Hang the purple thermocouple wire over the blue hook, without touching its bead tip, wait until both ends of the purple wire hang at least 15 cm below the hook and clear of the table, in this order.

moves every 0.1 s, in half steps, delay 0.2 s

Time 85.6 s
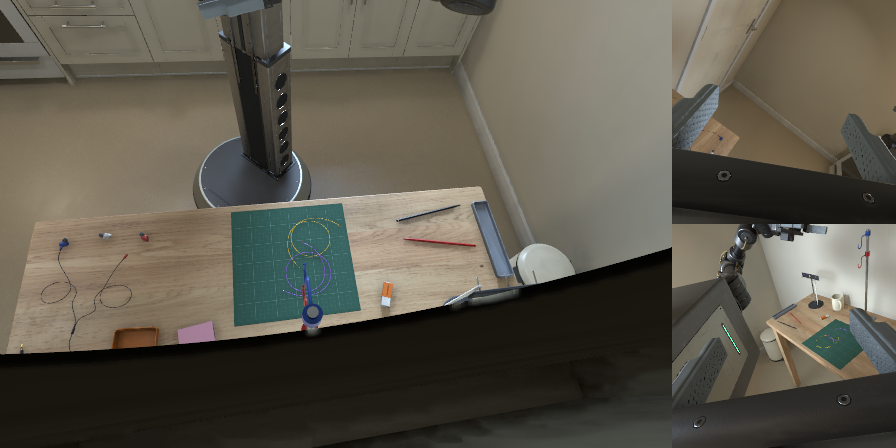C563 R367562442590516459458504409110e283605500 L463565367406516469465460585110e571590421

hold
L503510497501498498500
L505524491504496495493
L509548484506492490500
L514574475509486484494
L518594468511484481500
L519602466513482479495
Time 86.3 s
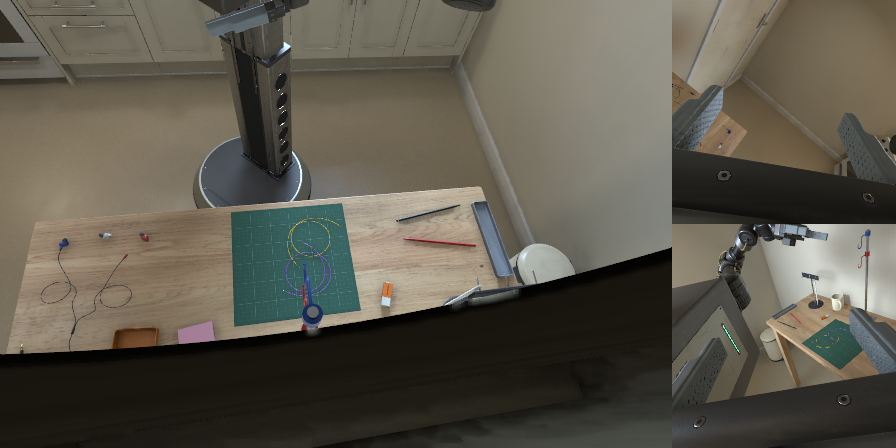C563 R367562442590516459458504409110e283605500 L464572365409522466459459582097e572589423

L522608463513480479500e497494503
L523610464514480478494e501492496
L523610464514480478500e496490486
L523610464514480478494e496490478
L522608466514480478500e495492469
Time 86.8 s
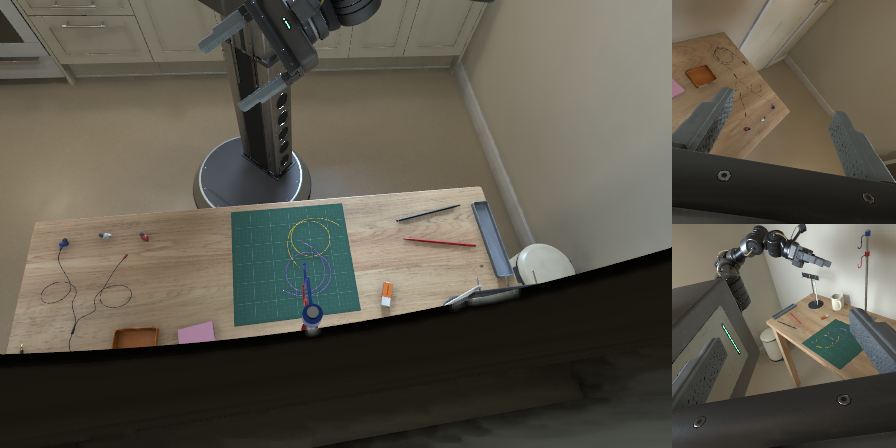C563 R367562442590516459458504409110e283605500 L470600356421543455439460568086e572587425

L522608466514480478495
L523608464514480478500
L525608466514480478494
L525608466514480478500
L525606466514482478494
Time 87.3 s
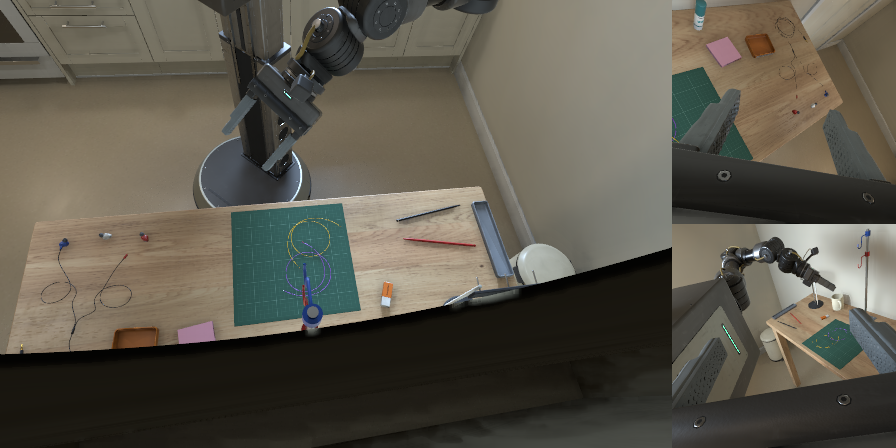C563 R367562442590516459458504409110e283605500 L476629346440562450421466551069e570585416

L523606467514482478500
L525606469514480478495
L525606469514480478500
L523604467514480478494
L523606467514480478500
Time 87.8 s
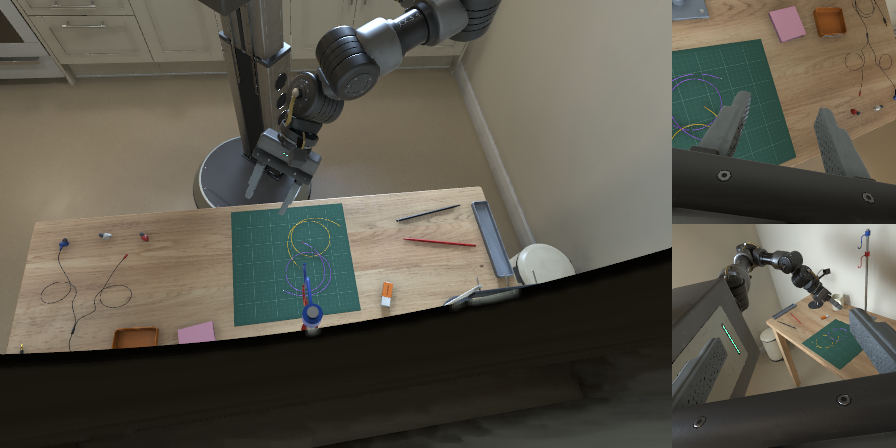C563 R367562442590516459458504409110e283605500 L483658338463579451408477532058e563585400

L523604470514480478495
L523600470513482479500
L522594474511482481500
L518574479509484484500
L512552486508490488500e461518463
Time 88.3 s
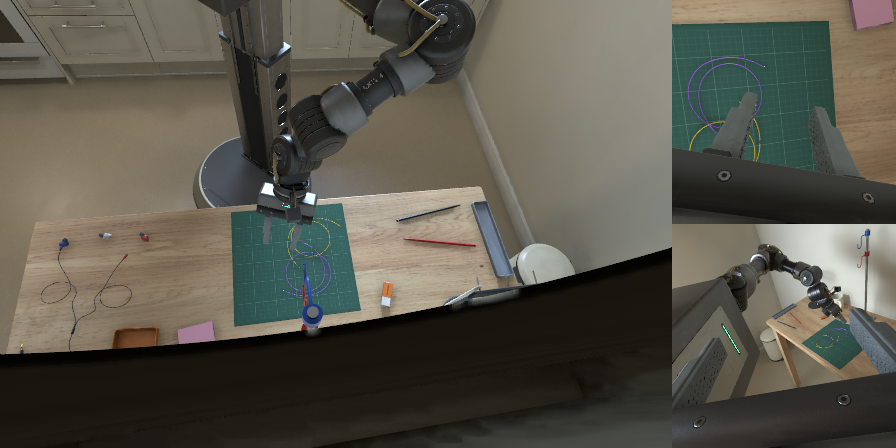C563 R367562442590516459458504409110e283605500 L489686329487590457401493514047e551593381

L507528492504494493500
L501508496500498497497
L502502501501500498497
L500498500500500500500
hold
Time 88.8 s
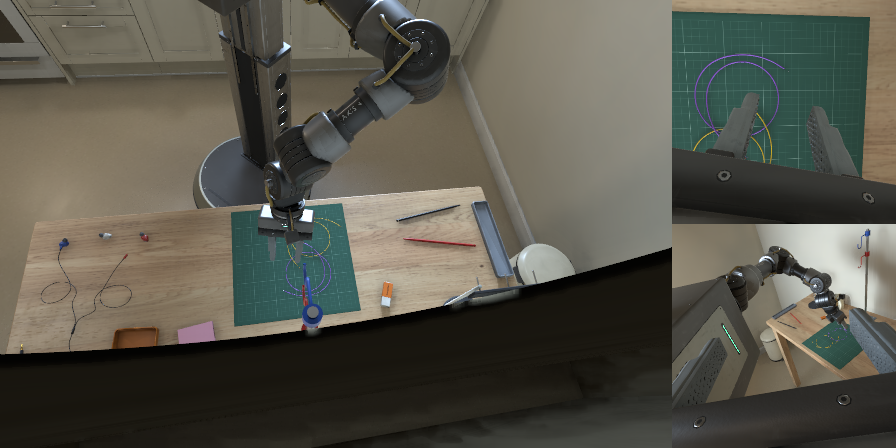C563 R366562442590516459458504409110e283605500 L491696326497592461400500507044e543597373

hold
L500508500504500501497
L499520502508500499488
L499534502517500499500
L497548500524502497488
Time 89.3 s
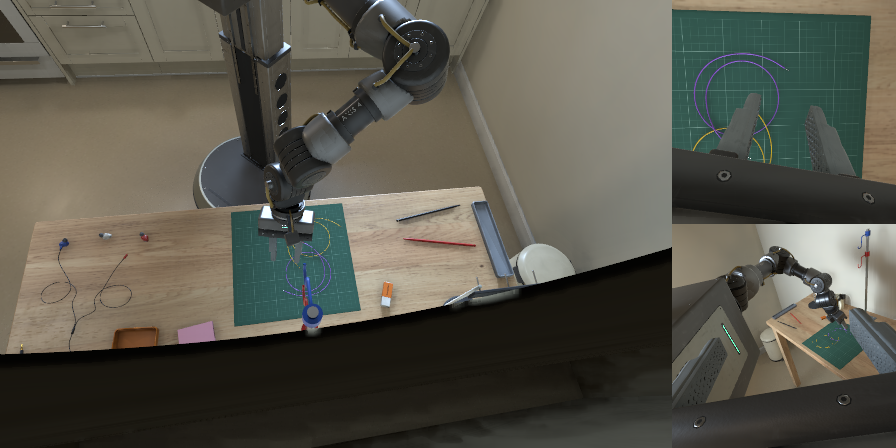C563 R367562442590516459458504409110e283605500 L491697326497593463400500507034e542598373

L497558500528502498500
L496564502530500497494
L497556503525500498500
L499544502520500499500
L502534501
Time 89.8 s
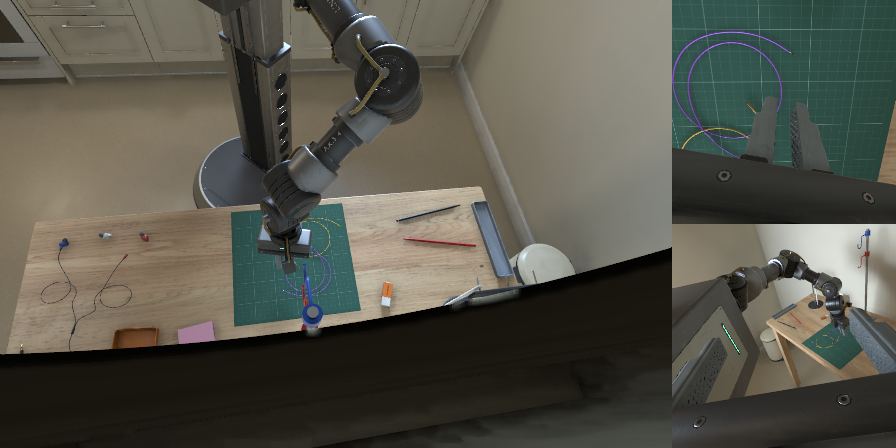C563 R367562442590516459458504409110e283605500 L490711327499599485400500508014e533603366

L499528502
hold
L502504501
hold
hold
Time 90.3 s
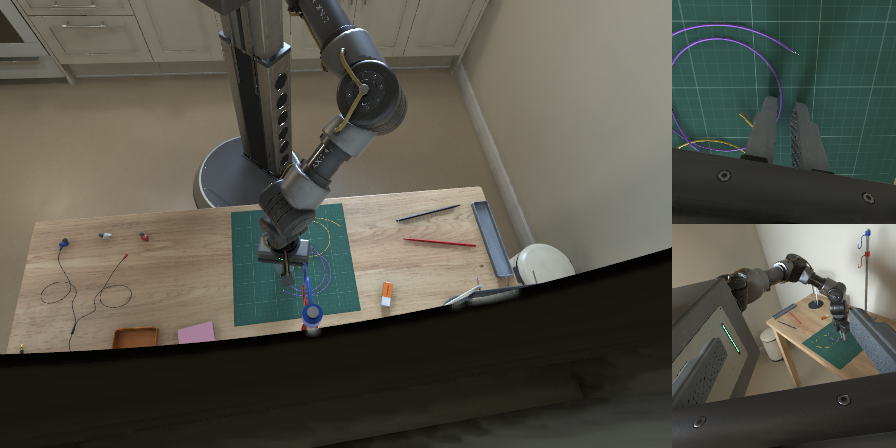C563 R367562442590516459458504409110e283605500 L490718327499600491400500508014e527608363

hold
L500500500
L500504500
L500506500
L500508500
L500508500
L500508500
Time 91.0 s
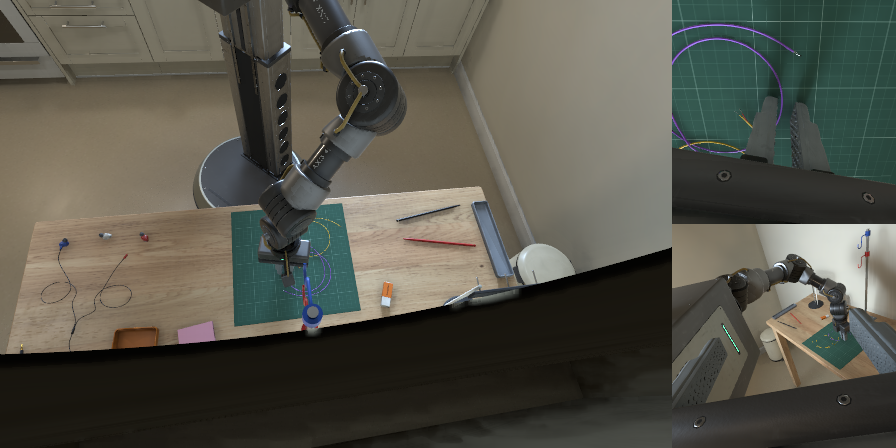C563 R367562442590516459458504409110e283605500 L491719327499600491400500508014e527609363

L500500500
hold
hold
hold
hold
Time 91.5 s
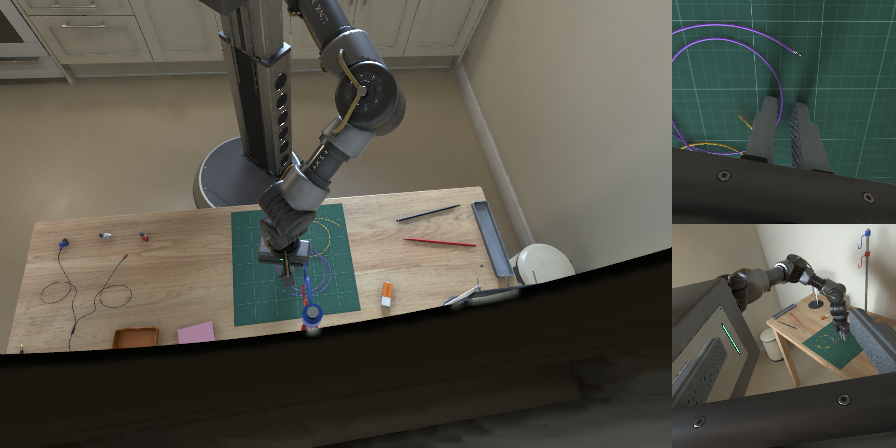C563 R367562442590516459458504409110e283605500 L491719327499600491400500508014e526609363

hold
L500500500500500500486
L500502500
hold
hold
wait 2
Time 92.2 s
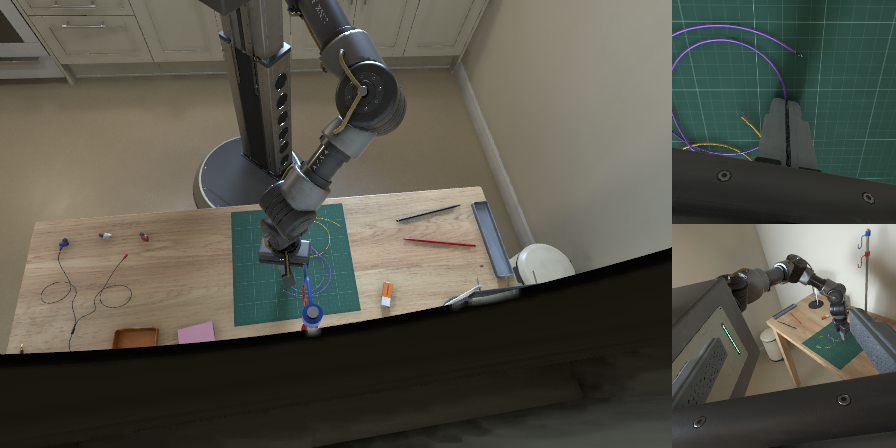C563 R367562442590516459458504409110e283605500 L491719327499600491400500508000e526609363

hold
L501494498
L503484497
L510472495
L512462495
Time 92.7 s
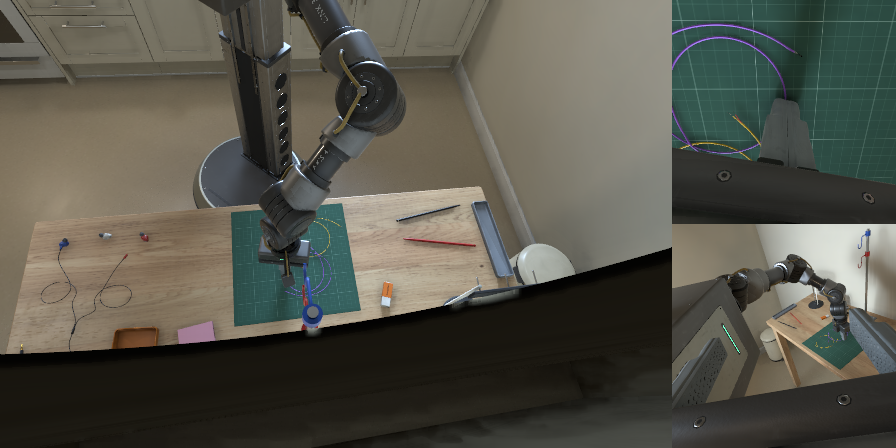C563 R367562442590516459458504409110e283605500 L491719327499600491400500508000e526609363

L517454493
L522448493500502500500
L521446494498508499500
L521446497496514499500
L518440500491520498500
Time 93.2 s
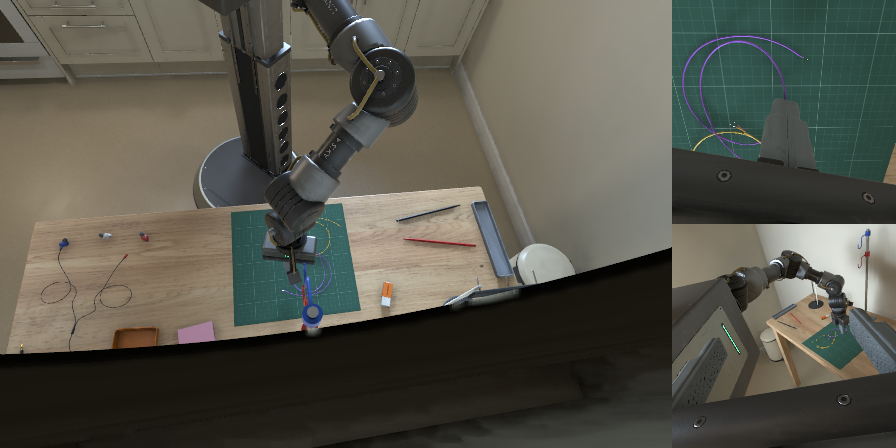C563 R367562442590516459458504409110e283605500 L495708325499600491400500508000e532603365

L519432503490526496500
L517428505490528496500
L516428503489528498500
L511428502489528498500
L509428502490526496500
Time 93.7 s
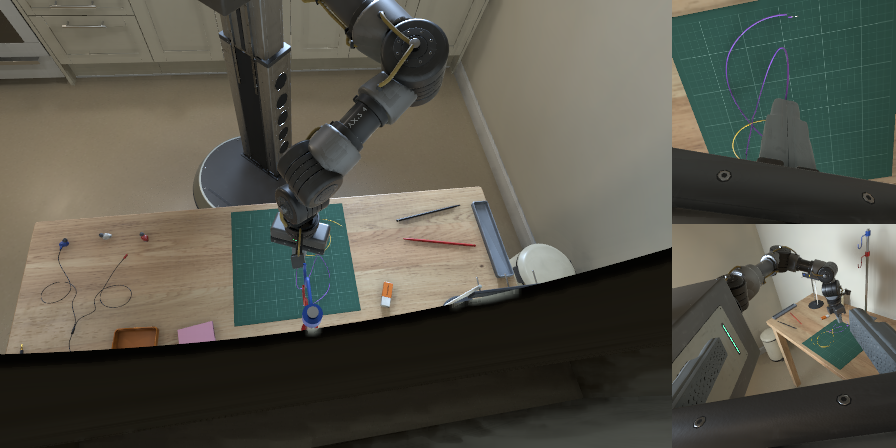C563 R367562442590516460458504409110e283605500 L500692325499599484404503527000e542596372

L507426504490524496500
L505426504489526498500
L502426504489526498500
L502426504490524496500
L503424505490524496500
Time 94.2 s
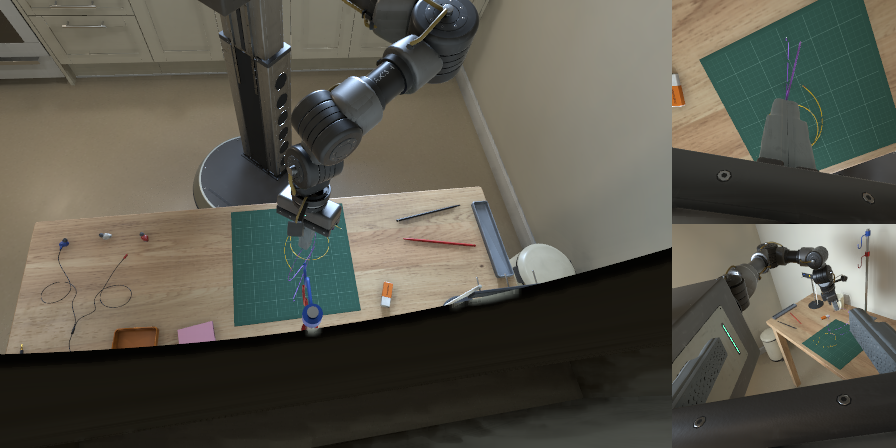C563 R367562442590516459458504409110e283605500 L502672326496596474413510549000e551590381

L502424504490526496500
L503426503491526498500
L503426503490524499500
Re500502500 L502430504490522499500e511486518
Re500502500 L502436504490522496500e510476516
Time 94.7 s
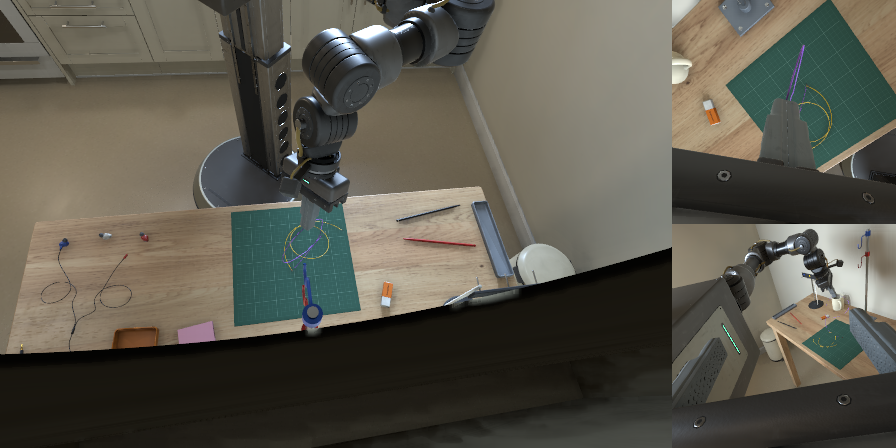C563 R367562442590516459458504409110e283605500 L503652327491594466428518567000e556588387

L500444503493520496500e508472515
L499450502494518498500e505472512
L499460502496512499500e506478511
L500472503496508499500
L500484500497506500500
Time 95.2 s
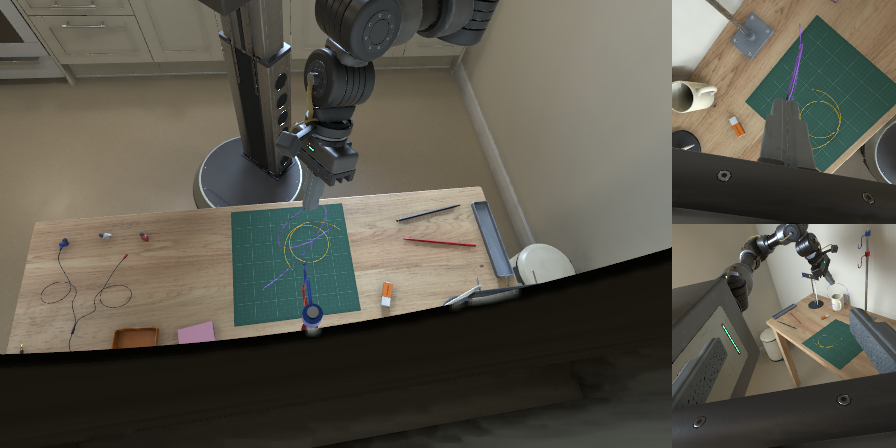C563 R367562442590516459458504409110e283605500 L503635328486591461442525578000e558582392

hold
hold
hold
hold
hold
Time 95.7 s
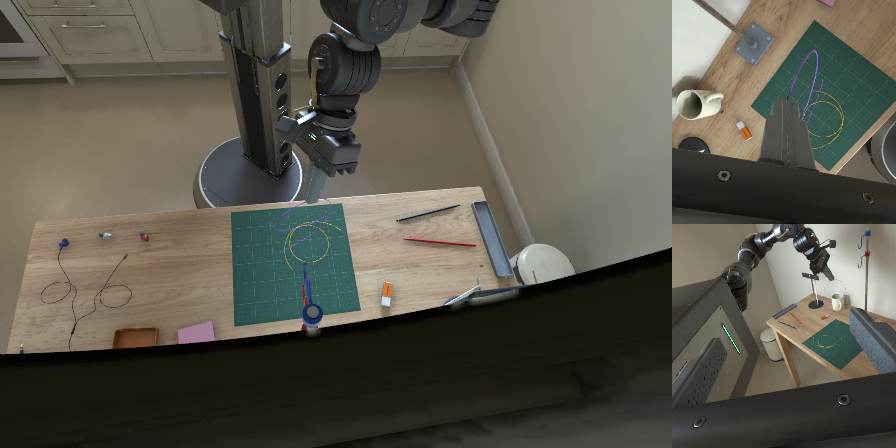C563 R367562442590516459458504409110e283605500 L503631328484590459446526580000e559581393

hold
hold
hold
hold
hold
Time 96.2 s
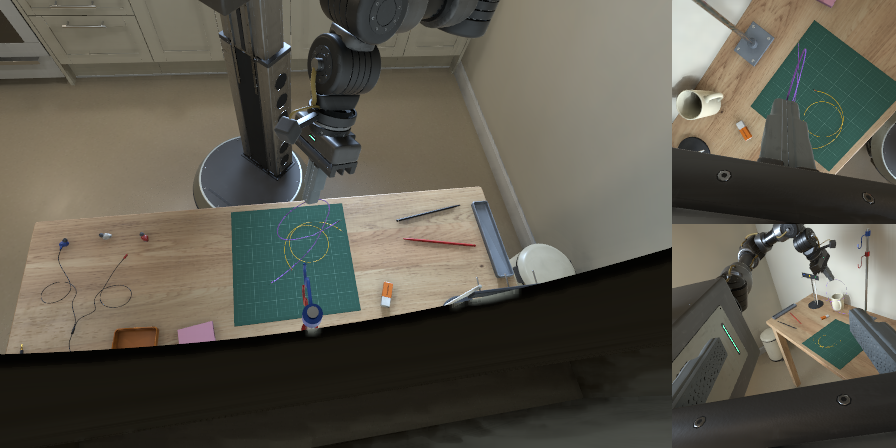C563 R367562442590516459458504409110e283605500 L503631328484590459445526580000e559581393

hold
hold
hold
hold
hold
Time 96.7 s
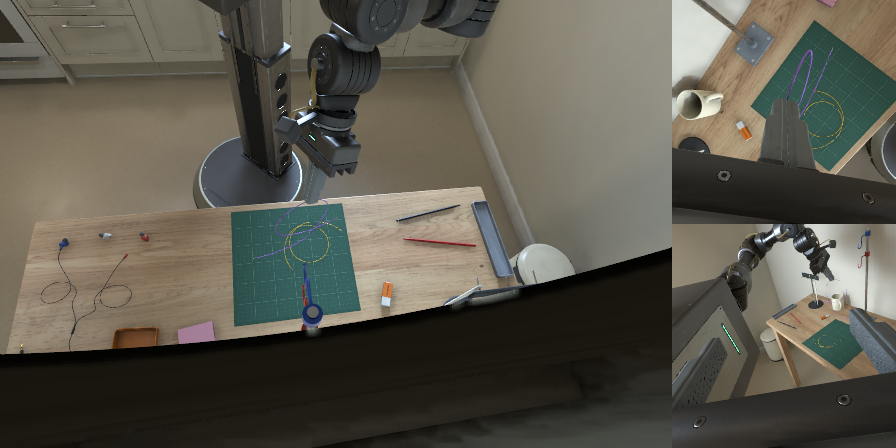C563 R367562442590516459458504409110e283605500 L503631328484590459445526580000e559581393

hold
hold
hold
hold
hold
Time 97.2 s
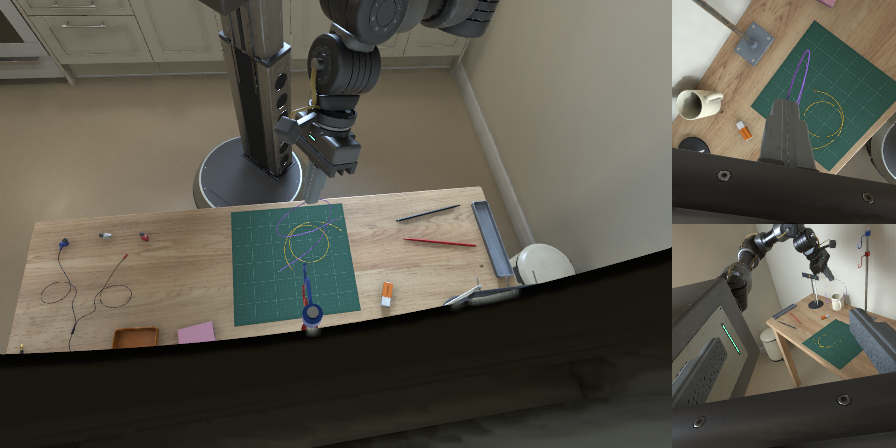C563 R367562442590516459458504409110e283605500 L503631328484590459445526580000e559581393

hold
hold
hold
hold
hold
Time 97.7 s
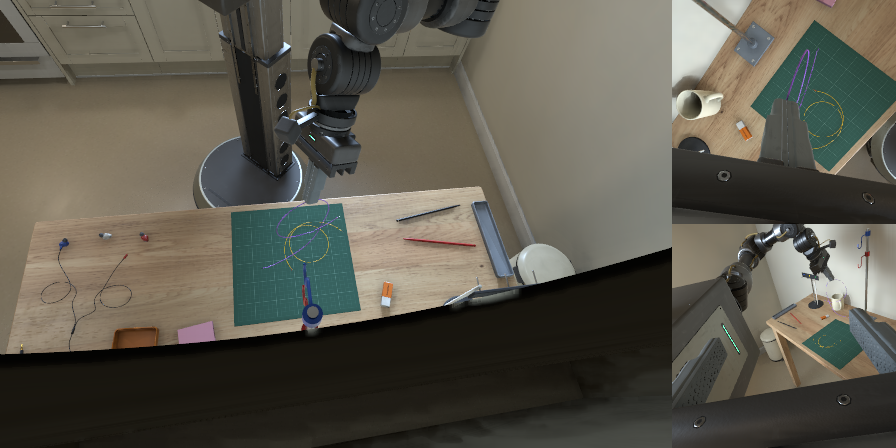C563 R367562442590516459458504409110e283605500 L503631328484590459445526580000e559581393

hold
hold
hold
hold
hold
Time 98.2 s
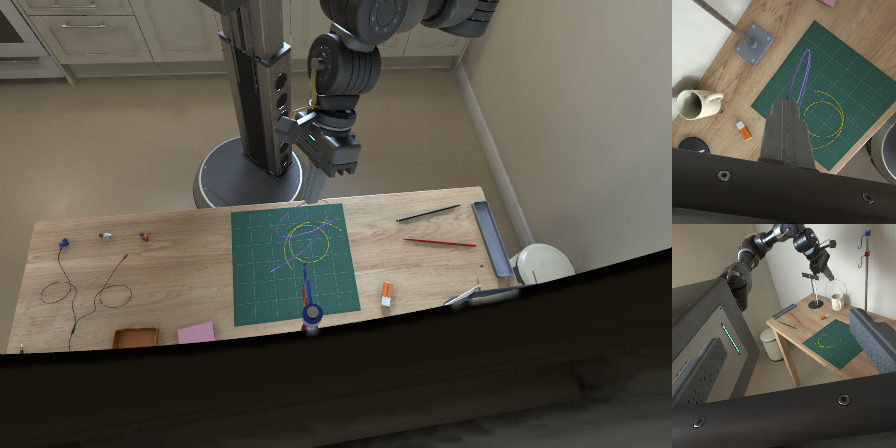C563 R367562442590516459458504409110e283605500 L503631328484590459445526580000e559581393

hold
hold
hold
hold
hold
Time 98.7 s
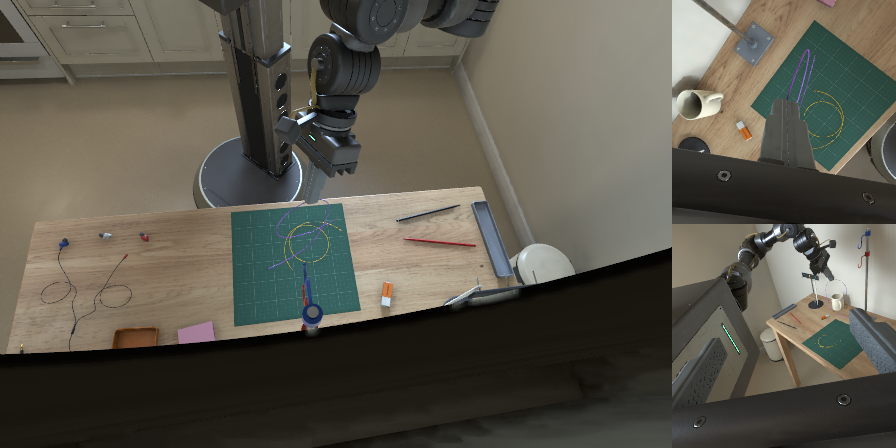C563 R367562442590516459458504409110e283605500 L503631328484590459445526580000e559581393

hold
hold
hold
hold
hold
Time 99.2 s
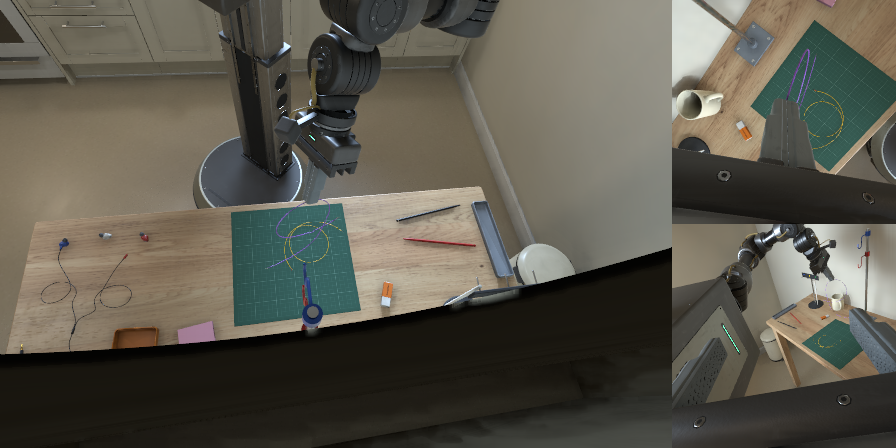C563 R367562442590516459458504409110e283605500 L503631328484590459445526580000e559581393

hold
hold
hold
hold
hold
hold
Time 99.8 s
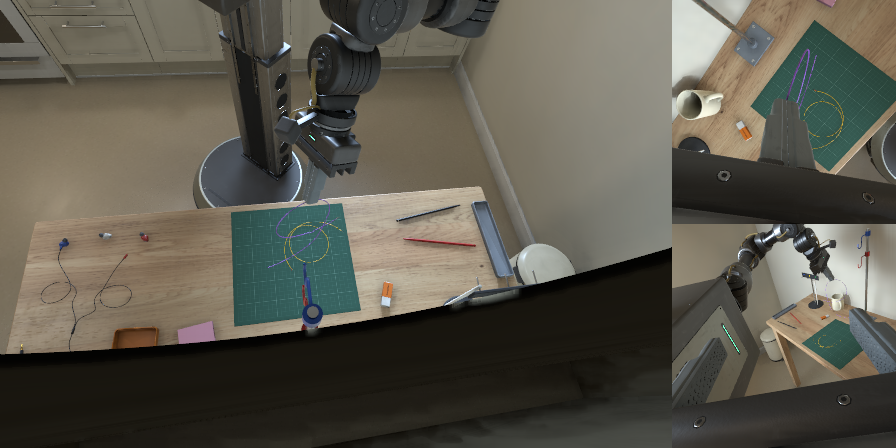C563 R367562442590516459458504409110e283605500 L503631328484590459445526580000e559581393

hold
hold
hold
hold
hold
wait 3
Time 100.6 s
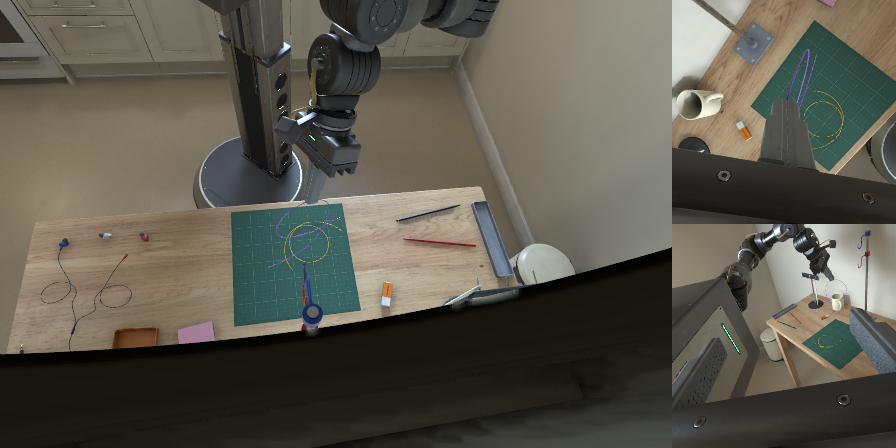C563 R367562442590516459458504409110e283605500 L503631328484590459445526580000e559581393

hold
hold
hold
hold
hold
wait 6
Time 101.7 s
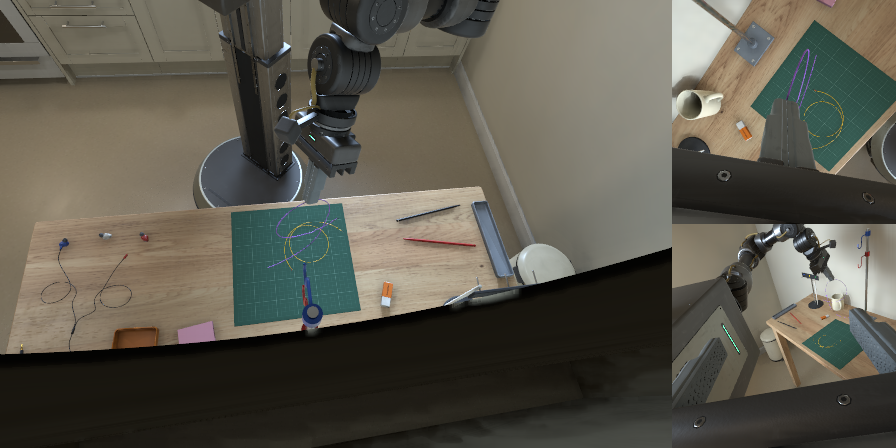C563 R367562442590516459458504409110e283605500 L503631328484590459445526580000e559581393

hold
hold
hold
hold
hold
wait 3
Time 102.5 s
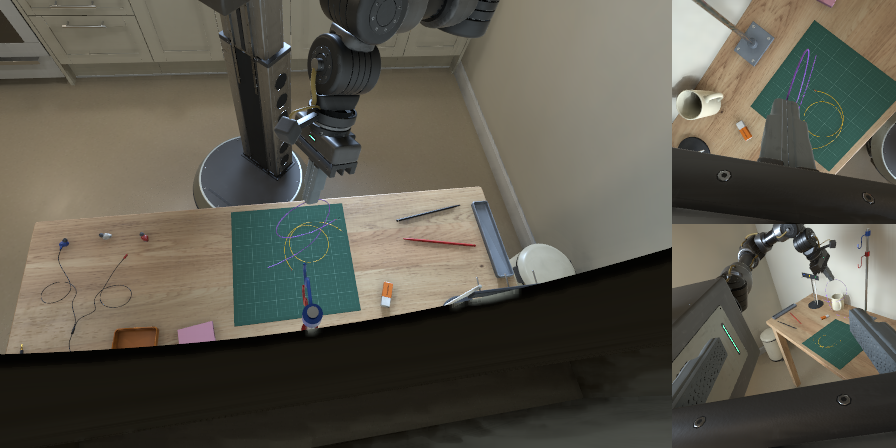C563 R367562442590516459458504409110e283605500 L503631328484590459445526580000e559581393

hold
hold
hold
hold
hold
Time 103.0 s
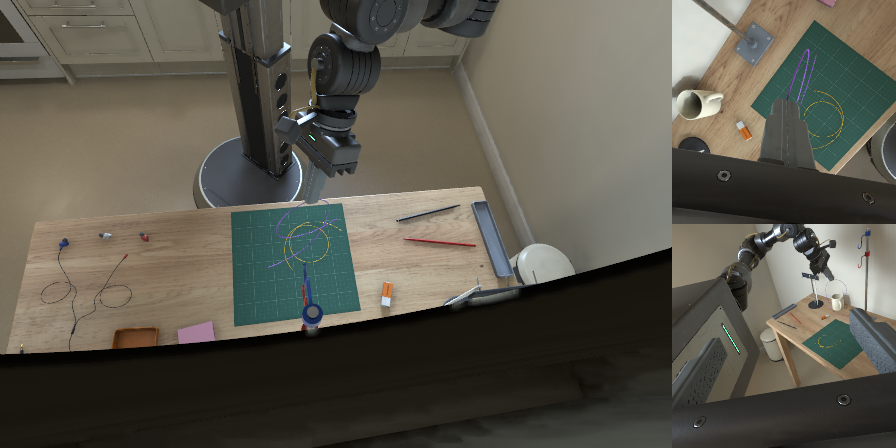C563 R367562442590516459458504409110e283605500 L503631328484590459445526580000e559581393

hold
hold
hold
hold
hold
hold
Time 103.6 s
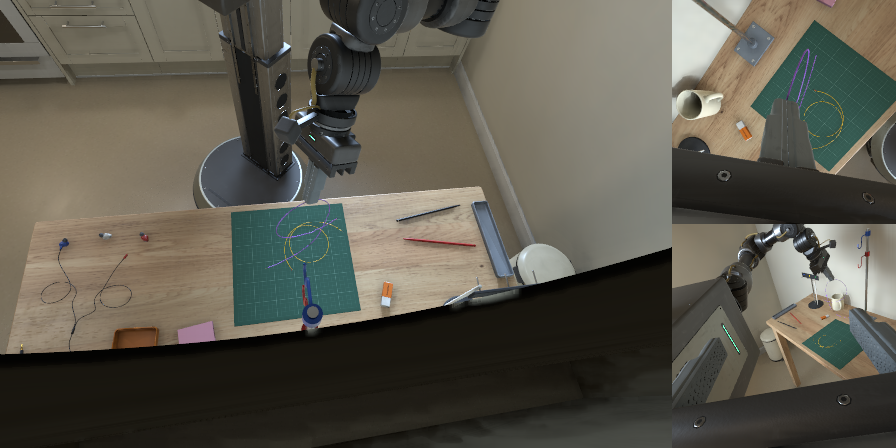C563 R367562442590516459458504409110e283605500 L503631328484590459445526580000e559581393

hold
L500494500498502499500
L500486497497506500500
L498474493496510499500e502488504
L498464490494512500500e500480506
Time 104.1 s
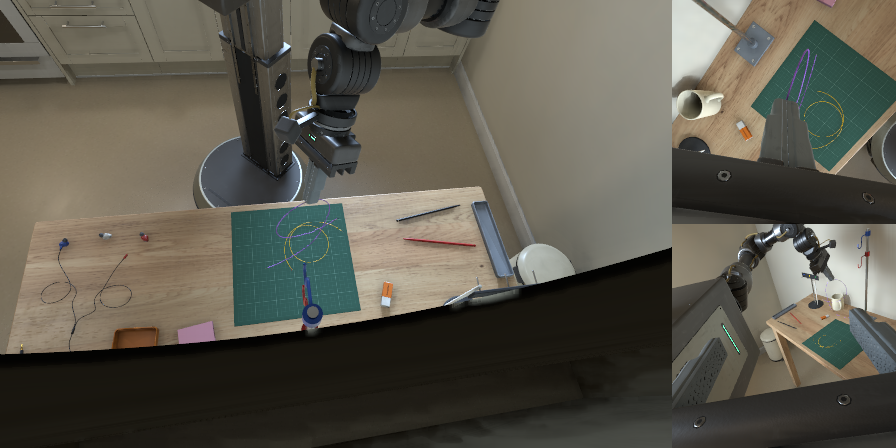C563 R367562442590516459458504409110e283605500 L503631328484590459446527580000e559581393

L498456490493516499500e500480506
L498444485491520498500e500482503
L496434480489526498500e496474502
L495428475487530497500e494470500
L495426469486530498500e493464502
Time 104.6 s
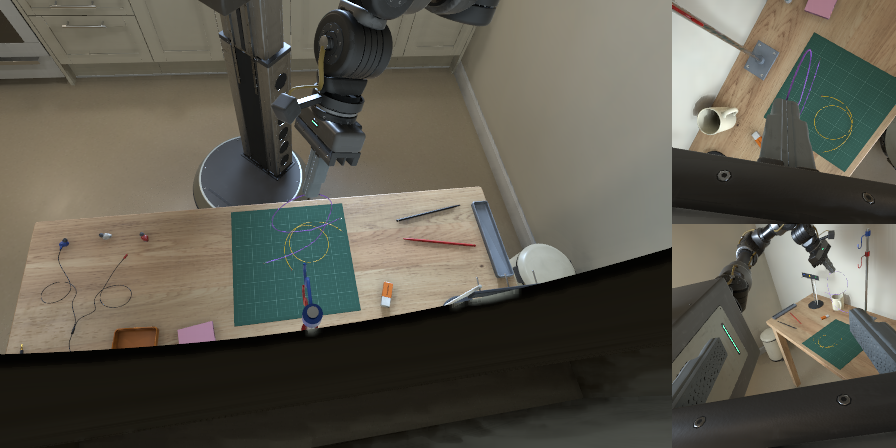C563 R367562442590516459458504409110e283605500 L502621325480588456457532584000e559576394

L496428465486530498500e490450505
L494428458484530497500e486434509
L493434457487530497500e481420513
L493442457487526497500e478422513
L495450461489522498500e478440507
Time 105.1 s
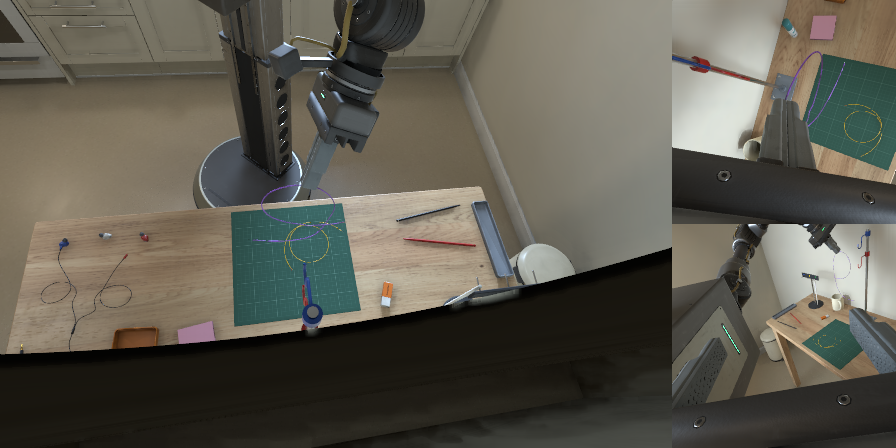C563 R367562442590516459458504409110e283605500 L501602317469583453482544588000e557564395

L496460468490520499500e480462499
L498470472493516499500
L500478479494510500500
L501486487496506502500
L500492494497504500500
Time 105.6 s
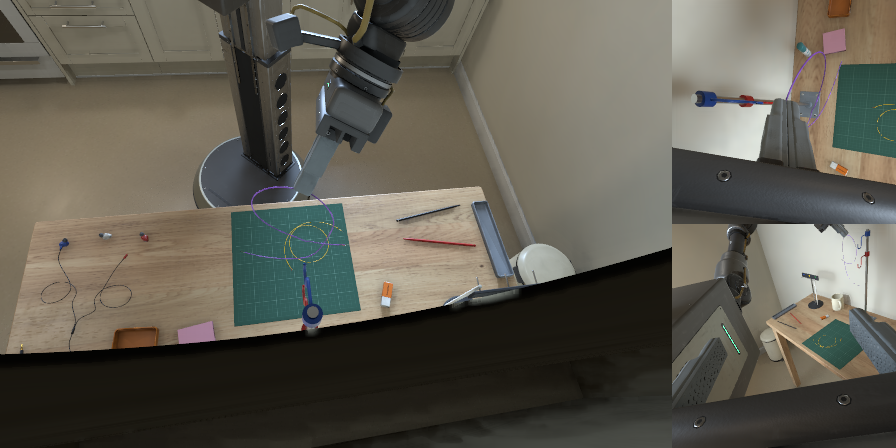C563 R366562442590516459458504409110e283605500 L500589307462579453502551586000e551549395

hold
hold
hold
hold
hold
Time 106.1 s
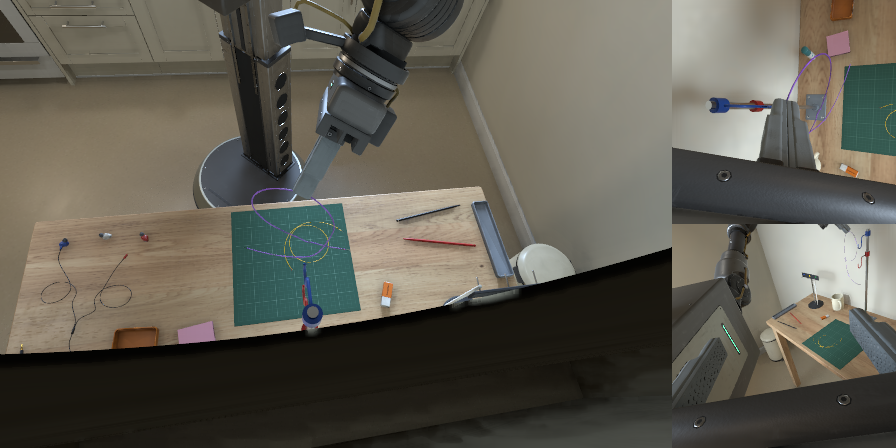C563 R367562442590516459458504409110e283605500 L500587305460579453505553585000e550548395

hold
hold
hold
hold
hold
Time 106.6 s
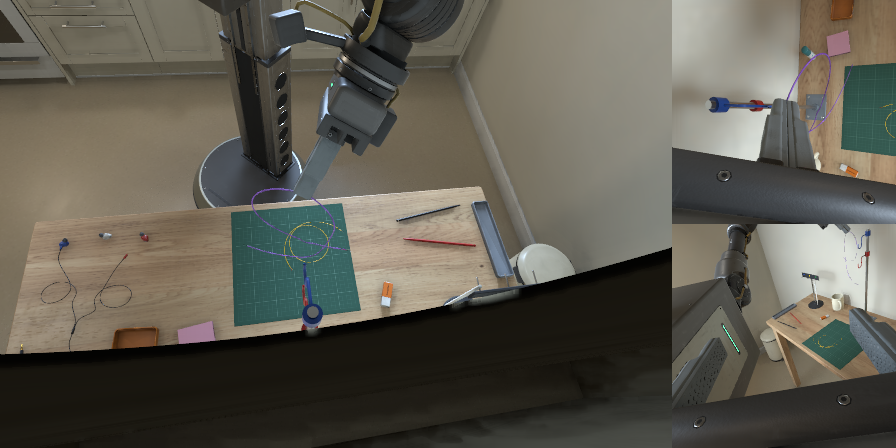C563 R367562442590516459458504409110e283605500 L500588305460579453504553585000e550548395

hold
hold
hold
hold
hold
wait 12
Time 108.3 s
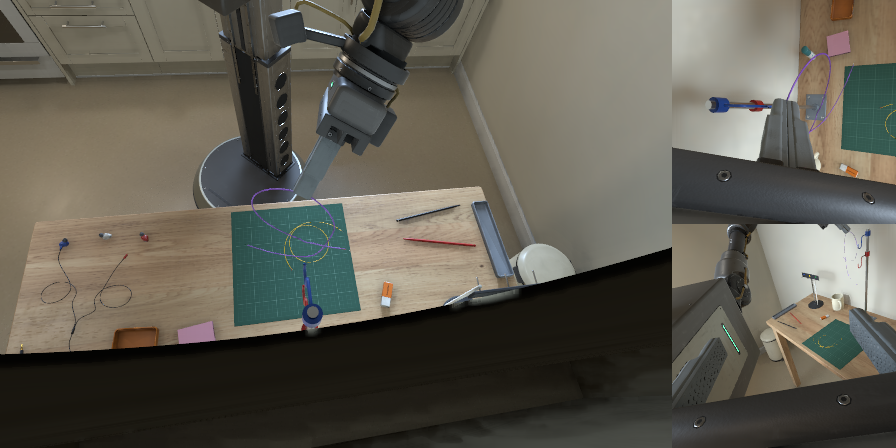C563 R367562442590516459458504409110e283605500 L500588305460579453504553585000e550548395

hold
hold
hold
hold
hold
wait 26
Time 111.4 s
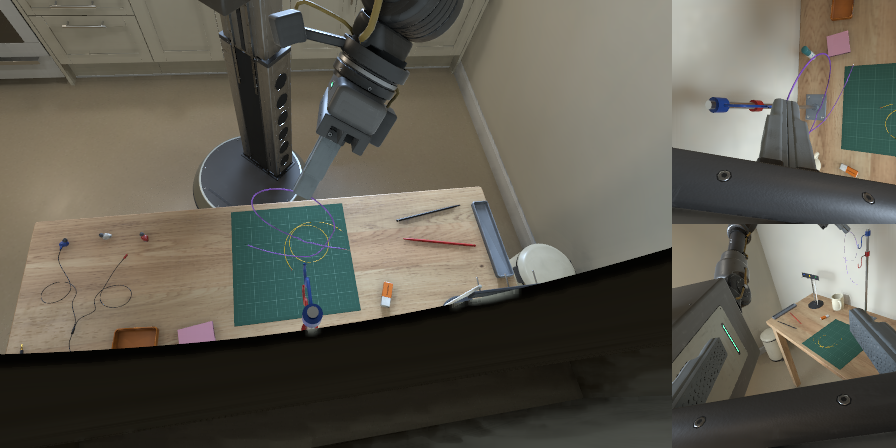C563 R367562442590516459458504409110e283605500 L500588305460579453504553585000e550548395

hold
hold
hold
hold
hold
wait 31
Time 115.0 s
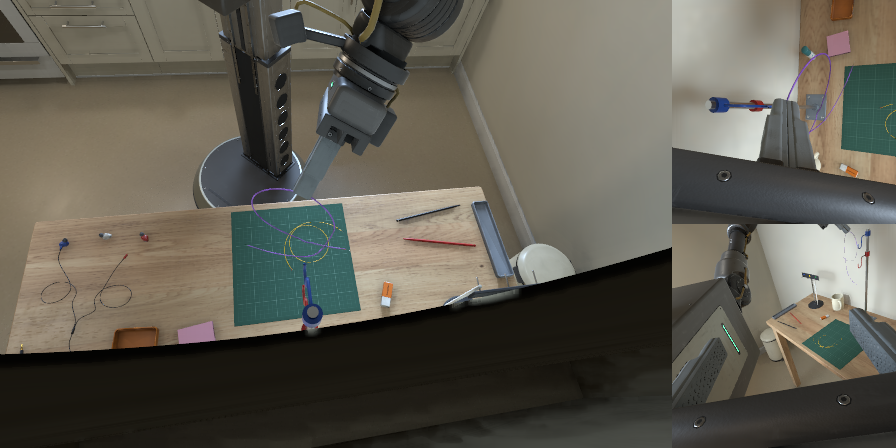C563 R367562442590516459458504409110e283605500 L500588305460579453504553585000e550548395

hold
hold
hold
hold
hold
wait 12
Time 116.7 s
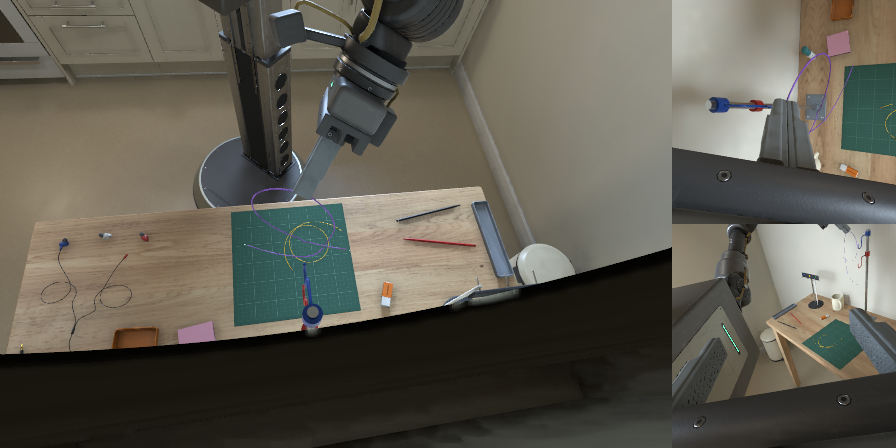C563 R367562442590516459458504409110e283605500 L500588305460579453504553585000e550548395

hold
hold
hold
hold
hold
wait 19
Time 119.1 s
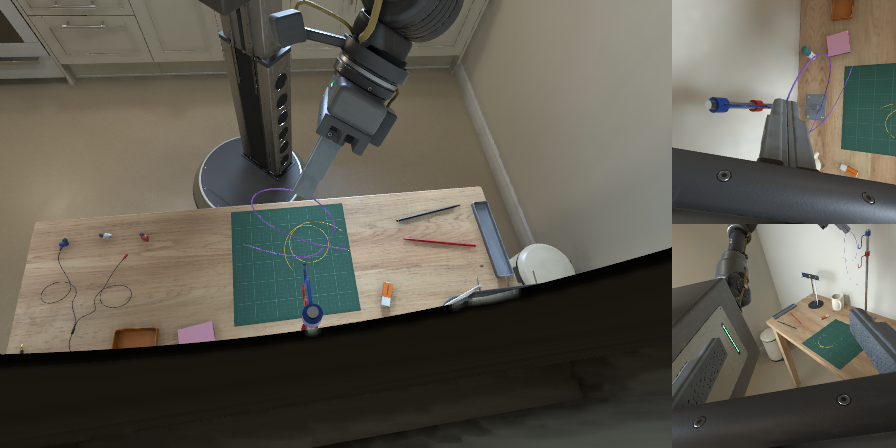C563 R367562442590516459458504409110e283605500 L500588305460579453504553585000e550548395

hold
hold
hold
hold
hold
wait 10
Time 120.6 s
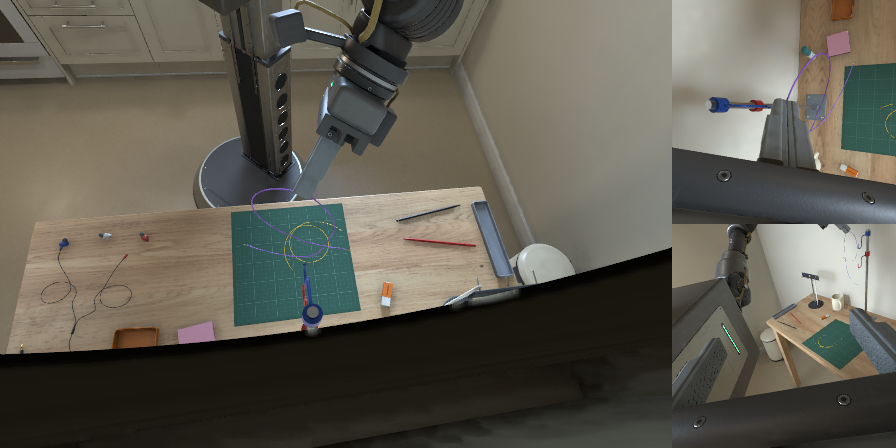C563 R367562442590516459458504409110e283605500 L500588305460579453504553585000e550548395

hold
hold
hold
hold
hold
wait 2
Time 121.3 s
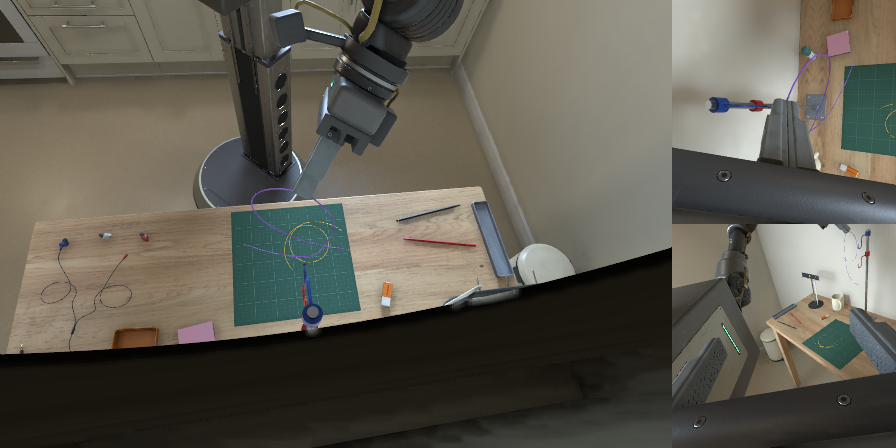C563 R367562442590516459458504409110e283605500 L500588305460579453504553585000e550548395

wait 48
L501500493500496500500
L503498484500492500500
L507498471500486500500
L507496461500480500500
L511496448500476500500
L513494440500470500500
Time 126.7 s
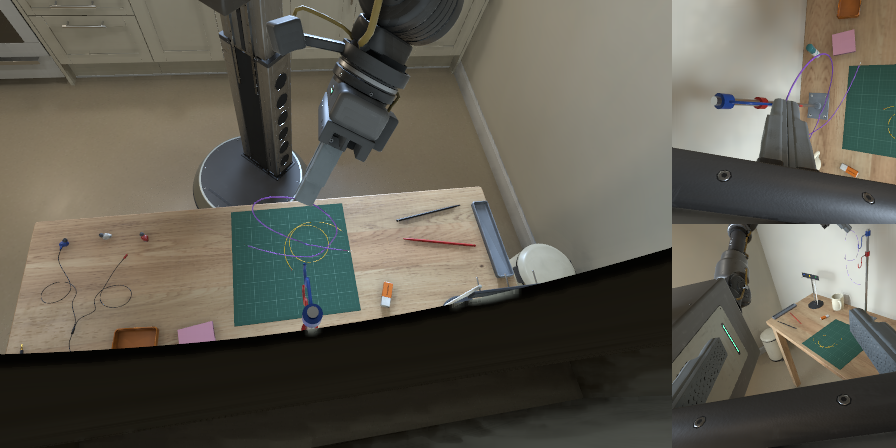C563 R367562442590516459458504409110e283605500 L501587302463579451500553585000e548547393

L514494435500468500500
L514488438498468499500
L517476451496476499500
L515458468493484499500
L515442486489492498500
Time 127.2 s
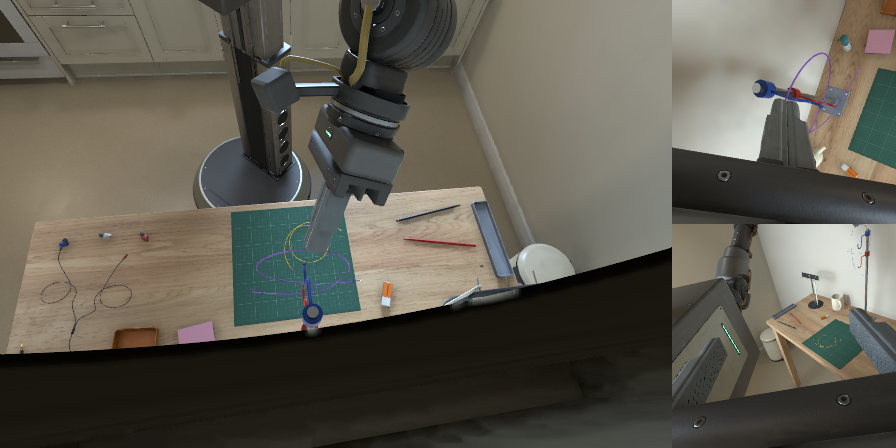C563 R367562442590516459458504409110e283605500 L504586286477579443478553582000e537540386

L515432498487496497500
L514428502488498495500
L511430502490500496500
L510432501490500496500
L513432501488500495500
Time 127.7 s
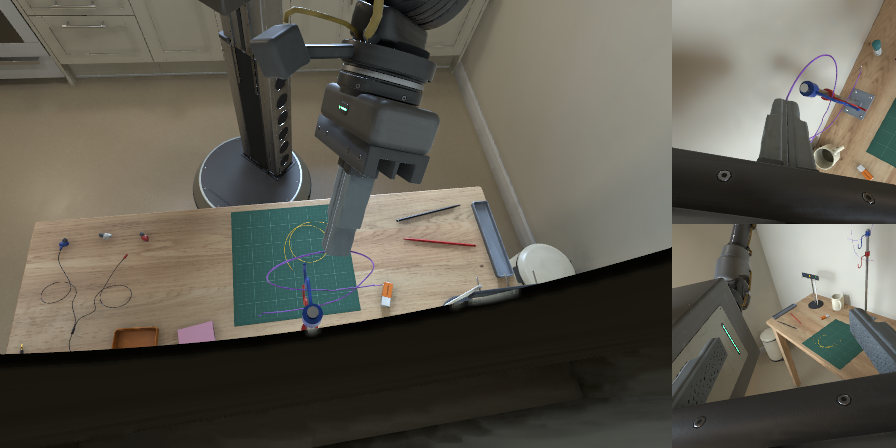C563 R367562442590516459458504409110e283605500 L508571282483574435473560575000e532534387

L516430500488500495500e489480512
L514428502490500496500
L513430503490500496500
L510432504488500495500
L508438515490500496500
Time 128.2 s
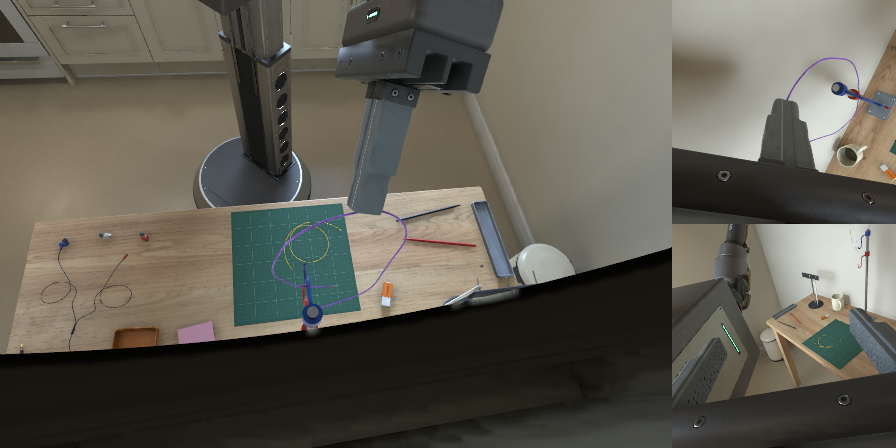C563 R367562442590516459458504409110e283605500 L512552282486568428475568569000e529527391

L502448531491500498500
L494470553494500498500
L485494569
L482508575
L481514574
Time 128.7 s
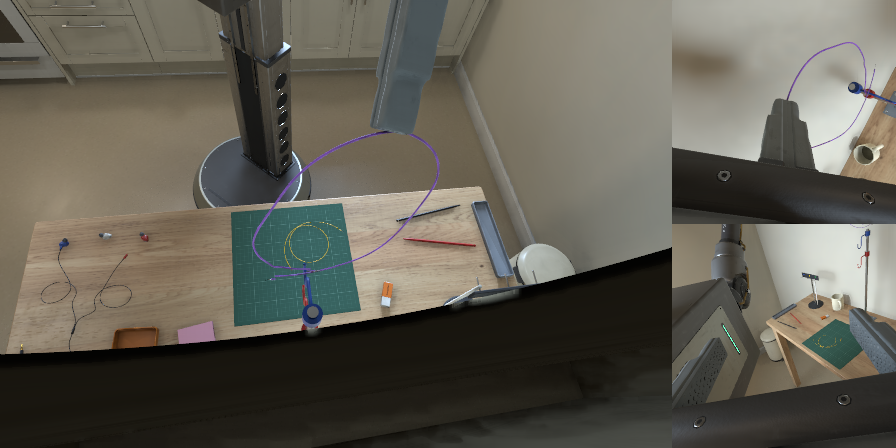C563 R366562442590516459458504409110e283605500 L512538289488562423478574563000e530522399

L478528568502500501500e548524534
L478544558504500501500
L483568538512500505500
L486590517520500507500
L489604498523500507500
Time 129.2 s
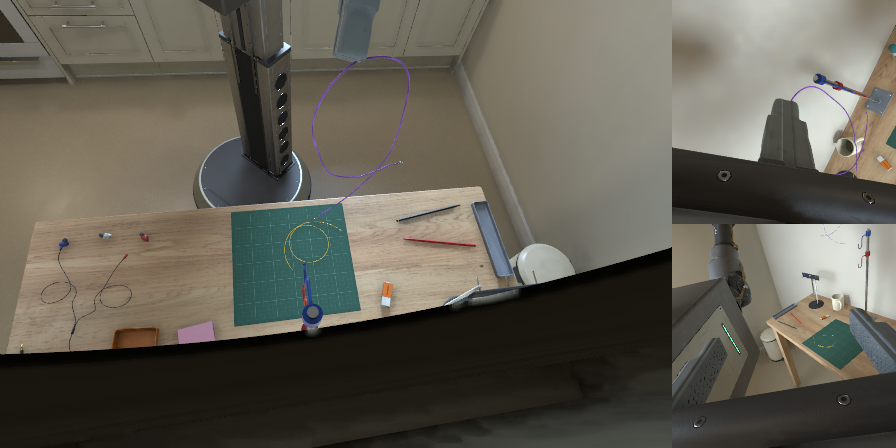C563 R366562442590516460458504409110e283605500 L507544307488562423477574563000e542527410

L491610486522500506500
L492608482520500507500
L493606483520500507500
L495602485520500507500
L493594486518500507500
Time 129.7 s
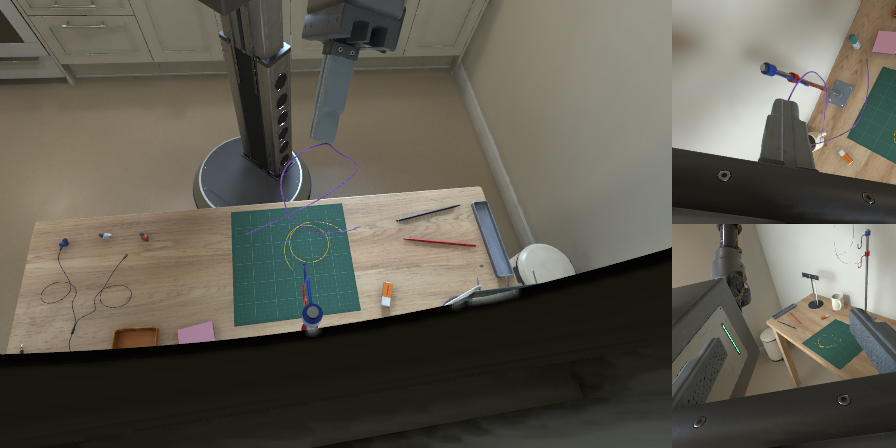C563 R367562442590516459458504409110e283605500 L504570307484574435473560575000e546536402

L494580489513500506500
L495564490512500505500
L498546493510500504500e498524477
L498530496
L497514500503502500500
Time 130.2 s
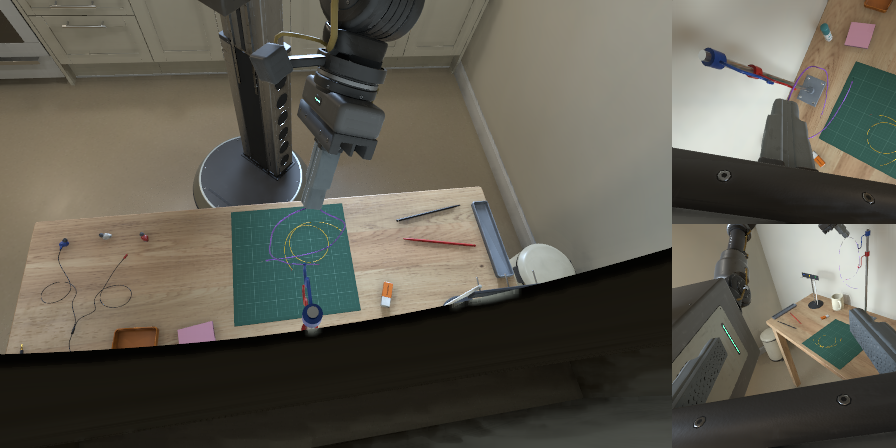C563 R367562442590516459458504409110e283605500 L503594304479582447470547583000e547546393

hold
L500498500500500500500
hold
L500500500
hold
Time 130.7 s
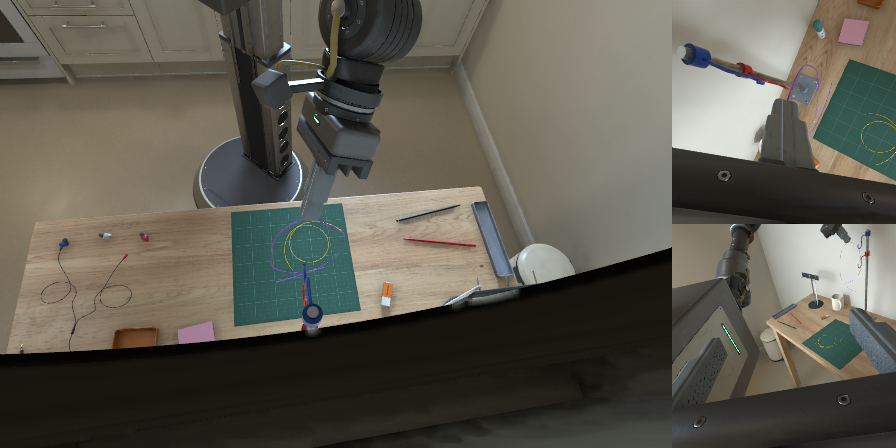C563 R367562442590516459458504409110e283605500 L502598303478583449470544585000e547548391

hold
hold
hold
hold
hold
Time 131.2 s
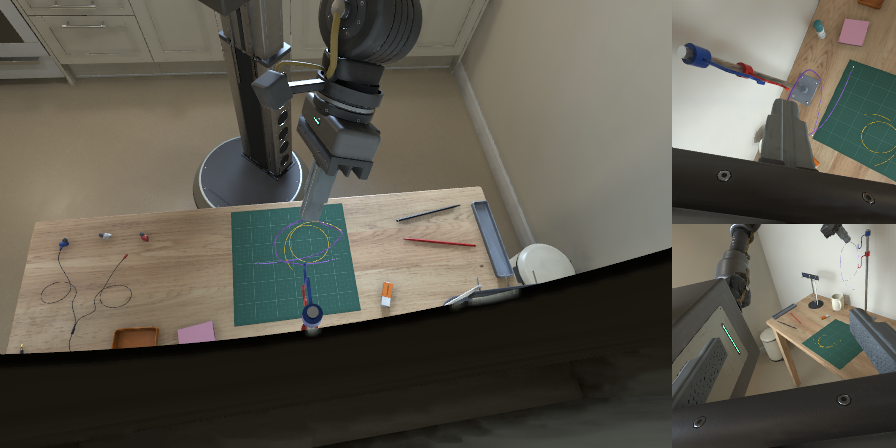C563 R367562442590516459458504409110e283605500 L502598303478583449470544585000e547548391

hold
hold
hold
hold
hold
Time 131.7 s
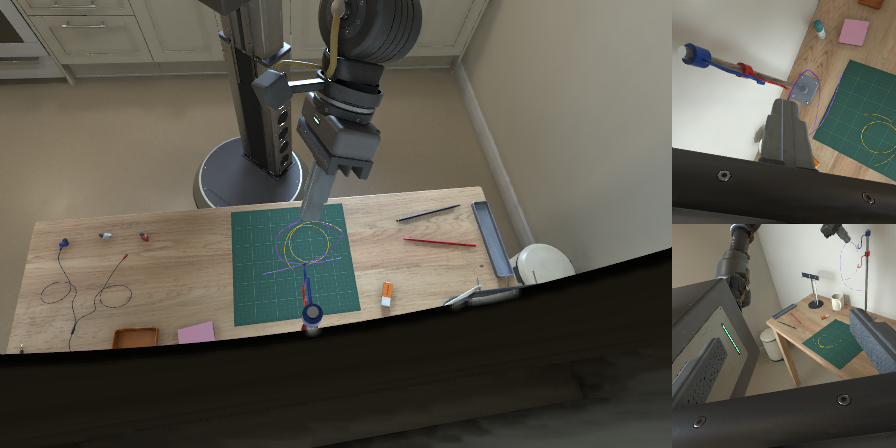C563 R367562442590516459458504409110e283605500 L502598303478583449470544585000e547548391

hold
hold
hold
hold
hold
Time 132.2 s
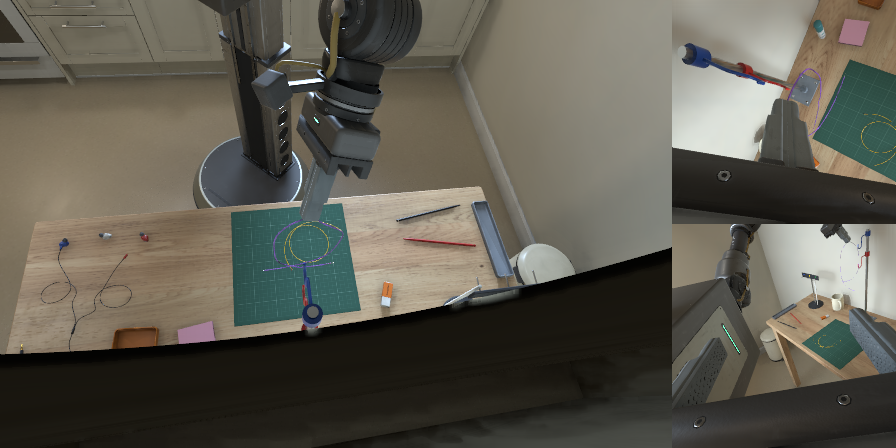C563 R367562442590516459458504409110e283605500 L502598303478583449470544585000e547548391

L502500491
L504500480
L506502466
L510502455
L512504447
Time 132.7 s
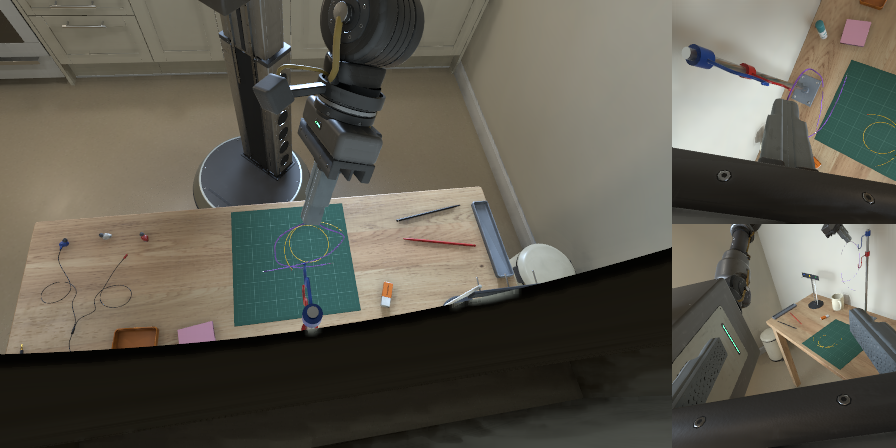C563 R367562442590516459458504409110e283605500 L503598301478583449470544585000e546548390

L512508450
L509518465
L507528482
L507536495
L507536501
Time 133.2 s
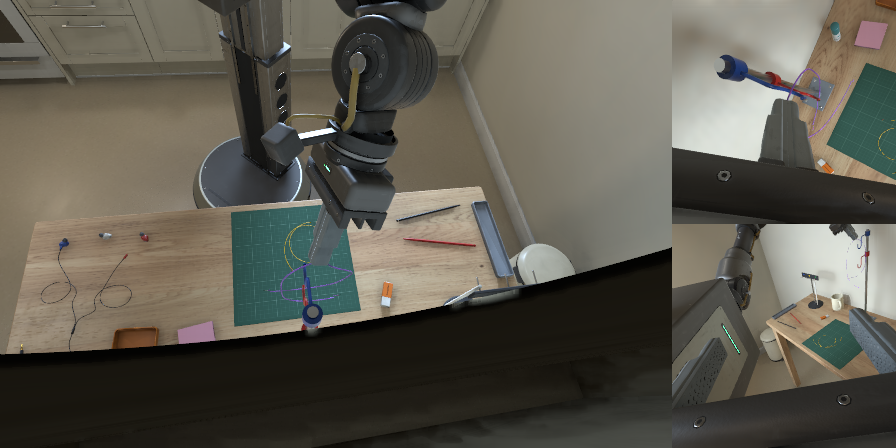C563 R366562442590516459458504409110e283605500 L505600289478584450470543585000e539546384

L506530502
L502524501
L500512500
hold
hold
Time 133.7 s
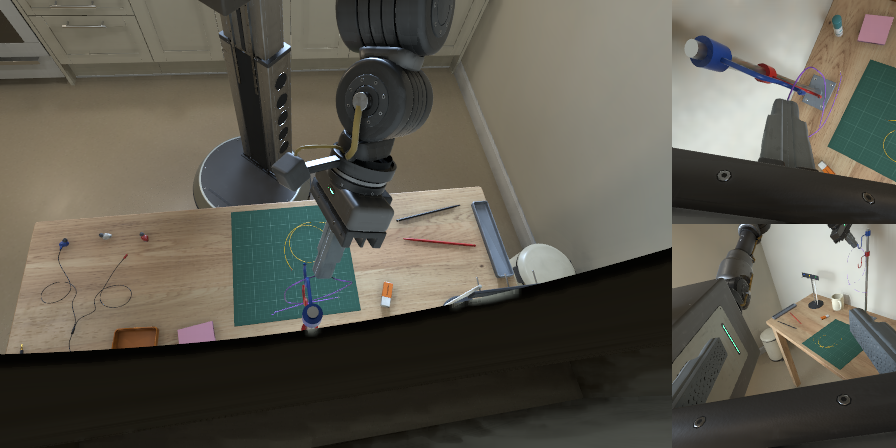C563 R367562442590516459458504409110e283605500 L507609289478583449470544585000e542551383

hold
hold
hold
hold
hold
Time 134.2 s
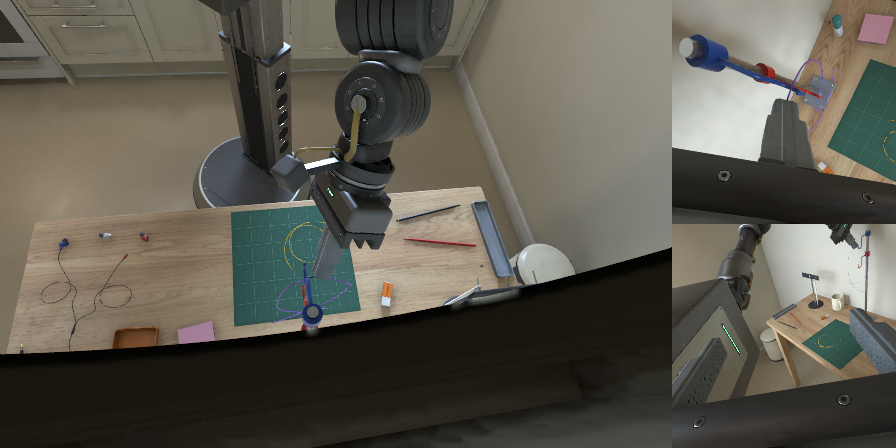C563 R367562442590516459458504409110e283605500 L507609289478583449470544585000e542552383

hold
hold
hold
hold
hold
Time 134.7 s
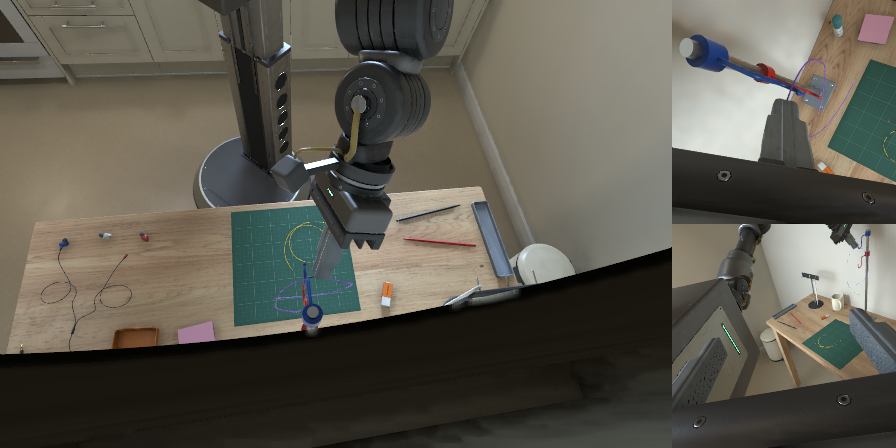C563 R367562442590516459458504409110e283605500 L507609289478583449470544585000e542552383

hold
hold
hold
hold
hold
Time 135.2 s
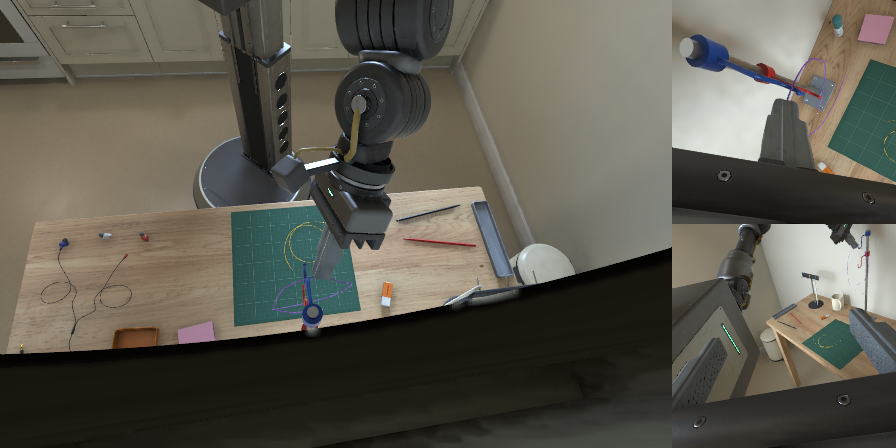C563 R367562442590516459458504409110e283605500 L507609289478583449470544585000e542552383

hold
hold
hold
L500500500500500500516
hold
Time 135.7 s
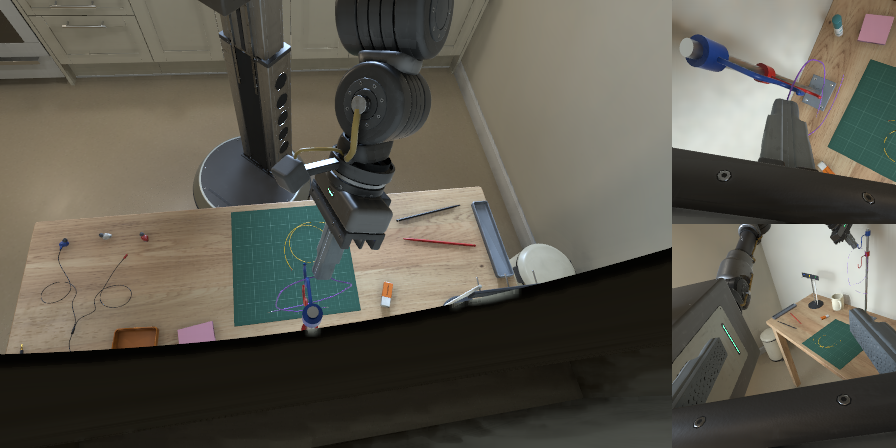C563 R367562442590516459458504409110e283605500 L507609289478583449470544585000e542552383

hold
hold
hold
L502494504
L504484511
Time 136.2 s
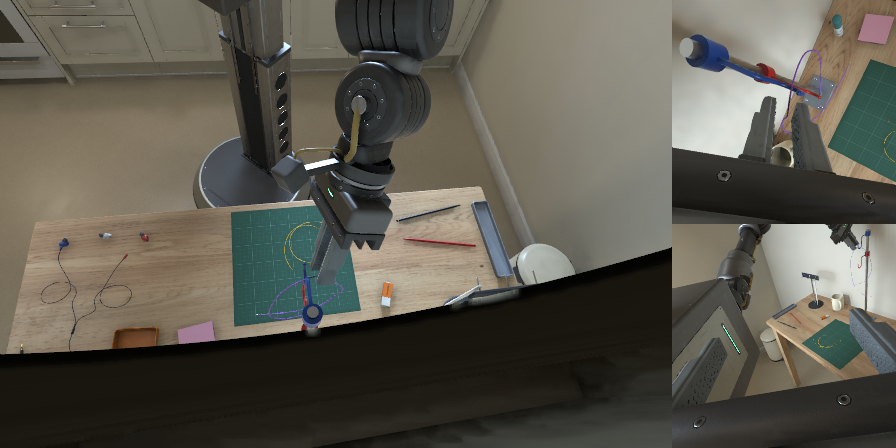C563 R367562442590516459458504409110e283605500 L507609288478583449470544585016e542552383

L507472522
L509462535500500500523
L512460553
L509466574500500500538e543510545
L507476580
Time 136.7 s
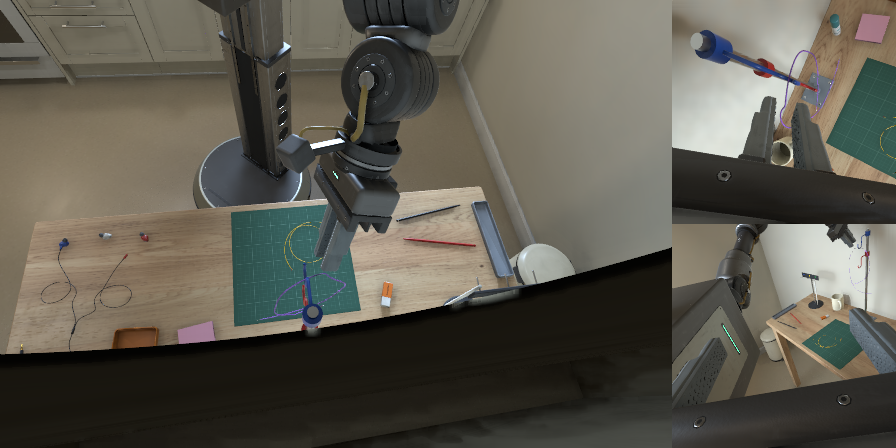C563 R366562442590516459458504409110e283605500 L508604293478583449470544585016e544550387

L505482573500500500516
L504488559e524496542
L503492540
L500496524
hold
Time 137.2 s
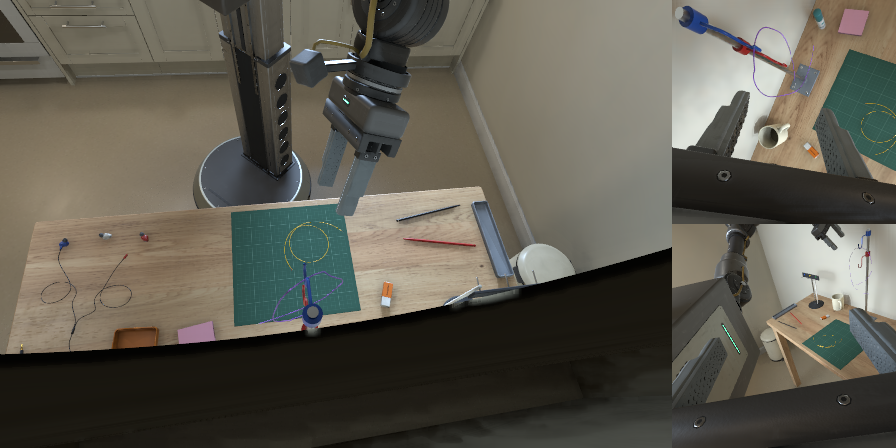C563 R367562442590516460458504409110e283605500 L510597311478583448469545584060e554552399

hold
hold
hold
hold
hold
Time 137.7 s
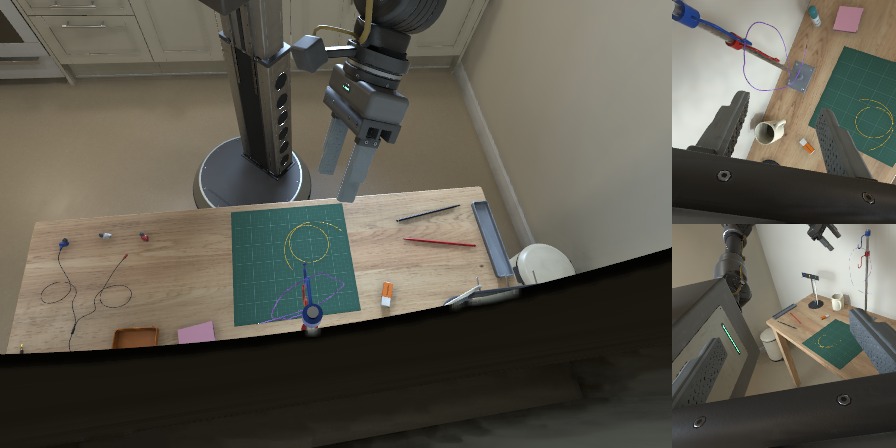C563 R367562442590516459458504409110e283605500 L510597314478583449470544584060e555552401

hold
hold
hold
hold
hold
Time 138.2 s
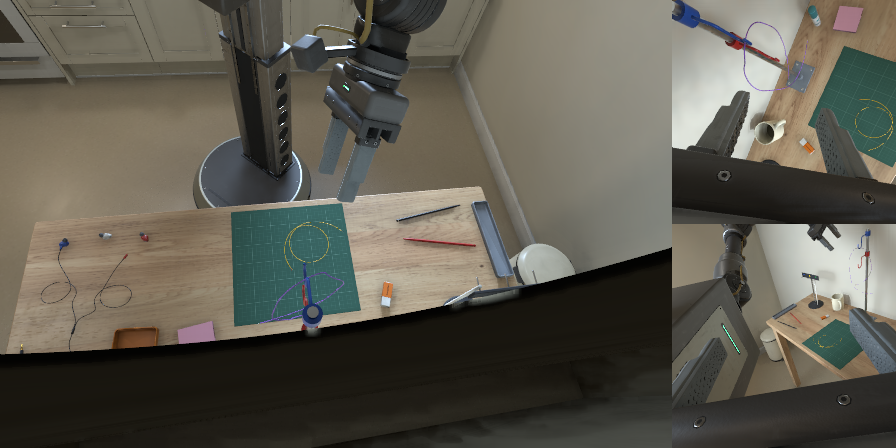C563 R366562442590516459458504409110e283605500 L510597314478583449470544584060e555552401

hold
hold
hold
hold
hold
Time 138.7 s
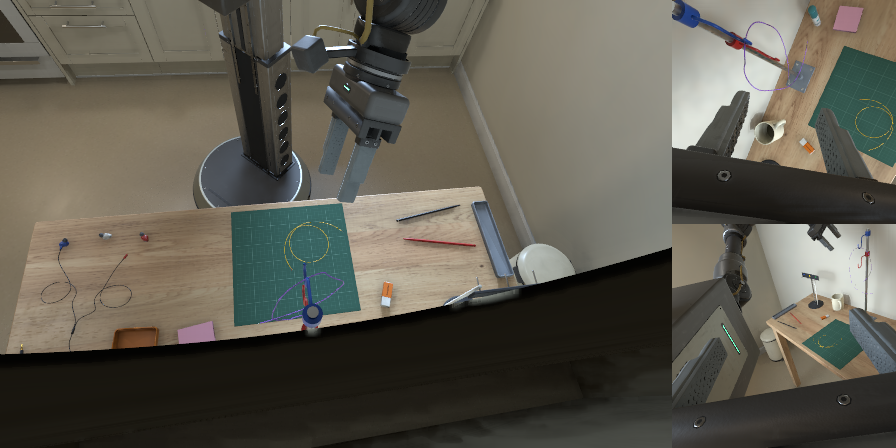C563 R367562442590516459458504409110e283605500 L510597314478583449470544584060e555552401

hold
hold
hold
hold
hold
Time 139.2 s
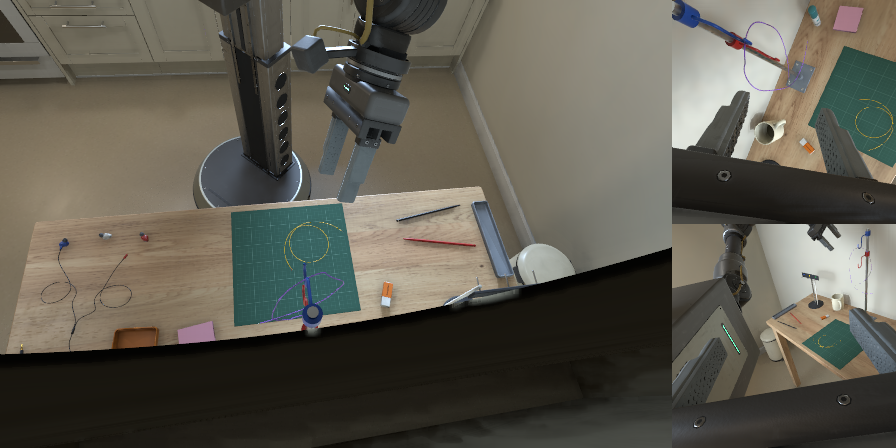C563 R367562442590516459458504409110e283605500 L510597314478583449470544584060e555552401

hold
hold
hold
hold
hold
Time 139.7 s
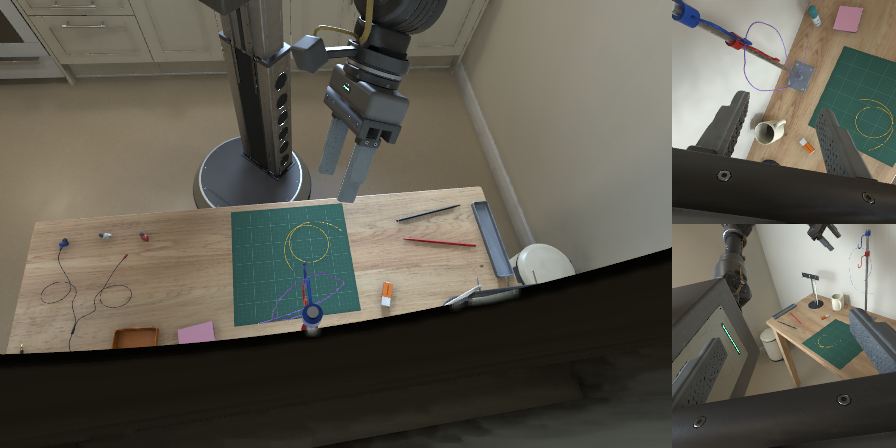C563 R367562442590516459458504409110e283605500 L510597314478583449470544584060e555552401

hold
hold
hold
hold
hold
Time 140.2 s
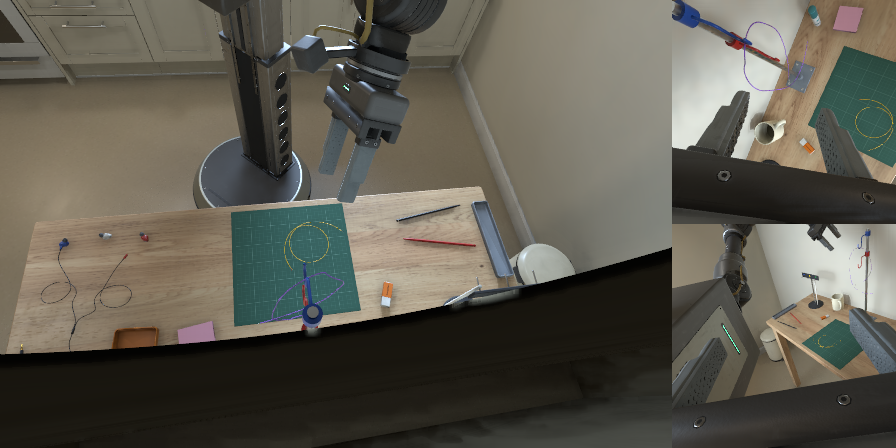C563 R367562442590516459458504409110e283605500 L510597314478583449470544584060e555552401

hold
hold
hold
hold
hold
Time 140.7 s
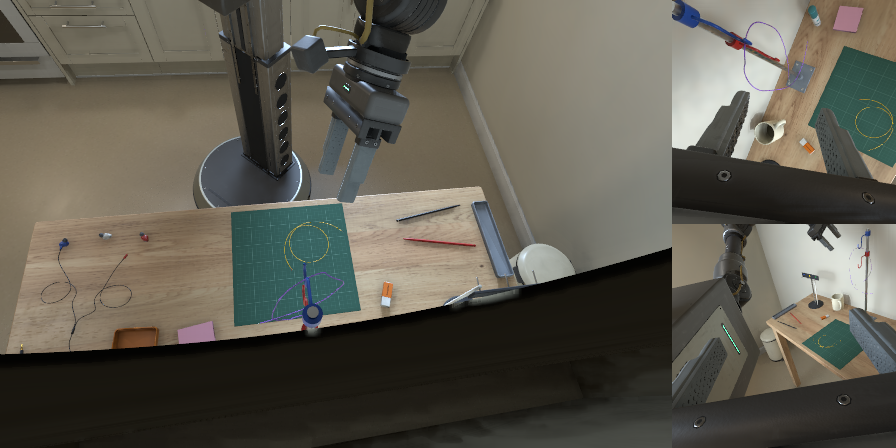C563 R367562442590516459458504409110e283605500 L510597314478583449470544584060e555552401

hold
hold
hold
hold
hold
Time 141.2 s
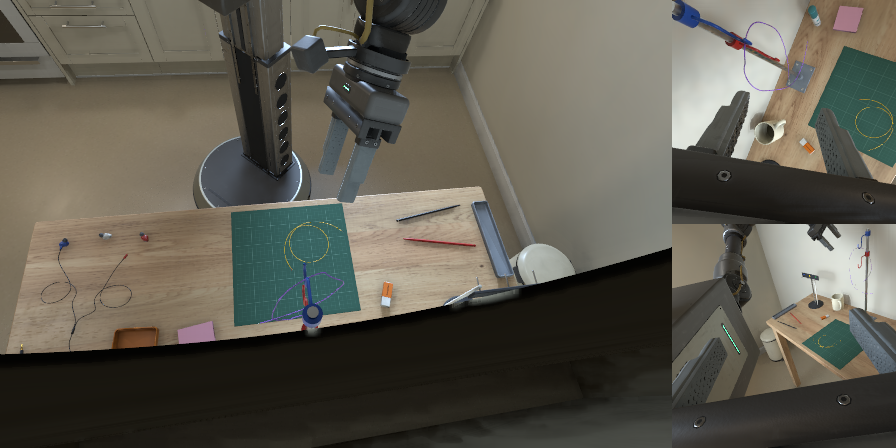C563 R367562442590516459458504409110e283605500 L510597314478583449470544584060e555552401

done
